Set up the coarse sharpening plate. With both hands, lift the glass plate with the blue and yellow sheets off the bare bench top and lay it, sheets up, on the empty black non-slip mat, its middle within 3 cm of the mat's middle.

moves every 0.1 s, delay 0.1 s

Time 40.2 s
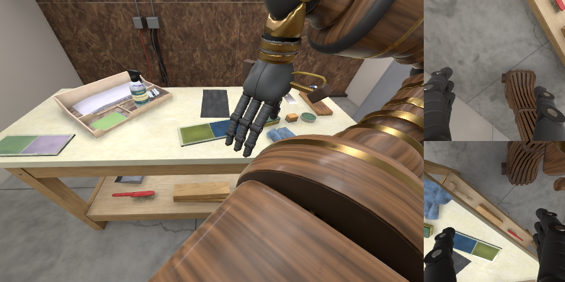C545 R528560320500600500431500427126t500425645i523574647m500574647r477574647e609528324 L368593227500600500569500573126t500576645i523426647m500426647r477426647e402490161

hold
R500498500e500498500 L500498500
R500494500e500494500 L500494500e500494500
R500488500e500488500 L500488500e500488500
R500482499e501480498 L500482500e500482500
R500476499e502470491 L500476499e501478499
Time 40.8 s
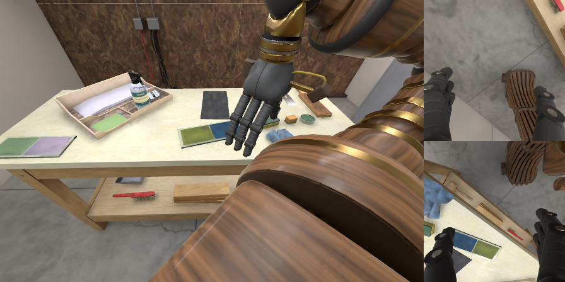C545 R528560320501600500431500427126t500425645i523574647m500574647r477574647e609529323 L368592227500600500569500573126t500576645i523426647m500426647r477426647e403491161

R500472500e503461483 L501472499e503476499
R500475499e502469490 L501475500e502478500
R500479499e500479499 L500479500e500479500
R500480501e500481501 L500480500e499480500
R500479501e500479499 L500480501e500480500
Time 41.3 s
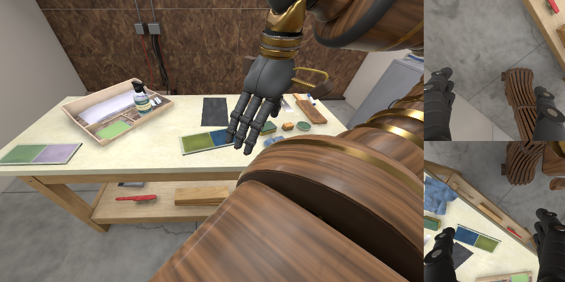C545 R528559320501600500431500427126t500425645i523574647m500574647r477574647e610525319 L368591227500600500569500573126t500576645i523426647m500426647r477426647e403491161

R500479500e500478498 L500479500e500480500
R500480499e500482502 L500480499e499480500
R500480499e499483503 L500480499e499480500
R500479500e500478499 L501479500e500479500
R500479500e500479500 L500479500e500479500
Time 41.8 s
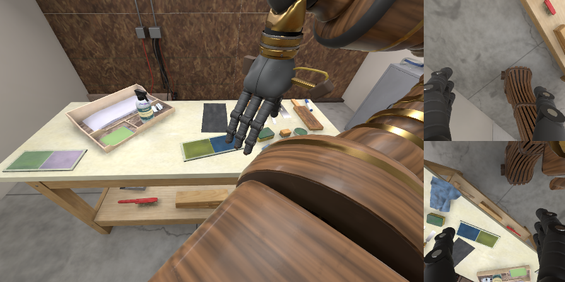C545 R528558320500600500431500427126t500425645i523574647m500574647r477574647e610525319 L368591227500600500569500573126t500576645i523426647m500426647r477426647e403491161

R500479500e500479500 L500479500e500479500
R500480500e500481501 L500480500e500480500
R500480500e500480500 L500480500e500480500
R500481499e500483503 L500481500e499480500
R500484500e497496516 L500485500e497481500
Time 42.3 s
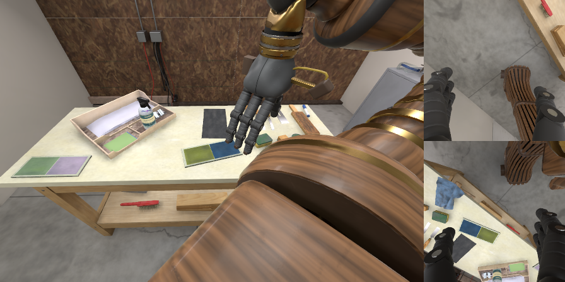C545 R528559320501600500431500428126t500425645i523574647m500574647r477574647e610524319 L368591227500600500569500573126t500576645i523426647m500426647r477426647e403491161

R500490500e496504518 L501491500e497487500
Re498502508
L500499500
hold
hold
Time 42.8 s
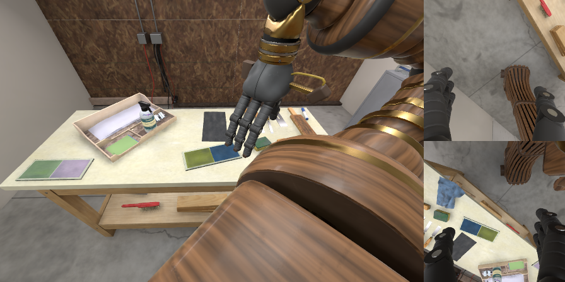C545 R527560320501600500431500427126t500425645i523574647m500574647r477574647e609528323 L369593227500600500569500573126t500576645i523426647m500426647r477426647e402490161

hold
Ri500501500m500501500r500501500
Rt500494497i500507497m500507497r500507497
Rt500484490i500516491m500516491r500516491
Rt500477484i500523486m500523486r500523486
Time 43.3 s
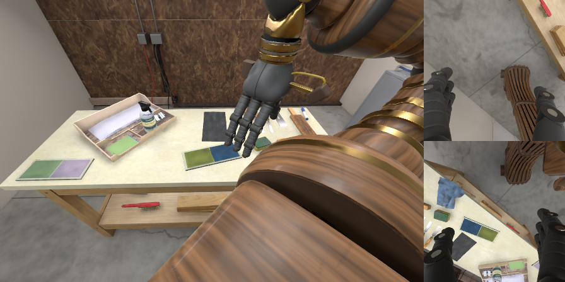C545 R527560320501600500431500427126t500422644i523578645m500578645r477578645e609528323 L369593227500600500569500573126t500576645i523426647m500426647r477426647e402490161

Rt500478483i500522485m500522485r500522485
Rt500485487
hold
hold
hold
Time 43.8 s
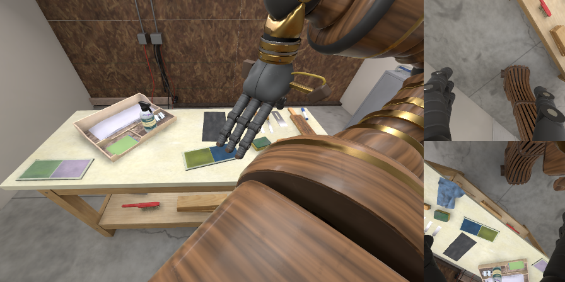C545 R527560320501600500431500427126t500399626i523602629m500602629r477602629e609528323 L369593227500600500569500573126t500576645i523426647m500426647r477426647e402490161

hold
hold
R500500499499499500500
R498501499498498500500
R497501500497498501500
R496501499497497501500
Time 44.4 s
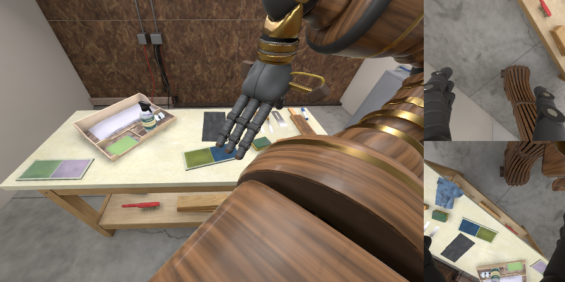C545 R527561320501600498432499426126t500398625i523602629m500602629r477602629e609528324 L368593227500600500569500573126t500576645i523426647m500426647r477426647e402490161

R495502499496496501500
R495502498495496501500
R494502498494495502500
R493503498493494502500
R492504498492494502500
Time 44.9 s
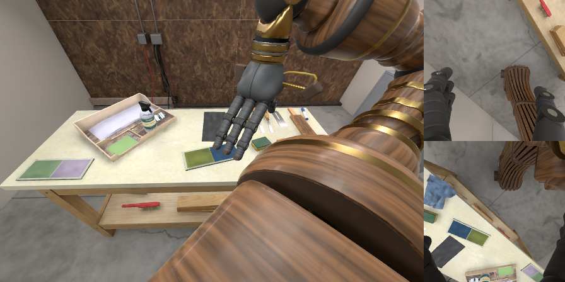C545 R524562319498599488439490422126t500398625i523602629m500602629r477602629e607531328 L369593227500600500569500573126t500576645i523426647m500426647r477426647e402490161

R491504498492493502500
R490503497491493503500
R490503496490493504500
R489504497490492504500
R489505498489492504500
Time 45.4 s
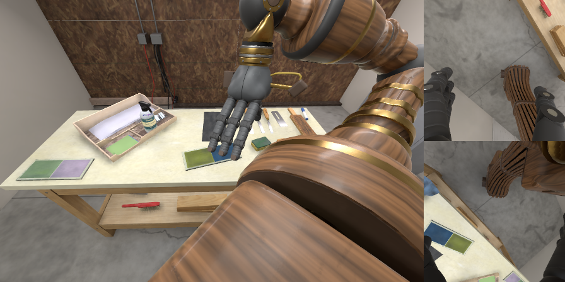C545 R519564317496596471451473417126t500398625i523602629m500602629r477602629e603534334 L369593227500600500569500573126t500576645i523426647m500426647r477426647e402490162

R488505497488493505500
R487505497487493507500
R487505498487493507500e493515512
R486506498486493507500e495504506
R486506498486493508500e494509508
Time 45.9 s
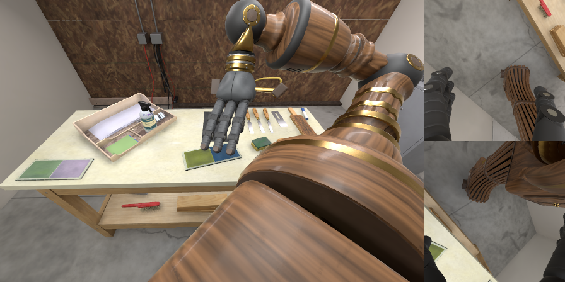C545 R512567315492585448466449421126t500398625i523602629m500602629r477602629e599540338 L369592227500600500569500573126t500576645i523426647m500426647r477426647e402490161

R485506498486494509500e494518509
R485507499485495510500e494519509
R485508501484496510500e495520507
R485508502484497511500e496521506
R485509503484499512500e495522506
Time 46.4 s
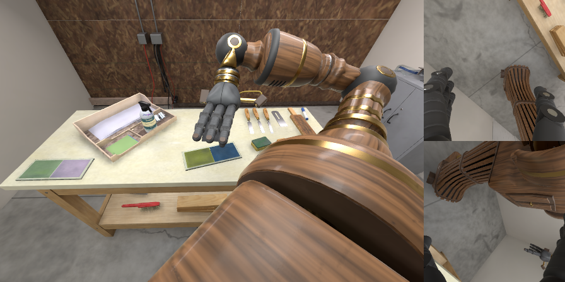C545 R504571314485564425485423437126t500398625i523602629m500602629r477602629e596548343 L369593227500600500569500573126t500576645i523426647m500426647r477426647e402490161

R485510503484500512500e496523504
R485511505485502512500e496524504
R485514507485503512500e500524502
R486516508485505513500e500525498
R487518510485507512500e501525496
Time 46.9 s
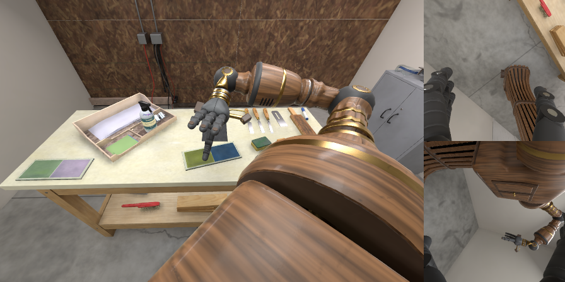C545 R495577317471534410504407464126t500398625i523602629m500602629r477602629e594561345 L369593227500600500569500573126t500576645i523426647m500426647r477426647e403490161

R489521511486509512500e502525495
R490523512487510512500e504524492
R491526513487512511500
R493530514488514509500
R496534515489516508500
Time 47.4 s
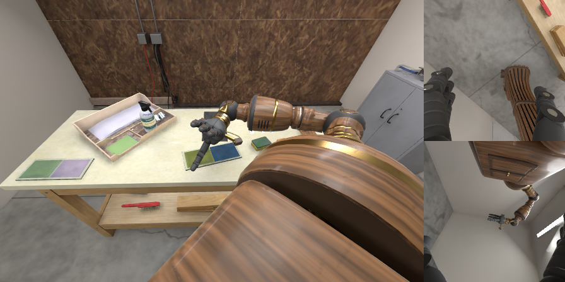C545 R489589323450501413521403487126t500398625i523602629m500602629r477602629e596576341 L369592227500600500569500573126t500576645i523426647m500426647r477426647e402490161

R497537517490519507500
R494540525491526506500
R487536538491532503500
R481525548492533499500
R478513553493531496500
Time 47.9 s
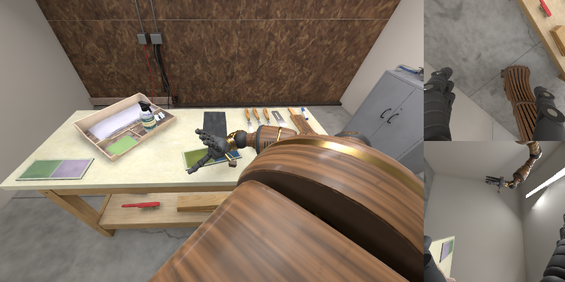C545 R484608339418480446527404494126t500398625i523602629m500602629r477602629e601588331 L368592227500600500569500573126t500576645i523426647m500426647r477426647e402490161

R478507555493528495500
R482506556491527494500
R487506557490527494500
R492509555490526493500
R496513553489524493500
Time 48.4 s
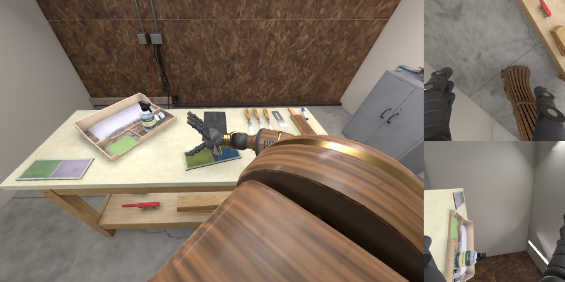C545 R475613370401486497514401498126t500398625i523602629m500602629r477602629e601593328 L369593227500600500569500573126t500576645i523426647m500426647r477426647e403490161

R500516550487523492500
R504519547486523492500
R507522543486522491500
R510525538485520490500
R512528532484518490500
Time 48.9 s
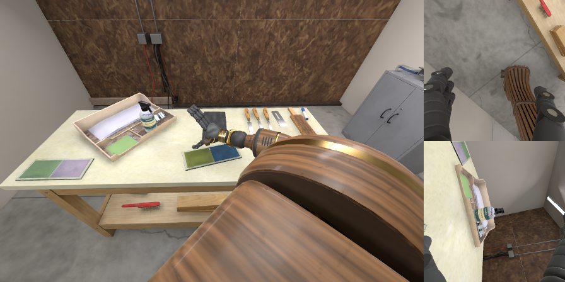C545 R477625396408507538501402519126t500398625i523602629m500602629r477602629e599597327 L369593227500600500569500573126t500576645i523426647m500426647r477426647e403490161

R513529527484517490500
R514531522483516490500
R515532516482514490500
R516532510482513490500
R515530507483512490500
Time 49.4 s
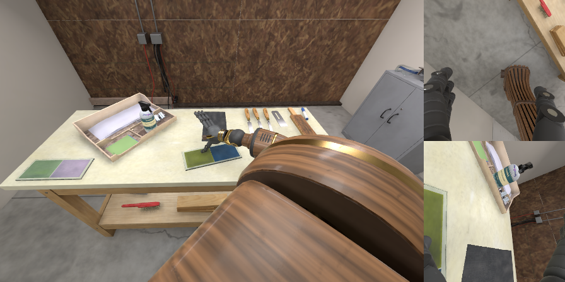C545 R485643409426538555494414550126t500399626i523602629m500602629r477602629e596601327 L369593227500600500569500573126t500576645i523426647m500426647r477426647e403490161

R516530505484511489500t500496497
R517532506486509488500t500490492
R518532508488507487500t500482486
R520531509491506486500t500475481
R521529510494504486500t500469477
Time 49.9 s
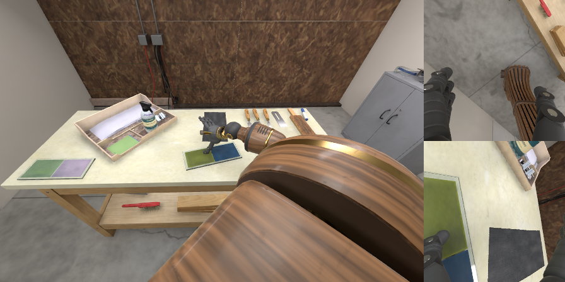C544 R491651411444566550493436576126t500420637i523602629m500602629r477602629e593604331 L369593227500600501569499573126t500576645i523426647m500426647r477426647e403490163

R521528509495503485500t500465474
R520527506497502485500t500464470
R518526504498501486500t500464468
R517524502498500487500t500469468
R514519501500500489500t500478474
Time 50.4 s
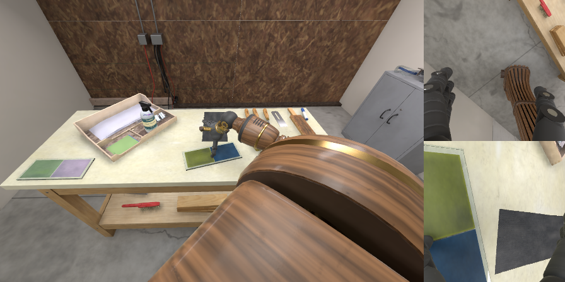C545 R498655411463585537485455588126t500396624i523602629m500602629r477602629e585607334 L369593227500600500569500573126t500576645i523426647m500426647r477426647e403490162

R512512500501500491500t500483477
R510508498500500492500t500484478
R509503497499500492500t500484478
R508500496498499493500t500483478
R507497495497499494500t500486484
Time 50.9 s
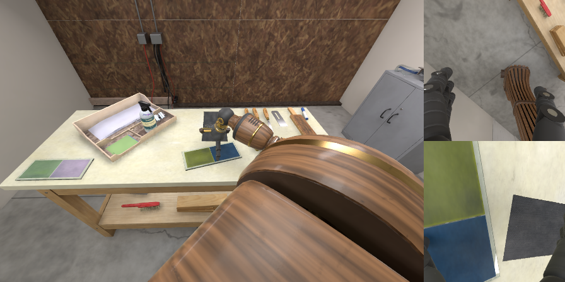C545 R503659408478594527480468593126t500396624i523602629m500602629r477602629e578611334 L368592227500600500569500573126t500576645i523426647m500426647r477426647e403490161

R506494494495500494500t500497497 L500500500
R505493493494500494500t500501500
R504494493494499494500t500502501
R504495494494499495500
R504495494494500495500
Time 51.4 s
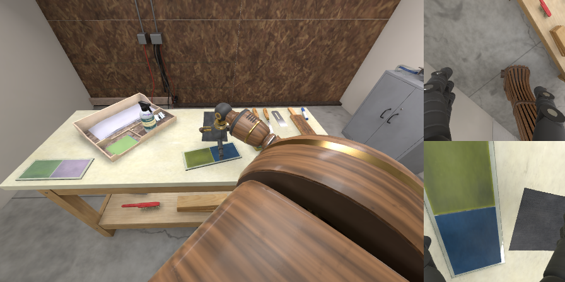C545 R506656404488598517475481595126t500398625i523602629m500602629r477602629e575611336 L368592227500600500569500573126t500576645i523426647m500426647r477426647e403490161

R504494493494499496500
R504494493495499496500
R503494494496499496500
R502495495496499497500
R502496496496500498500
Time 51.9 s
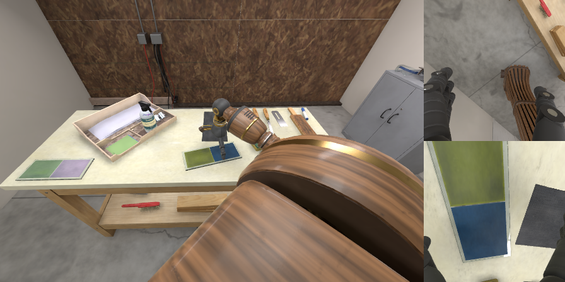C545 R508653401496600508473491596126t500397625i523602629m500602629r477602629e571612337 L368592227500600500569500573126t500576645i523426647m500426647r477426647e403490162

R502496496496500498500
R502497496497499498500
R502497497498499498500
R501497498498500499500
R501498498
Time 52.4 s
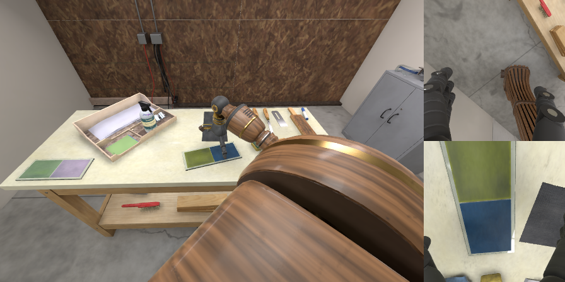C545 R510652399499600502472498596126t500397625i523602629m500602629r477602629e569612338 L369592227500600500569500573126t500576645i523426647m500426647r477426647e403490161

hold
R500500500500500499500
R500500500
hold
hold
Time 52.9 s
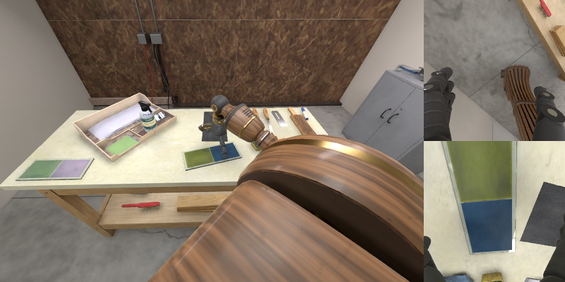C545 R510651398500600501472499596126t500397625i523602629m500602629r477602629e568612338 L368592227500600500569500573126t500576645i523426647m500426647r477426647e403490161

R500502498t500505505i500494503m500494503r500494503
R499505497t500512511i500487508m500487508r500487508
R498508496i500488507m500488507r500488507
R498510495i500495504m500495504r500495504
R498511495t500508506i500495503m500495503r500495503
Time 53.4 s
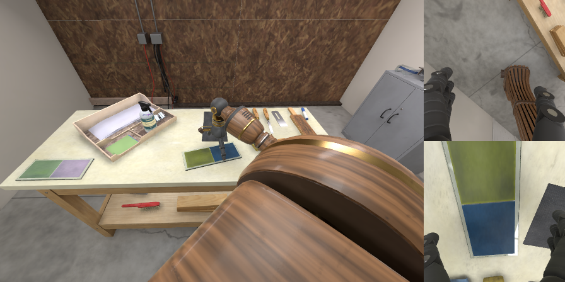C545 R509654397500600501472499596126t500406633i523590636m500590636r477590636e568613337 L368592227500600500569500573126t500576645i523426647m500426647r477426647e402490161

R498511495t500505503i500496503m500496503r500496503
R499511496t500508504i500494503m500494503r500494503
R500510497t500514507i500492504m500492504r500492504
R500508499t500501501i500499501m500499501r500498501
R500506500t500503502i500498501m500498501r500498501
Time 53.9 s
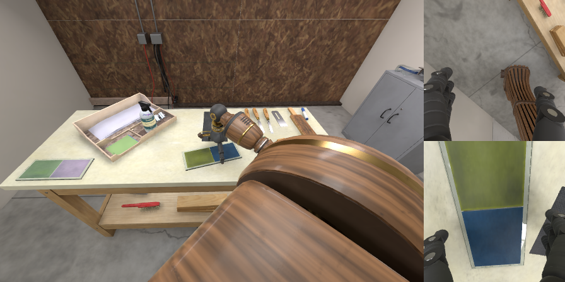C545 R508660395500600501472499596126t500418640i523583640m500583640r477583640e568616335 L368592227500600500569500573126t500576645i523426647m500426647r477426647e403490161

R500503500t500494497i500503499m500503499r500503499
R500501499i500502499m500502499
hold
hold
R500500500
R500502500
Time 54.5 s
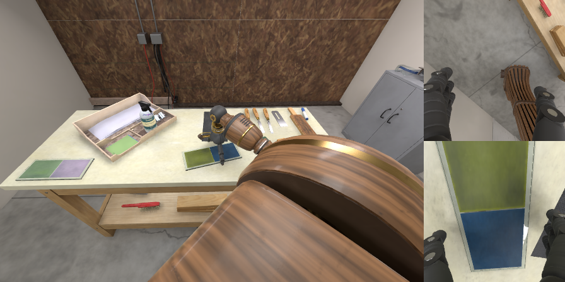C545 R508661395500600501472499596126t500413638i523586640m500586640r477586640e568617334 L368593227500600500569500573126t500576645i523426647m500426647r477426647e403490161

R500504500
R500504500
R500504500
R500505500
R501505500
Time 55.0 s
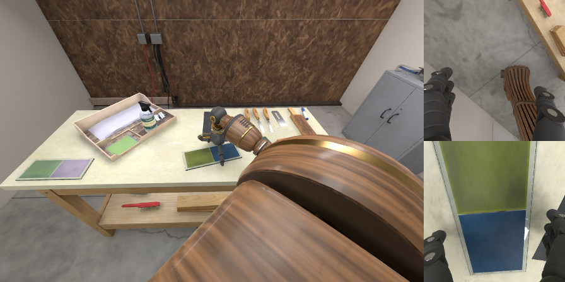C545 R508663395500600501472499596126t500413638i523586639m500586639r477586640e567617334 L368593227500600500569500573126t500576645i523426647m500426647r477426647e403490161

R501504500
R500504500
R500505499
R500505499
R500505500
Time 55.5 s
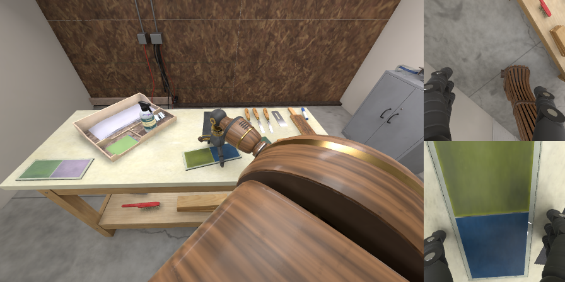C545 R508666395500600501472499596126t500413638i523586639m500586639r477586640e567618333 L368593227500600500569500573126t500576645i523426647m500426647r477426647e403490161

R500500500
hold
hold
R500500500
hold
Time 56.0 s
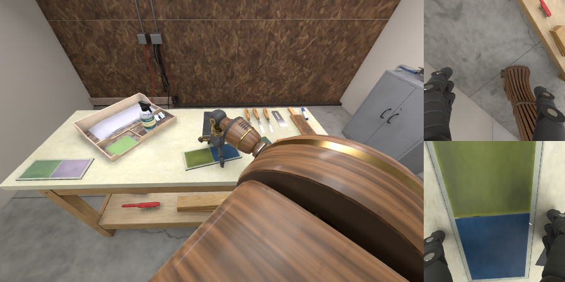C545 R508666395500600501472499596126t500412637i523586639m500586639r477586640e566619333 L369593227500600500569500573126t500576645i523426647m500426647r477426647e403490161

hold
R499496501501500501500t500501501i500498501m500498501r500498501
R499493502t500510506i500490506m500490506r500489506
Rt500512507i500488507m500488507r500487507
Rt500512507i500489506m500489506r500489506
Rt500510504i500489503m500489503r500490503
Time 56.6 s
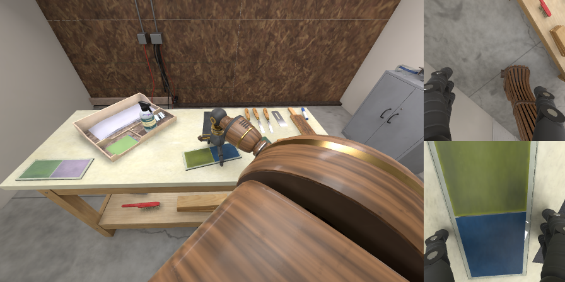C545 R508665395499600502472498596126t500418641i523579644m500579644r477578644e567618333 L368592227500600500569500573126t500576645i523426647m500426647r477426647e403490161

Rt500509502i500490501m500490501r500488501
Ri500489500m500489500r500489500
Rt500500499i500496500m500496500r500500499
Rt500501501i500499501m500499501r500499501
Rt500514506i500494503m500494503r500493503
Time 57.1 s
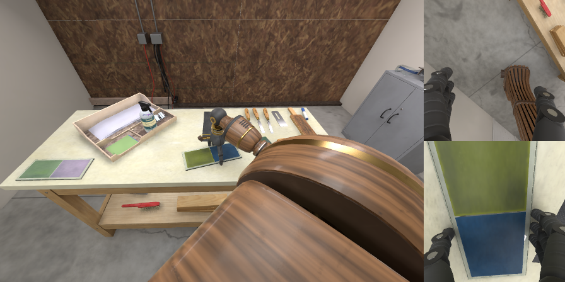C545 R508665396499600501472498596123t500425643i523565646m500565646r477566646e567618333 L369593227500600500569500573126t500576645i523426647m500426647r477426647e403490161

Rt500528508i500487503m500487503r500485503
Rt500530508i500485503m500485503r500484503
R500501500t500533507i500482502m500482502r500480502 Lt500496500i500504500m500504500r500504500
R497501498501499501500 L500501502502503500500t500488500i500512500m500512500r500512500
R494501496502499501500 L499504504505506501500t500488500i500512500m500512500r500512500
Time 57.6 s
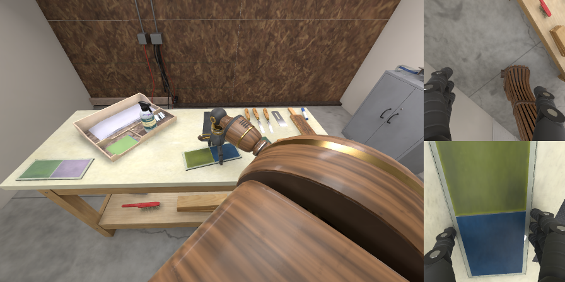C545 R508664396499600501472499596120t500427646i523565648m500565647r477565647e567618334 L369593227500600500569500573126t500575645i523427647m500427647r477427647e403490162

R489501493r500482502 L498507505508510502500t500490500i500511500m500511500r500511500
R483502491502498501500 L496509505511513502500t500493500i500511500m500511500r500511500
R479501490 L495511506512514501500t500494500i500511500m500511500r500511500
R477501490502497501500 L496512507512515501500t500494500i500511500m500511500r500511500
R476502491502497501500 L497511509512515502500t500493500i500511500m500511500r500511500
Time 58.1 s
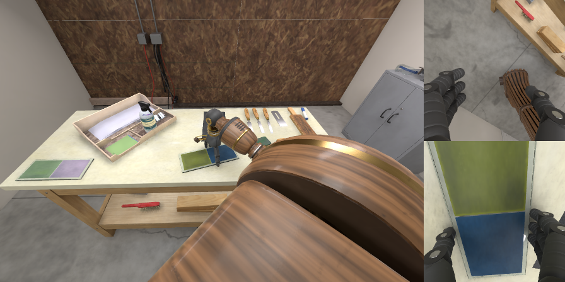C545 R502664393499600501470499595120t500426645i523564647m500564647r477564647e562621332 L367596230499599516582491557096t500560646i523446647m500446647r477446647e397501150

R477501492502497501500 L498511510512515503500t500492499i500511500m500511500r500511500
R477501492502496501500 L498511509511514504500t500491499i500511500m500511500r500511500
R476501492502496501500 L497512509511514504500t500490500i500512500m500512500r500512500
R475501493502496501500 L497513510512514504500t500490500i500512500m500512500r500512500
R475501493502496501500 L497513511512514504500t500490500i500511500m500511500r500511500
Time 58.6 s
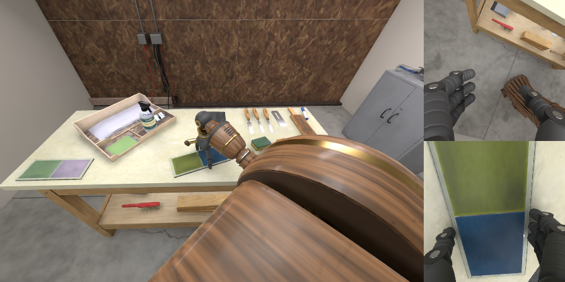C545 R491664388499600501463499593120t500426645i523563647m500563647r477563647e550627329 L366602236501593537595487529069t500550645i523463647m500463647r477463647e391524136

R475501494502495501500 L498513511512514504500t500490500i500506500m500506500r500506500
R477501495502495501500 L499513512512513505500t500489500i500504500m500504500r500504500
R479501495502496501500 L499512512511511505500t500488500e502565490
R481501496502496501500 L499511511509510505500t500499500e503553495
R481501496502496502500 L500512511509510505500t500493498i500505499m500505499r500505499e503542500
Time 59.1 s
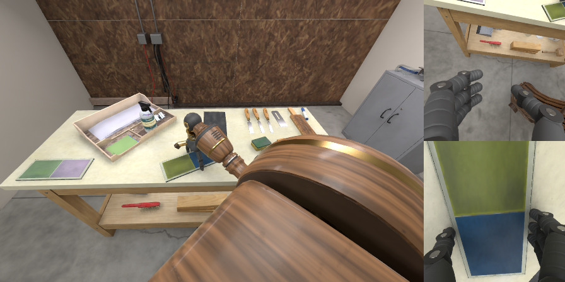C545 R480664385500600501455499590120t500426645i523563647m500563647r477563647e538630326 L365609242506583556600492502044t500535645i523473647m500473647r477473647e390555129

R479501496502496502500 L500514513510511506500t500494500i500501500m500501500r500501500
R477501496502495501500 L500515515511512507500t500492498i500503499m500503499r500503499
R475500495502494501500 L500516516512512507500t500499500i500498500m500498500r500498500
R475500495502494502500 L500517518512512507500t500499500
R475500496502495502500 L501517519512512508500
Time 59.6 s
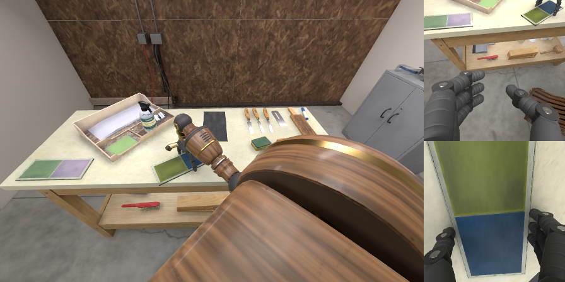C545 R470664383499600501447499585120t500426645i523563647m500563647r477563647e527630324 L365616250510571570598505481034t500528644i523476646m500476646r477476646e393582131

R475500496502495502500 L502517520512512509500
R476500496502494501500 L503518520512512509500
R476500496502494501500 L504518521512512509500
R476500496502495502500 L504518522512512509500
R476500496502495502500 L504518523511512510500
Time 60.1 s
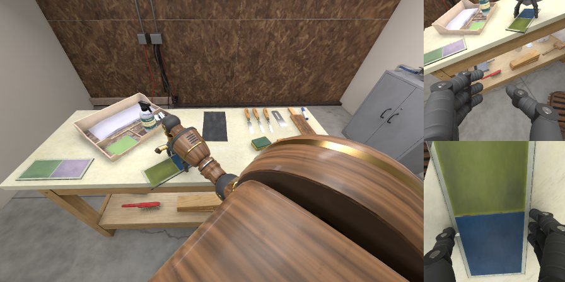C545 R458664381499600501439499579120t500425645i523563647m500563647r477563647e515629321 L367626261517556581589527462036t500528645i523474646m500474646r477474646e402611143

R476500497502494502500 L504518524511511510500
R476500497502494502500 L505518524511511510500
R476500496502495502500 L505519524511511510500
R475500496502495502500 L505519525511511510500
R475500496502495502500 L506519526511511510500
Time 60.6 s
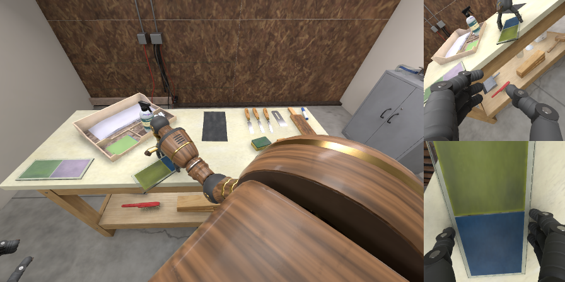C545 R446664379499600501430499572120t500425645i523563647m500563647r477563647e505626319 L370635274527541587572552453036t500528645i523474646m500474646r477474646e411628162

R476500497502494502500 L506518526511512511500
R476499497502494502500 L506518526511512511500
R476499496502495502500 L507518527511511510500
R476499496502495502500 L507518527511511510500
R475500496501495502500 L507518527511511511500
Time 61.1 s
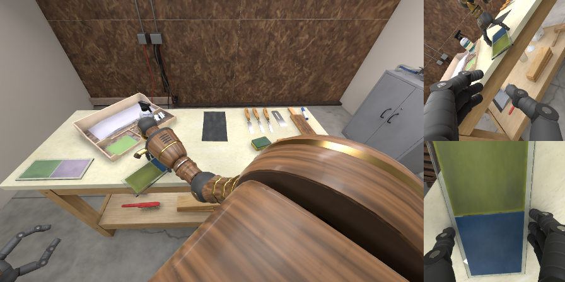C545 R435664377499600501423499564120t500425645i523563647m500563647r477563647e495621318 L374645289539529587549574453036t500528645i523474646m500474646r477474646e416636183

R475499496501495502500 L508518527511511511500
R475499496502495502500 L509519527510510511500
R476499496502494502500 L509518527511510511500
R476499496501494503500 L510518527511511512500
R476499496501495503500 L511518527511510512500
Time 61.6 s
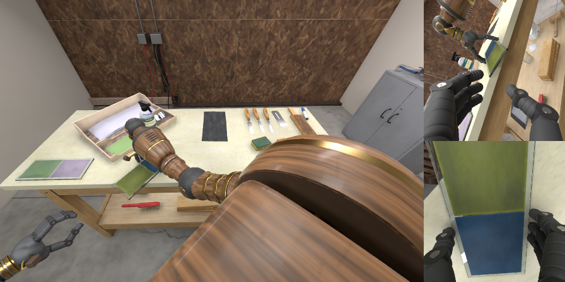C545 R423664375499600501416499555120t500425645i523563647m500563647r477563647e486615318 L378655304552520583524590464036t500528645i523474646m500474646r477474646e416634203

R476499496501495502500 L512517527511510512500
R475499496502495502500 L512516527510509512500
R476499496502495502500 L512515525510508512500
R479499496501496502500 L511513520508507511500
R483499497501497503500 L511509517506505509500
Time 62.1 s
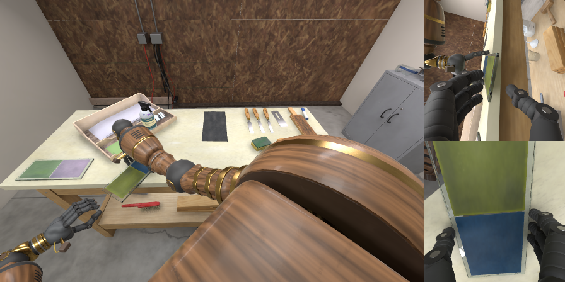C545 R412664373499600501411499545120t500425645i523563647m500563647r477563647e478606319 L385664318563516576498598482036t500528645i523474646m500474646r477474646e411625223

R487499498501498503500 L513504517503502505500
R491498498 L515501518
R494499499501499502500 L515499517
R496499500501500502500 L513500514
L510500511
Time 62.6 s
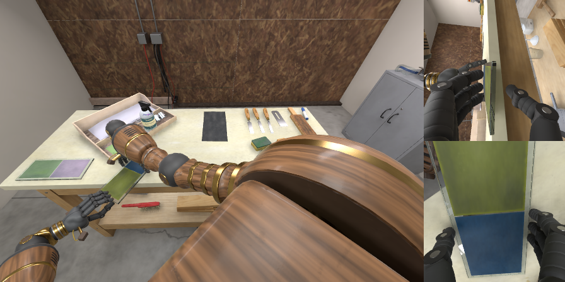C545 R407664372499600500409499541120t500425645i523563647m500563647r477563647e475600320 L393667328565517574489599487036t500528645i523474646m500474646r477474646e411620231

L507499508
L503500504
L501500501
hold
hold
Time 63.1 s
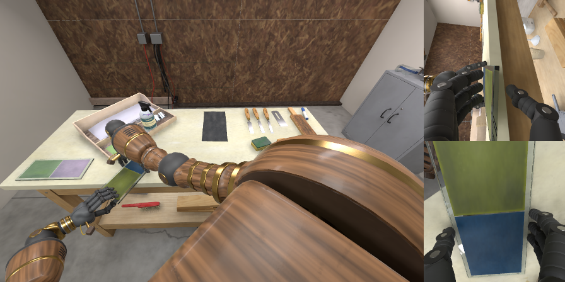C545 R406664372499600501409499541120t500425645i523563647m500563647r477563647e475600320 L396667331564517575489599487036t500528645i523474646m500474646r477474646e413620233

R498498500 Lt500496500i500505500m500505500r500505500
R498497500500500501500
R497497500 Lt500496500i500505500m500505500r500505500
R497497500501501501500 Lt500496500i500505500m500505500r500505500
R498497500 Lt500496500i500505500m500505500r500505500
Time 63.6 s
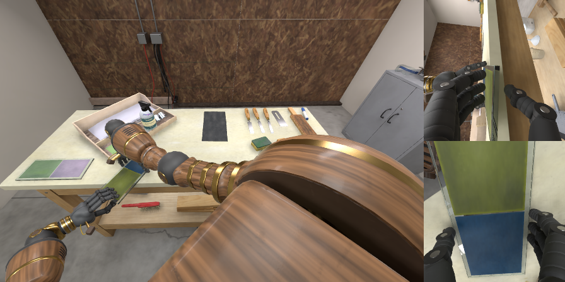C545 R406664372499600500409499540120t500425645i523563647m500563647r477563647e475599320 L396667331564517575489599487029t500525645i523478646m500478646r477478646e413620233

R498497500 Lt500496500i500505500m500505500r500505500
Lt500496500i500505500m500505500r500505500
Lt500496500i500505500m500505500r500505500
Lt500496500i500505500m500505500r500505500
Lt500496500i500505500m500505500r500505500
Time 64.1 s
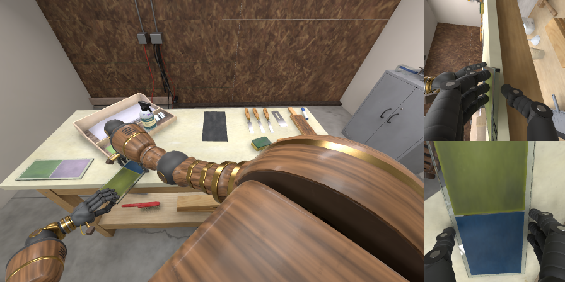C545 R406664372499600500409499541120t500425645i523563647m500563647r477563647e474598320 L396667331564517575489599487016t500519644i523485647m500485647r477485647e413620233

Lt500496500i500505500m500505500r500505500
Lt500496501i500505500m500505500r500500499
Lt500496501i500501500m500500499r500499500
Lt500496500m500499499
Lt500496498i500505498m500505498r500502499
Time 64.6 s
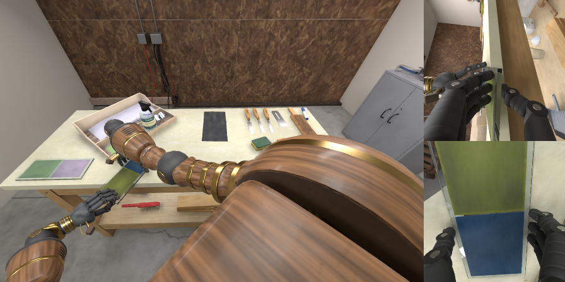C545 R406663373499600501409499541117t500427646i523561648m500561648r477561648e474598320 L396666332564517575489599487007t500514645i523489648m500489647r477488647e413620233

Rt500527501i500490499m500490499r500491499 Lt500486493i500511496m500511497r500508497
Rt500520499i500495499m500495499r500496499 Lt500478487i500516493m500515494r500513494
Rt500516497i500499499m500500499r500501499 Lt500475485i500517492m500516493r500514494
Rt500512497i500505500m500506500r500507500 Lr500512495
Rt500503498i500508500m500509500r500509500
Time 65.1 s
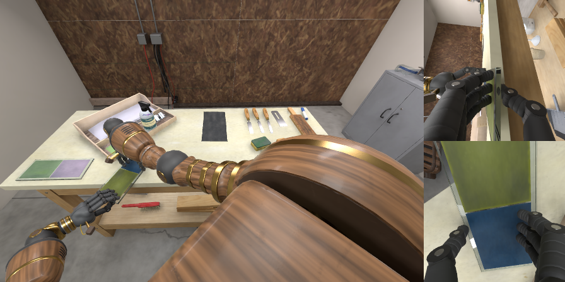C545 R405662373499600501409499541078t500449649i523545648m500545648r477544648e473598321 L396666332564517575489599487003t500511644i523491647m500491646r477491645e413620234

R499505500t500497499i500509500m500509500r500508500 Lt500476486
R500500500t500491500i500513500m500511500r500510500 L499502500
R502494500500500499500t500481499i500514499m500516499r500516499 L500502500
R506489502t500474496i500516498m500520497r500520497
R512486507500499500500t500479496i500515498r500516497
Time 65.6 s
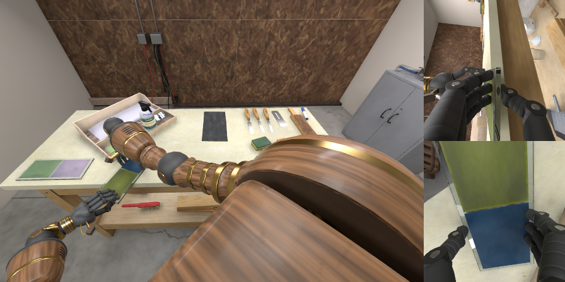C545 R406661373499600501409499541099t500443648i523559648m500560648r477560648e474599320 L396666331565516575489599488003t500511644i523491647m500491646r477491646e414620233

R525489516499497500500i500512498m500509498
R537493524499496500500
R543498527500495500500t500497499
R543500527500495500500 L500501500
R543500527500495499500 L500500500500500500500
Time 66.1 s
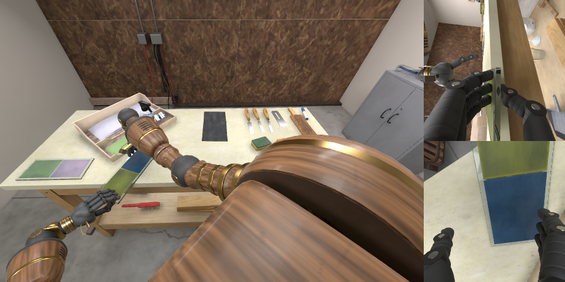C545 R421656382498600501407498536126t500423644i523576646m500576646r477576646e484608324 L396666331565516575489599488003t500511644i523491647m500491646r477491645e413620233

R543500528499495499500 L500498500501500499500
R542500528499495500500 L500494500502500498500
R543500527500495500500 L500490500503500498500
R544500526500495500500 L500487501504500497500
R544499526500495500500 L500486501505500497500
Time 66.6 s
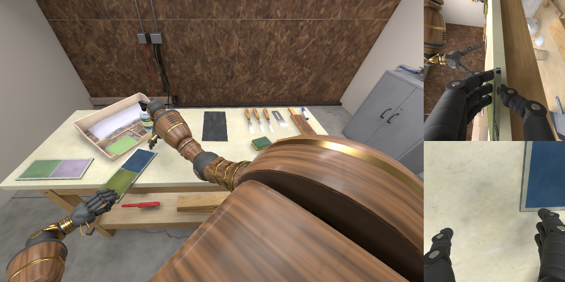C545 R444656397499600500404499527126t500422643i523576646m500576646r477576646e500612332 L397665331565513575492599490002t500511644i523491647m500491646r477491645e414621232

R543499527500495500500 L500486501505500497500
R543500527500496500500 L501488501504500497500
R543500527500496500500 L501491501503500498500
R543500526500495500500 L501494500503500499500
R544499526500495500500 L501496500
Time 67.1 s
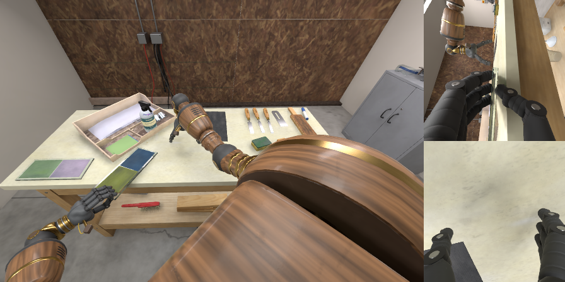C545 R467656412499600500402499518126t500422643i523576646m500576646r477576646e516611341 L396659332565504576498600497002t500511643i523491647m500491646r477492646e414621233

R544500526500495500500 Lt500477488i500518492m500516493
R543501527501495500500
R543502527501495500500
R543502527500495500500
R541502526500495500500
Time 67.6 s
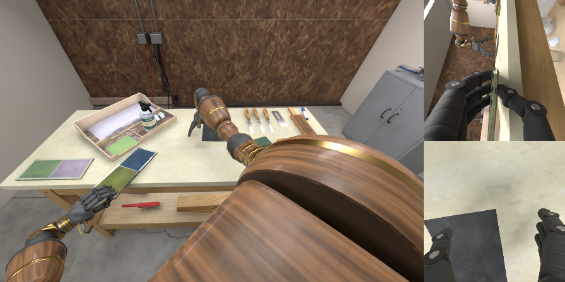C545 R491657427498600500400498508126t500422643i523576646m500576646r477576646e528605349 L397658332565502576499600498002t500511643i523490647m500491647r477492646e414620233

R533502520
R523501513501498499500
R511500506
R503499502
R500499500
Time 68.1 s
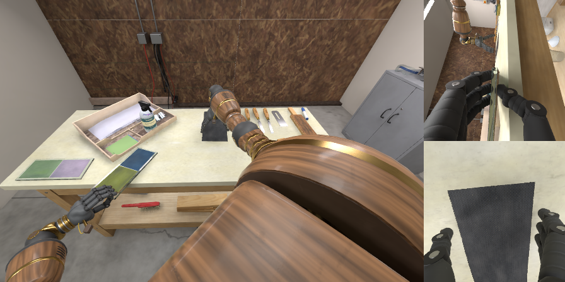C545 R506658436499600500400499503126t500422643i523576646m500576646r477576646e531597354 L396658332565502576499600498002t500511643i523490647m500491647r477492646e414620233

hold
hold
hold
L501498500
L501497500t500478489i500519491
hold
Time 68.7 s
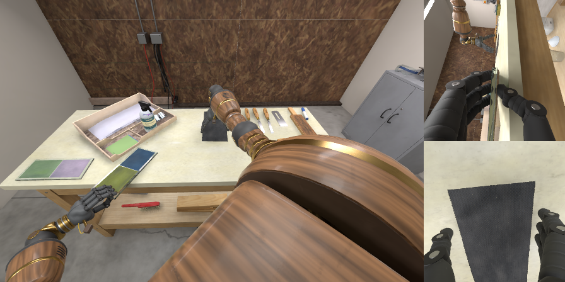C545 R506658436499600500400499503126t500422643i523576646m500576646r477576646e531597354 L397658332565502576499600498002t500511643i523490647m500491647r477492646e414621233

hold
hold
R501501500t500508501i500490501m500491501r500493501
R501504500i500487501m500487501r500489501
R501505499500499499500t500507501i500494501m500494501r500493501
R501506499t500504501i500496500m500496500r500495500
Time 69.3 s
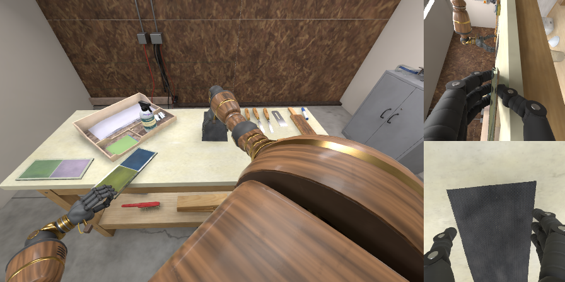C545 R506659436499600500400499503119t500429645i523566647m500566647r477567647e531597354 L397658332565502576499600498002t500511644i523491647m500491647r477492645e414621233

R501505499t500504500r500497500
R501504499
R501507499t500503500
R501509499t500503501i500498500m500498500r500498500
R500508500t500501500i500500499m500500499r500500499
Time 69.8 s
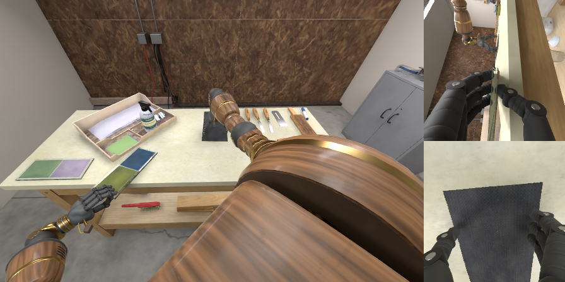C545 R506663436500600500400500502112t500434645i523563647m500564647r477563647e530597354 L397658332565502576499600498002t500511644i523491647m500492647r477492645e414621233

R500505500t500504501i500499500m500498500r500498500
Rt500501500i500501500m500501500r500501500
hold
Ri500501500r500501500
Rt500502499r500501500
R500503499i500501500
R497503495500502500500
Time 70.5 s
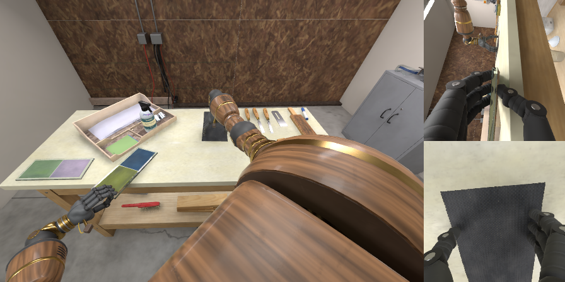C545 R506664436500600500400500502111t500434645i523563647m500563647r477563647e529597354 L397658332565502576499600498002t500511644i523491647m500492647r477492645e414621233

R492503490500505500500t500501500r500501500
R486503483499509500500i500502500
R480503478499512499500t500501501r500501500
R474503473499514499500t500501501 Lt500479489i500519490m500516492
R470503470499515500500
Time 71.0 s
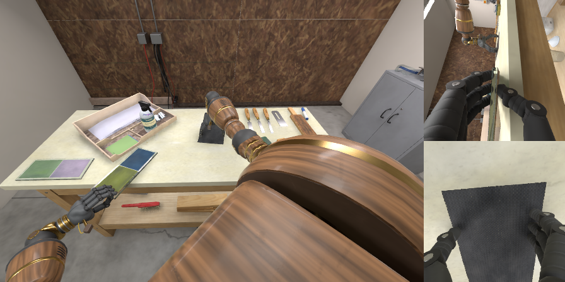C545 R501664430500600500401500514111t500435644i523564647m500564647r477563647e531604350 L397658332565502576499600498002t500511644i523491647m500492647r477492645e414621233

R469503469499515500500
R469503468499514500500
R469503468499513500500
R469503468499511500500t500501501
R469503468499510500500i500501500
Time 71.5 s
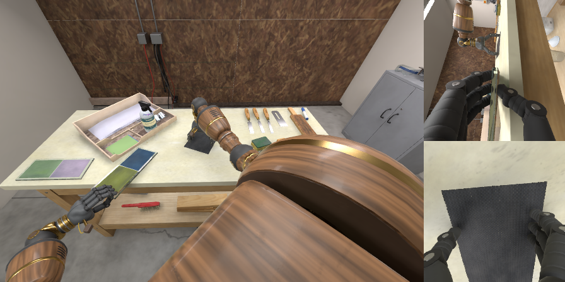C545 R485664415500600501408500540111t500435645i523564647m500564647r477564647e529615342 L397658332565502576499600498002t500511644i523491647m500492647r477492645e414621233

R470503468499508500500i500500499
R471503467500507500500i500499500
R472502466500506500500
R472502466499504500500
R473502466499503500500
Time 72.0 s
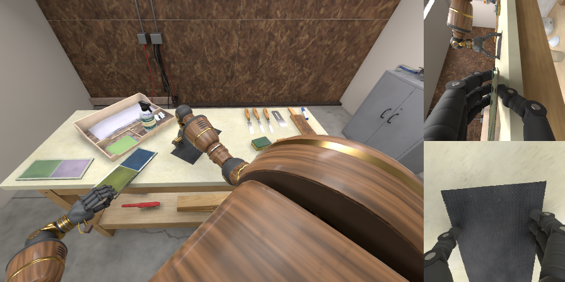C545 R469664398500600501415500553111t500435645i523564646m500564647r477564647e521622332 L397658332565502576499600498002t500511644i523491647m500492647r477492645e414621233

R474502465
R474502464500502501500
R475502463t500501500r500499500
R477502464499500500500
R480502468
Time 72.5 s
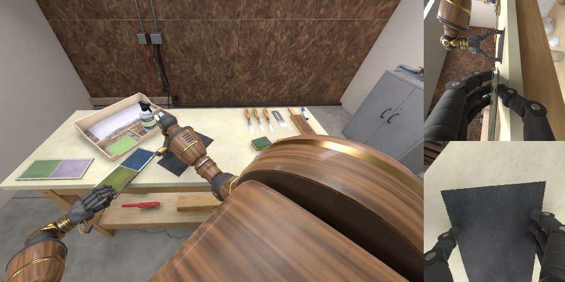C545 R455664380500600501417500556111t500435645i523563646m500564647r477564647e512629320 L397658332565502576499600498002t500511644i523491647m500492647r477492645e414621233

R483502474
R488502481
R493502486 Lt500479490i500520489m500517491
R497502492
R499502496m500499500
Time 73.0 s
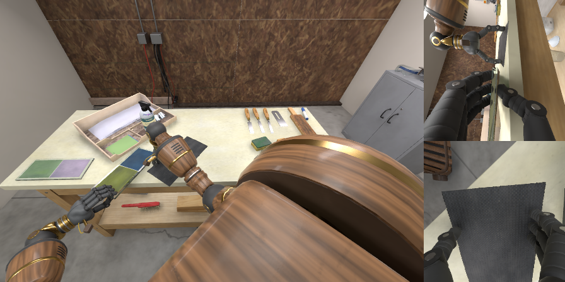C545 R447664368500600500417500556111t500435645i523563646m500564647r477564646e506631311 L397658332565502576499600498002t500511644i523491647m500492646r477492645e414621233

hold
hold
R500496499t500499500i500502501m500502500r500502501
R501492502t500498500
R508492513i500502500r500501500 L500499499501501500500
R516494523
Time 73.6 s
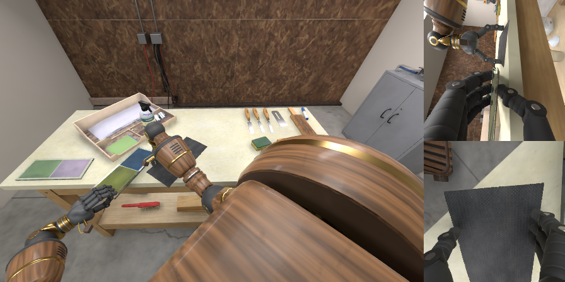C545 R447662368500600500417500555113t500434645i523565647m500565647r477565647e505631311 L397658332565502576499600498002t500511644i523491647m500492646r477492645e414621233

R519497528500499500500i500500499 L501498500
R519498529
R516499525500499500500
R512500518
R506504510
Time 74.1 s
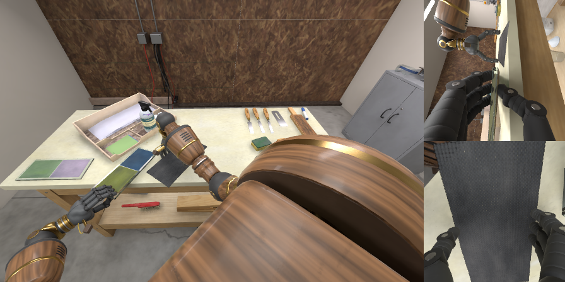C545 R455661382500600500416501554115t500433645i523565646m500565647r477565647e512627322 L397658332566502576499600499002t500511644i523491647m500492646r477492645e413620233

R502508503
R501508499
R501505499
hold
hold
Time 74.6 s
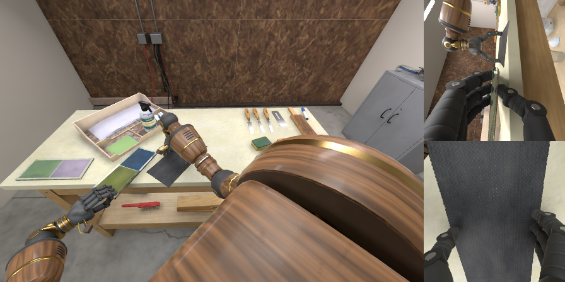C545 R457664385500600500416500554115t500433645i523565646m500565647r477565647e513627324 L397658332566502576499600499002t500511644i523491647m500492646r477492645e413620233

hold
R498502496
R495502492
R492502486
R489502481
R486502477i500499501r500501500
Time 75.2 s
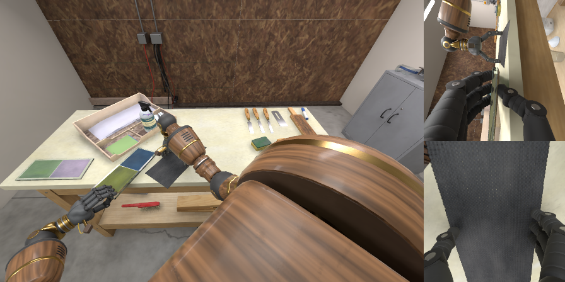C545 R455664382500600500416500554115t500433645i523566646m500566647r477565647e511627322 L397658332565502576499600499002t500511644i523491647m500492646r477492645e413620233

R485502475500501500500
R486502477m500499500
R489502481
R492502486
R495502490t500501500 Lt500480491i500520489
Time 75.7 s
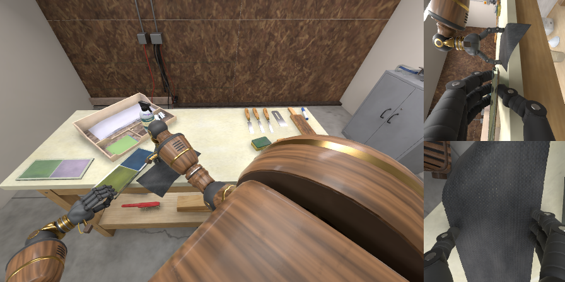C545 R448664371500600500417500555115t500433645i523566647m500565646r477566647e506630314 L397658332565502576499600499002t500511644i523491647m500492646r477492645e413620233

R497502494
hold
Ri500499500
Rr500499500
hold
R500500498t500497501i500504500m500504500r500504500
R501494498501500502500t500488499i500513498m500513498r500513498
R502487499502500503500t500485497i500519495m500517496r500518495
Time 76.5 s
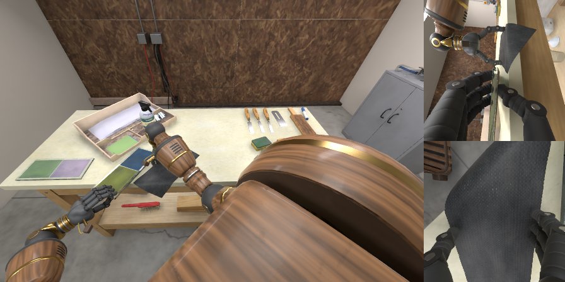C545 R446664369500600500417500555116t500432645i523566647m500566646r477566647e505630312 L397658332565502576499600499002t500512644i523491647m500492646r477493645e413620233

R502481500503500504500t500489496i500512496m500511496r500511496
R499480501503500504500t500494497i500504498m500504498r500504498
R490486501502498503500
R479492501500496501500t500499499i500499500
R469495502498495500500
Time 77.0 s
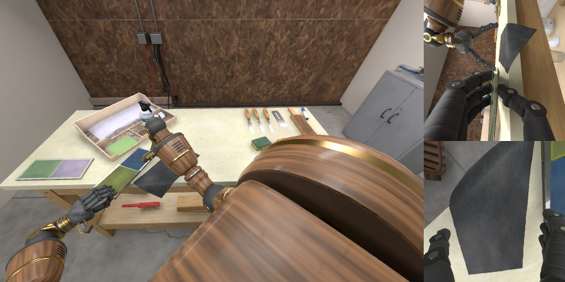C545 R445656369494600505416492554126t500418641i523582643m500581643r477581643e505631312 L396658332566502576499600499002t500512644i523491647m500492646r477493645e413620233

R463495503498494499500
R462495502499493499500
R461496502499493500500
R461498502498493500500
R462500503498493500500
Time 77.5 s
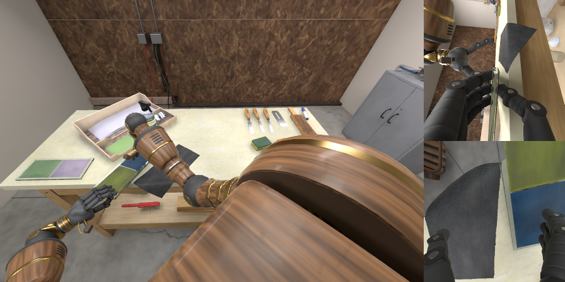C545 R425654370495600500410495544126t500418641i523581643m500581643r477581643e489619315 L397658332565502576499600499002t500512644i523491647m500492646r477493645e414620233

R463501503499494500500
R465502503499494500500
R471502502499495501500
R479501501499496501500
R489500501
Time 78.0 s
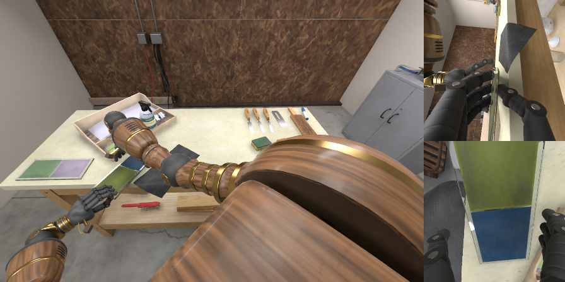C545 R406655372496600496406498534126t500418641i523581643m500581643r477581643e476600320 L397658332565502576499600499002t500512644i523491647m500492646r477493645e414620233

R496499500
hold
hold
hold
hold
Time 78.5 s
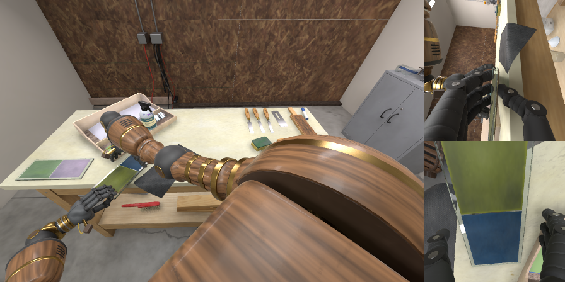C545 R403656372496600496405497532126t500418641i523581643m500581643r477581643e473594322 L397658332565502576499600499002t500512644i523491647m500492646r477493645e414620233

hold
R502498499
hold
Li500521488m500517491r500509496
hold
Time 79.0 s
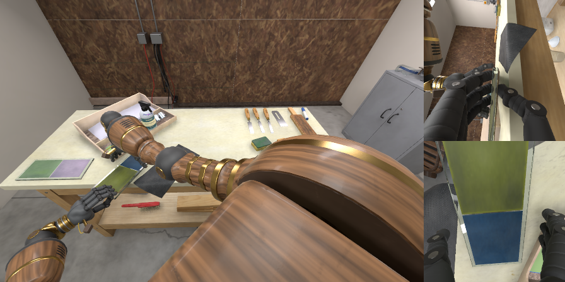C545 R403656372496600496405497532126t500418641i523581643m500581643r477581643e473595322 L397658332565502576499600499002t500512644i523491647m500492646r477493645e414620233

hold
R501508501
R502515503
R502514502
R501510501
R501506500
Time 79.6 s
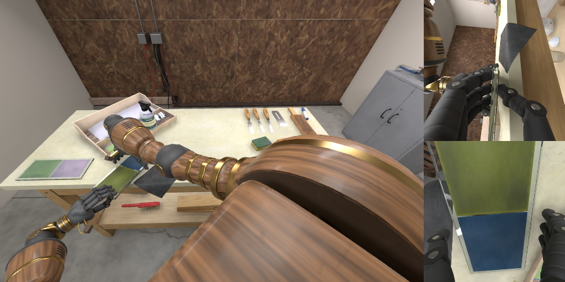C545 R404661373496600496405497532126t500418641i523581643m500581643r477581643e473594323 L397658332565502576499600498002t500512644i523491647m500492646r477493645e414620233

R501503499
R500501499
hold
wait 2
Rt500508504i500490504m500491504r500490504
Rt500512504i500487504m500488504r500487504
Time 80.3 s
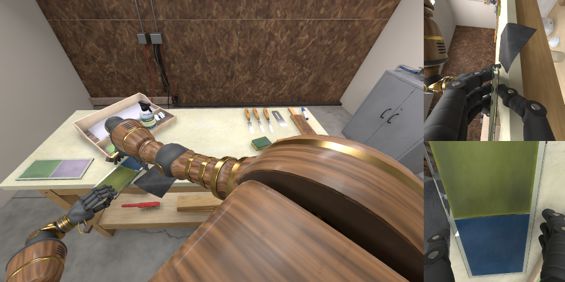C545 R403663373496600496405497532126t500418641i523581643m500581643r477581643e473593323 L397658332565502576499600499002t500512644i523491647m500492646r477493645e414620233

Rm500489503r500488503
Ri500489501m500489501r500489501
Rt500496499i500495500m500495500r500494500
Ri500498501m500498501r500498501
Rt500511504i500494502m500494502r500494502
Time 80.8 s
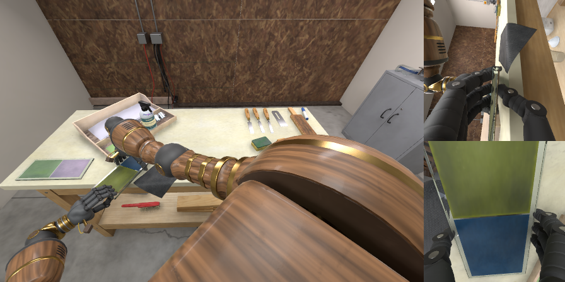C545 R403663373496600496405497532124t500425644i523567646m500567646r477566646e473593323 L397658332566502576499600499002t500512644i523491647m500492646r477492646e414620233

Rt500524507i500486504m500486504r500486504
Rt500527507i500484504m500484504r500484504
Rt500531508i500479502m500479502r500479502
Rt500532507
hold
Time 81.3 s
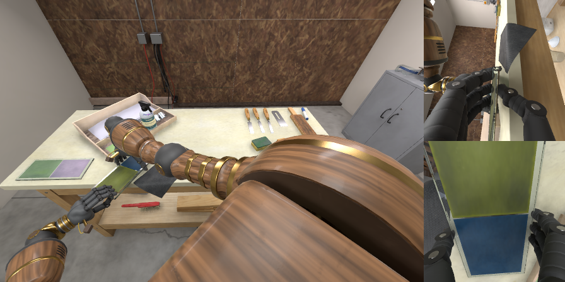C545 R403662373496600496405497532121t500425645i523564647m500564648r477564648e473593323 L397658332566502576499600498002t500512644i523491647m500492646r477493646e414620233

Rm500482501r500481501
R501498499501500500500 L500497500501500500500
R500494499 L500495500502500499500
R499489500502500500500 L500493500503500499500
R499485500503499500500 L499491500503500498500
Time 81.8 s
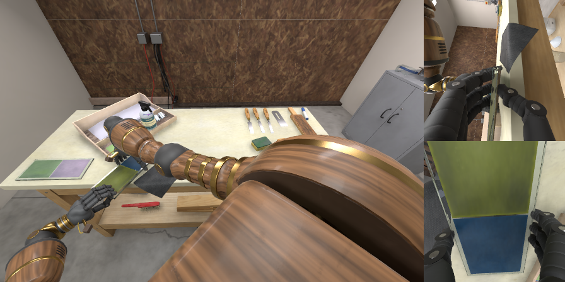C545 R404661373497600497406498533121t500425645i523564647m500564647r477563647e473593323 L397657332566500576500600500002t500512644i523492647m500492646r477492646e413620233

R502482500504499499500 L502490500504501497500
R507482500504501499500 L506489500504502497500
R514483501503502499500 L512489502504503497500
R522485502503502499500 L518491503504504497500
R528487502503503499500 L522493504503504498500
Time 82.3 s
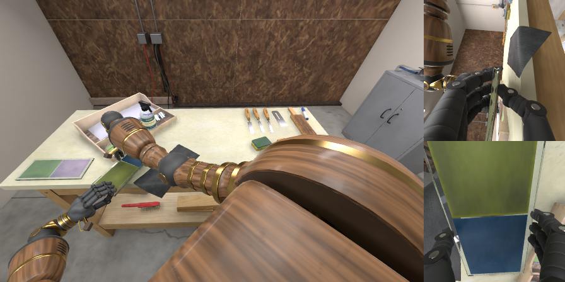C545 R408654374499600503407498535121t500425645i523564647m500564647r477563647e475600320 L400652333568492573505600506002t500512644i523492646m500492646r477492646e414619234

R531489501502504499500 L525494503502505499500
R532491501501504499500 L526495503502505499500t500481491m500518491r500511495
R533493501500504500500 L527496504502505499500
R534496501500504500500 L527497504501505499500
R535498501500504500500 L528498504500506500500
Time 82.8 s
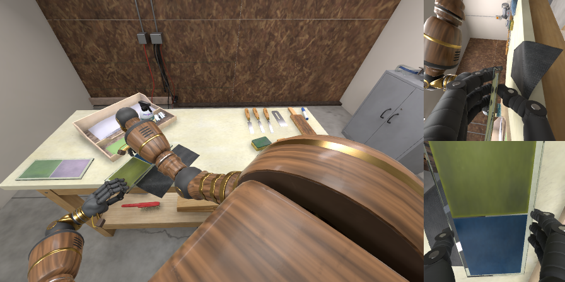C545 R425650375499600505410497543121t500425645i523564647m500564647r477563647e485614317 L413650335573489567508599508002t500512644i523492646m500492646r477492646e421622236

R534500501499504500500 L528500503500506500500
R533502501499504500500 L527501503500505501500
R531504500499504500500 L525502503499504502500
R529506500498504501500 L523504502499504502500
R525508499498503501500 L521506501499504502500
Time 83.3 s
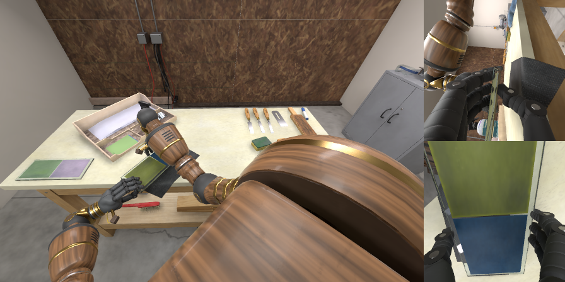C545 R442652376499600504414497552121t500425645i523564647m500564647r477563647e498623317 L427651337579491560507600506002t500512644i523492646m500492646r477492646e428625238

R520510499497502501500 L517507501498503503500
R513511499497501502500 L511507500497502504500
R507511499497500502500 L507507499498501504500
R504510498497500501500 L504507499499501503500
R502508498498500501500 L502505499499501503500
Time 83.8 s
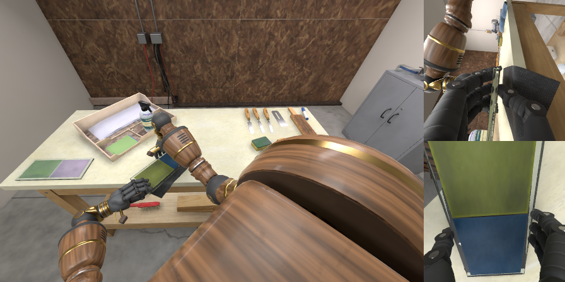C545 R450659376496600498416497554121t500425645i523564647m500563647r477563647e509628319 L433656338582499558501600501002t500512644i523492646m500492646r477492646e432626239

R501504499t500532507i500482502 L501502499499500502500
L501501499
R500498499500499500500
hold
hold
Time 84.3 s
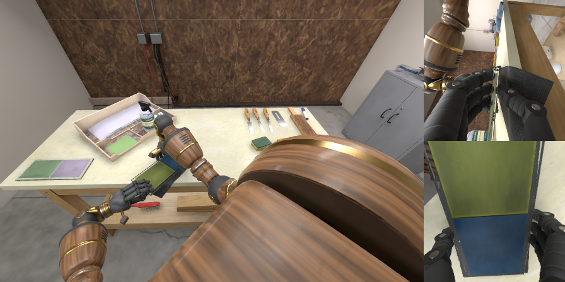C545 R450662376495600497416497554121t500425645i523564647m500563647r477563647e510628319 L434658338582501558499600499002t500512644i523492646m500492646r477492646e433626239

R501500499500500500500t500516506i500491502m500491502r500491502 L501498500i500519489r500511494
R501501499t500501500i500500501m500500501r500500501 L501497500
Rt500499500i500502500m500502500r500502500
R501500500t500498499i500502500m500502500r500502500 L501499500
R502500501 L500502499500500502500r500509495
R503500502501500499500 L500504499499500503500
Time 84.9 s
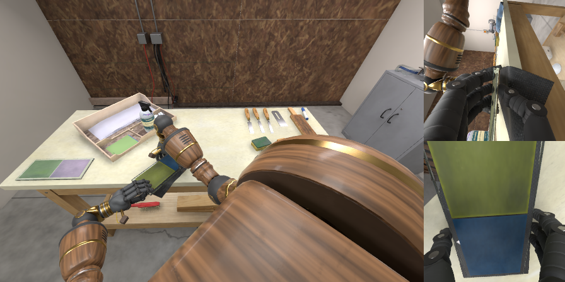C545 R450662376495600497416498554126t500421643i523566647m500565647r477565647e510628319 L434658338582501558499600499002t500512644i523492646m500493646r477493645e432626239

R504501502 L500508499498500504500
R505501503501501499500t500501501i500501500m500501500r500501500 L500511498497500505500
R506501504502501498500t500503501i500504500m500504500r500504500 L500511498497500506500
R506501503502500498500t500505501 L500511499497500506500t500478490i500517491m500516491r500509496
R504500502501500498500m500504500r500504500 L500508499497500504500
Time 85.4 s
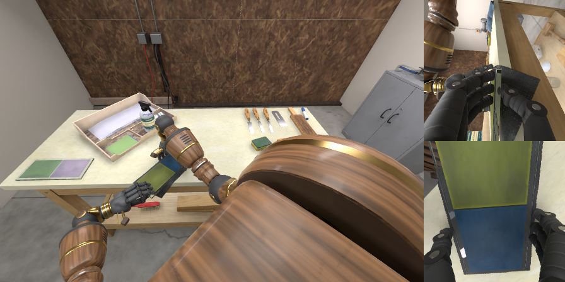C545 R452663378498600499417499555126t500422644i523569647m500568647r477568647e511629319 L434663337581511557491599494002t500513645i523493645m500494646r477494645e433626238

R503500502i500501500m500502500 L500504499498500503500
R501502501t500501500r500501500 L500502499
R501505500
R500504500
hold
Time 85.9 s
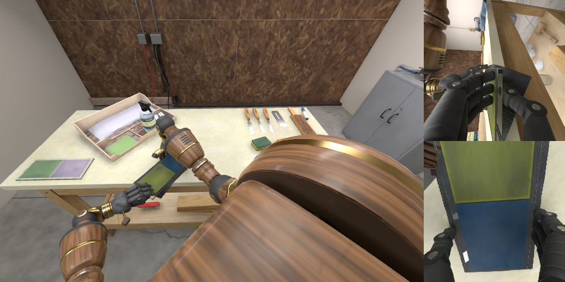C545 R453664379499600500417499555126t500427645i523571647m500572646r477572646e511629320 L433665338580516557487599491002t500514645i523494645m500494646r477493645e433626239

hold
hold
Rt500501501
hold
Rt500506501i500495500m500495500r500495500 Lt500488495i500508496m500508496r500504498
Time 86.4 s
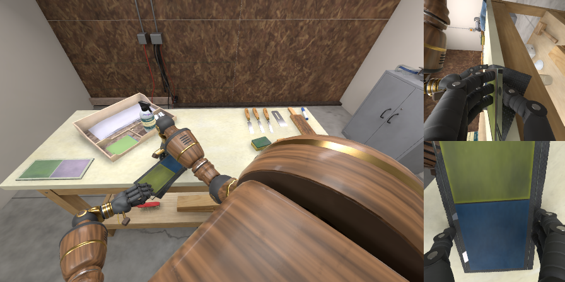C545 R453664379499600500417500555126t500426644i523571647m500572646r477572646e511629320 L433665338580516557487599491002t500514645i523494645m500493646r477493645e433626239

L501500500t500500499i500501500m500501500r500501500
Rt500501500i500495500m500495500r500495500 L500499500500500500500t500502500i500499500m500499500r500499500
Rt500504502i500498501m500498501r500498501 L499499499t500503500i500498500m500498500r500497500
Rt500511504i500494502m500495502r500494502 L497500497t500503500i500496500m500496500r500496500
Rt500518504i500491502m500491502r500491502 L492500494t500507499i500490500m500490500r500491500
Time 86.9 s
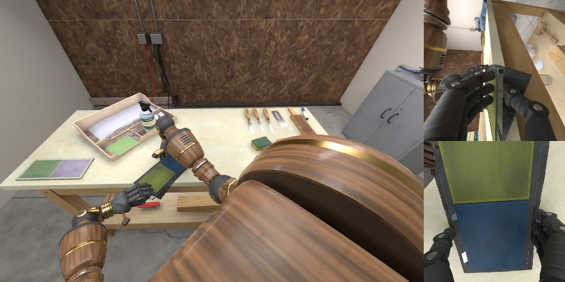C545 R453664379500600500417500555124t500427644i523568646m500568646r477568646e511628320 L433665337580516557487599491007t500517645i523492646m500492646r477492645e434627239

Rt500520504i500490502m500490502r500490502 L485500489t500507499i500489500m500489500r500490501
L477500484t500504500i500491501
L471500480r500495501
L469499479m500497501r500497501
L475499483
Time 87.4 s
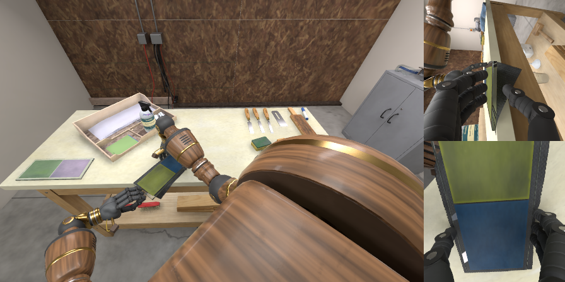C545 R453664379500600500417500555121t500429645i523568647m500567647r477567647e511628320 L424665330580516557487599491025t500523645i523480646m500481646r477481646e428627235

L488500492
L498500498
hold
hold
hold
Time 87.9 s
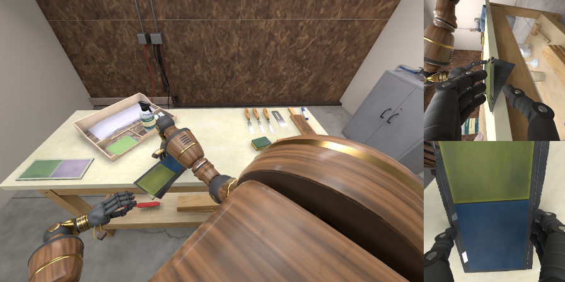C545 R453664379500600500417500555121t500429645i523568647m500567647r477567647e511628320 L417665326580516557487599491026t500523645i523480647m500479647r477480647e424627232

hold
L500501501
hold
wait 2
R505502501501502500500
R511502504501505501500
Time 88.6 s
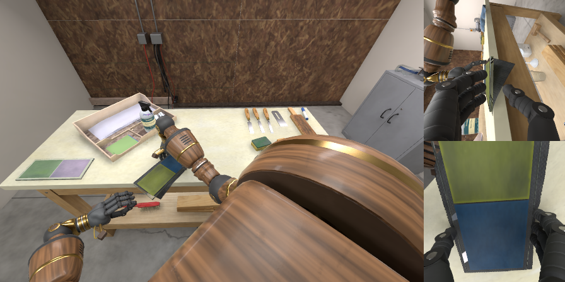C545 R453664379500600500417500555121t500429645i523568647m500567647r477567647e511628320 L417665326580516557487599491026t500523645i523480647m500479647r477480647e424627233

R520502509500508501500
R529502513500510501500
R537502516501512500500
R543502518501514500500
R545502520501512501500
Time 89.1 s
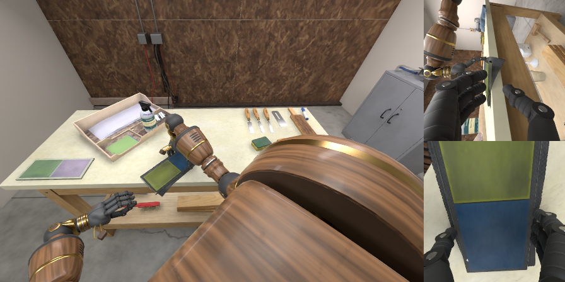C545 R464664384500600500426500568121t500429645i523568646m500568647r477567646e521629324 L417666326581516557487599491026t500523645i523480647m500479647r477480647e424627233

R545502521501510500500
R544503522501507500500
R544503524501505501500
R543503526
R541503529501499500500
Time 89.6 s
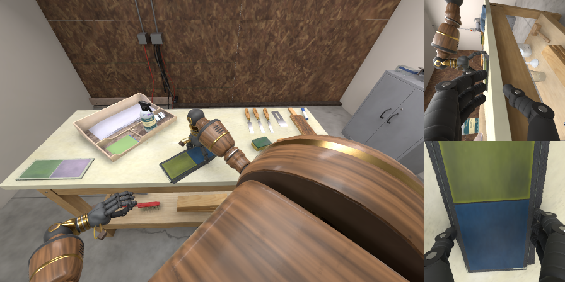C545 R486664394499600500439499579121t500429645i523568646m500568647r477567646e542625332 L417666326581516557487599491026t500523645i523480647m500479647r477480647e424627233

R538503532501496500500
R536503534501493500500
R532503538501490500500
R528503541501487500500
R521503542501485500500 L500500501
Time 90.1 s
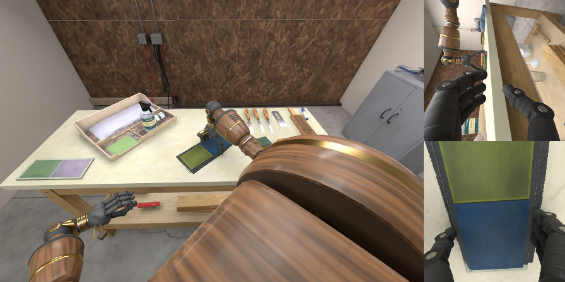C545 R504664411499600500432500573121t500429645i523568646m500567647r477567646e551617340 L417665326580516557487599492026t500523645i523480647m500479647r477480647e424627233

R515503542502483500500
R507503540502481500500
R502503536501481500500
R499503529501484500500
R497502522502487500500
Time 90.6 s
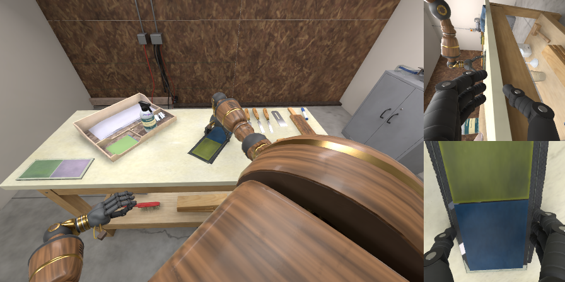C545 R510664431499600499413500549121t500428645i523567647m500567647r477567647e538604351 L417665326580516557487599491026t500523645i523480647m500479647r477480647e424627233

R497502516502490500500
R498502512501493500500 L501500501
R499502507501496500500
hold
R500503503501499501500
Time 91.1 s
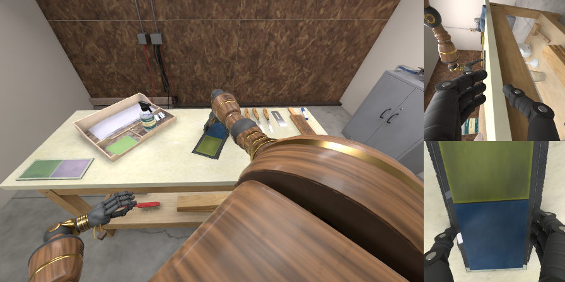C545 R509664437500600500406500535121t500428645i523567647m500567647r477566647e530595356 L417665326580516557487599491026t500523645i523480647m500479647r477480647e424627233

hold
hold
hold
R500502502t500520504i500500501m500491502r500500501
Ri500508497r500508497 L500500501
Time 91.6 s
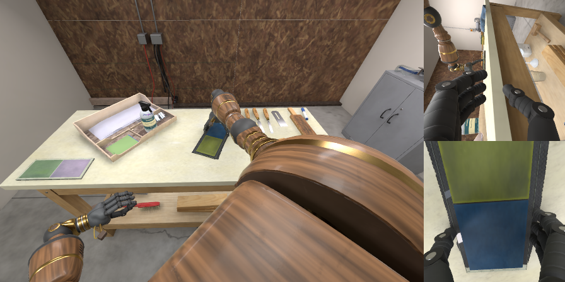C545 R509664438499600500406499535121t500428644i523567647m500567647r477566647e530594356 L417665326580516557487599491026t500523645i523480647m500479647r477480647e424627233

Ri500509497r500509497
Ri500509497m500488503r500509497
Rt500516503i500509496m500486503r500509496
Ri500508496r500508496
Ri500507497m500485503r500507497
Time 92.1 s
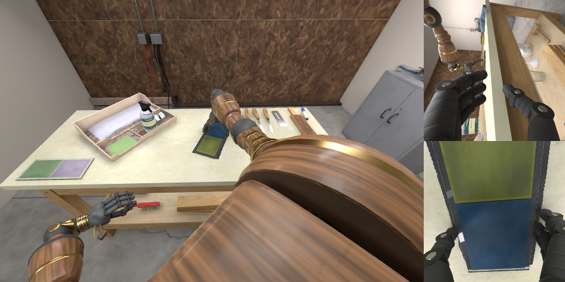C545 R509664438500600500406500535121t500431645i523578643m500569646r477578643e530595355 L417665326580516557487599491026t500523645i523480647m500479647r477480647e424627233

hold
hold
R498502505503498501500
R499502509505497500500
R500502514508497499500
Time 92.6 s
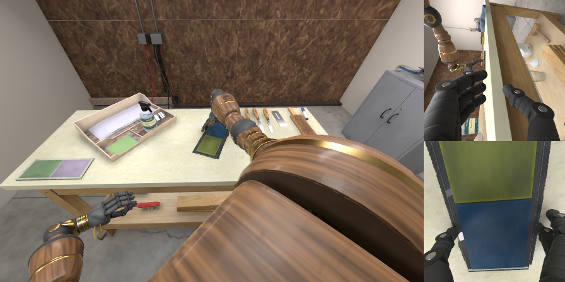C545 R509664439501600502406500533121t500431645i523585640m500570646r477585640e529595355 L417665326580516557487599491026t500523645i523480647m500479647r477480647e424627233

R501502519511496498500
R501502521513495498500
R501502520512495498500
R501502516510496499500
R501502513508497500500
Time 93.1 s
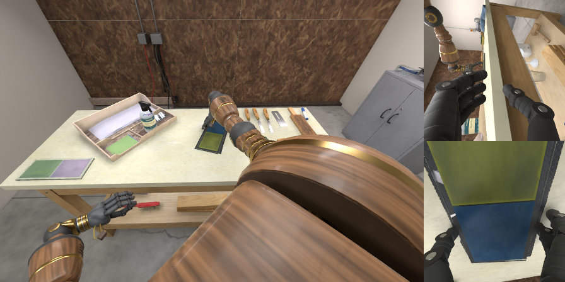C545 R509664447506598520404500527121t500432645i523585640m500570646r477585640e529597354 L417665326580516557487599491026t500523645i523480647m500479647r477480647e424627233

hold
Ri500503498r500503499
hold
Ri500503499
Ri500500501r500503499
Ri500507495
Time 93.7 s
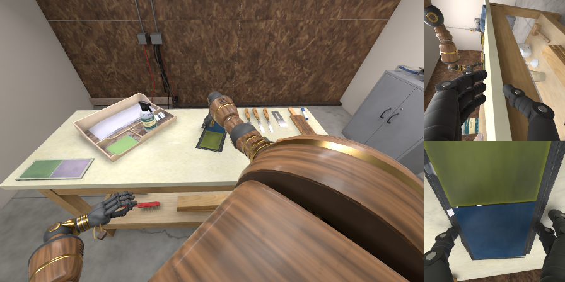C545 R509664449507597524403500526121t500432645i523589638m500570646r477588639e529598354 L417665326580516557487599491026t500523645i523480647m500479647r477480647e424627233

Ri500508494r500503498
Ri500508494r500504497
Ri500504498r500503498
Ri500502499
Ri500502499
Ri500503498
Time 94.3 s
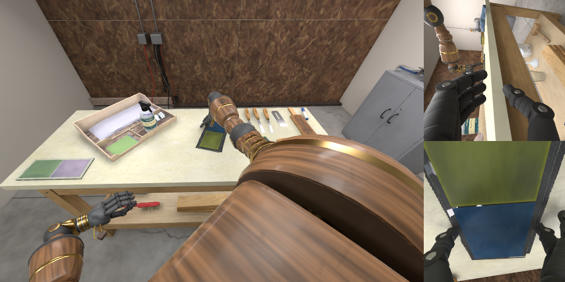C545 R509664449507597524403500526121t500432645i523599631m500570646r477593636e529598354 L417665326580516557487599491026t500523645i523480647m500479647r477480647e424627233

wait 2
R500502506503498501500
R500502510505497500500
R500502515508496500500
R500502518510496500500
R500502520511495500500
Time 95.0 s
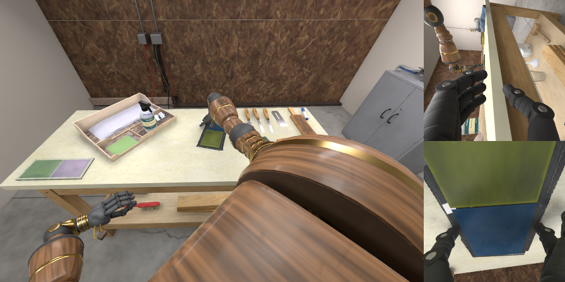C545 R509664454508594532403501522121t500432645i523600631m500570646r477593636e529598354 L417665326580516557487599491026t500523645i523480647m500479647r477480647e424627233

R499502520512495500500
R499503520512495500500
R498503520512495500500
R499502517510496501500
R499502512507497501500
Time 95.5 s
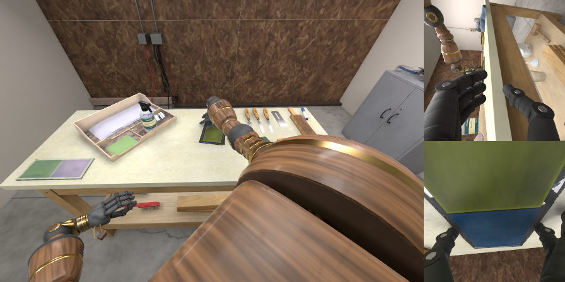C545 R509664463508586550401501515121t500432645i523600631m500570646r477593636e527599353 L417665326580516557487599491026t500523645i523480647m500479647r477480647e424627233

R500502508
hold
hold
R500502502
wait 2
R500501502t500500501i500483511m500513496r500489506
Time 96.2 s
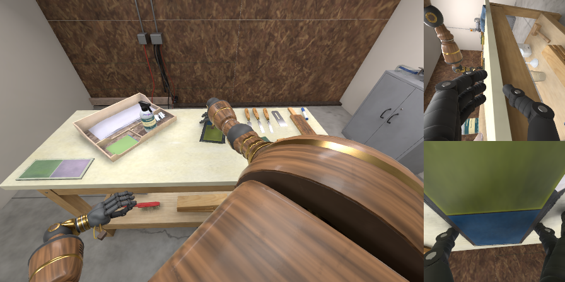C545 R509664465508584554401501513121t500432645i523600631m500570646r477593636e527598353 L417665326580516557487599491026t500523645i523480647m500479647r477480647e424627233

R500499502t500474487i500493504m500524488r500498500
R500496502t500462476i500503497m500534480r500509493
R501493501t500466476i500512491m500524484r500515490
R501483498t500482486i500510493m500511492r500511492
R500473494t500494495i500504497
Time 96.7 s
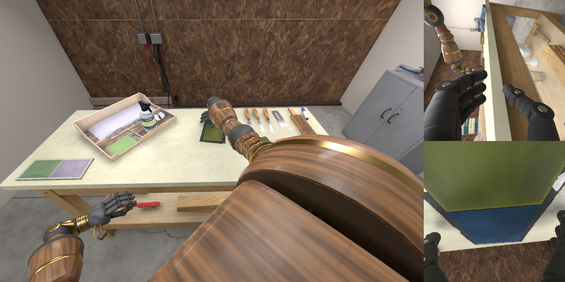C545 R508663465507584554401499513126t500403629i523599631m500601630r477598632e528599352 L417665326580516557487599491026t500523645i523480647m500479647r477480647e424627232

R499465488t500498498
R498462482
R498465478i500499500
R497471476
R497479480
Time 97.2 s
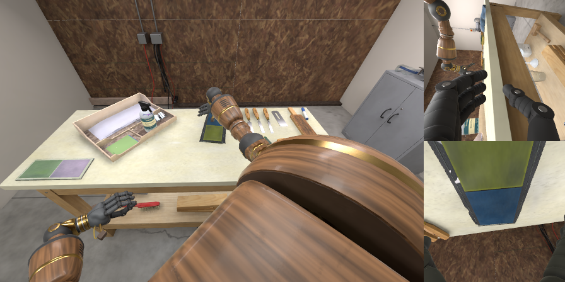C545 R507645458506584554401499513126t500398625i523602629m500602629r477602629e539606349 L417665326581516557487599491026t500523645i523480647m500479647r477480647e424627232

R498486486
R499493493
hold
R500500500
hold
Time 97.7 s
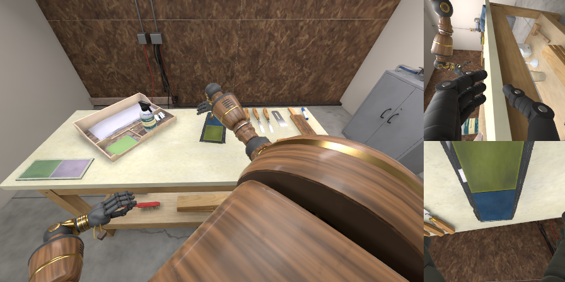C545 R506639452506584554401499513126t500398625i523601630m500602629r477602629e544609347 L417665326581516557487599491026t500523645i523480647m500479647r477480647e424627232

hold
hold
hold
hold
hold
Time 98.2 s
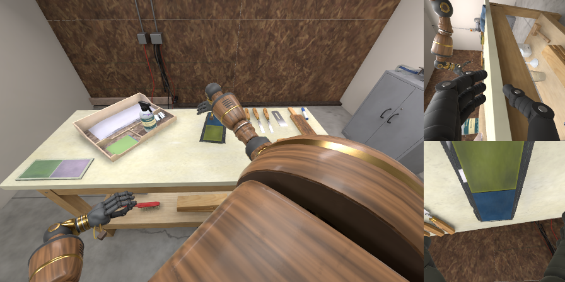C545 R507639452506584554401499513126t500398625i523601630m500602629r477602629e544608347 L417665326580516557487599491026t500523645i523480647m500479647r477480647e424627232

hold
hold
hold
hold
hold
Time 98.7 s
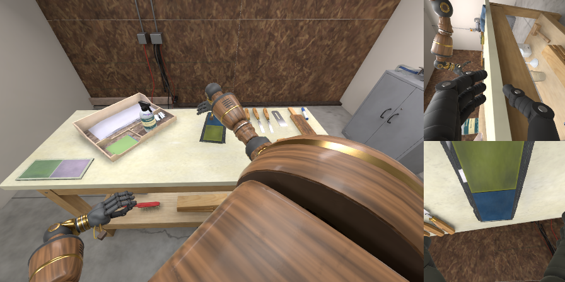C545 R507639452506584554401499513126t500398625i523601630m500602629r477602629e544608347 L417665326580516557487599491026t500523645i523480647m500479647r477480647e424627232

done
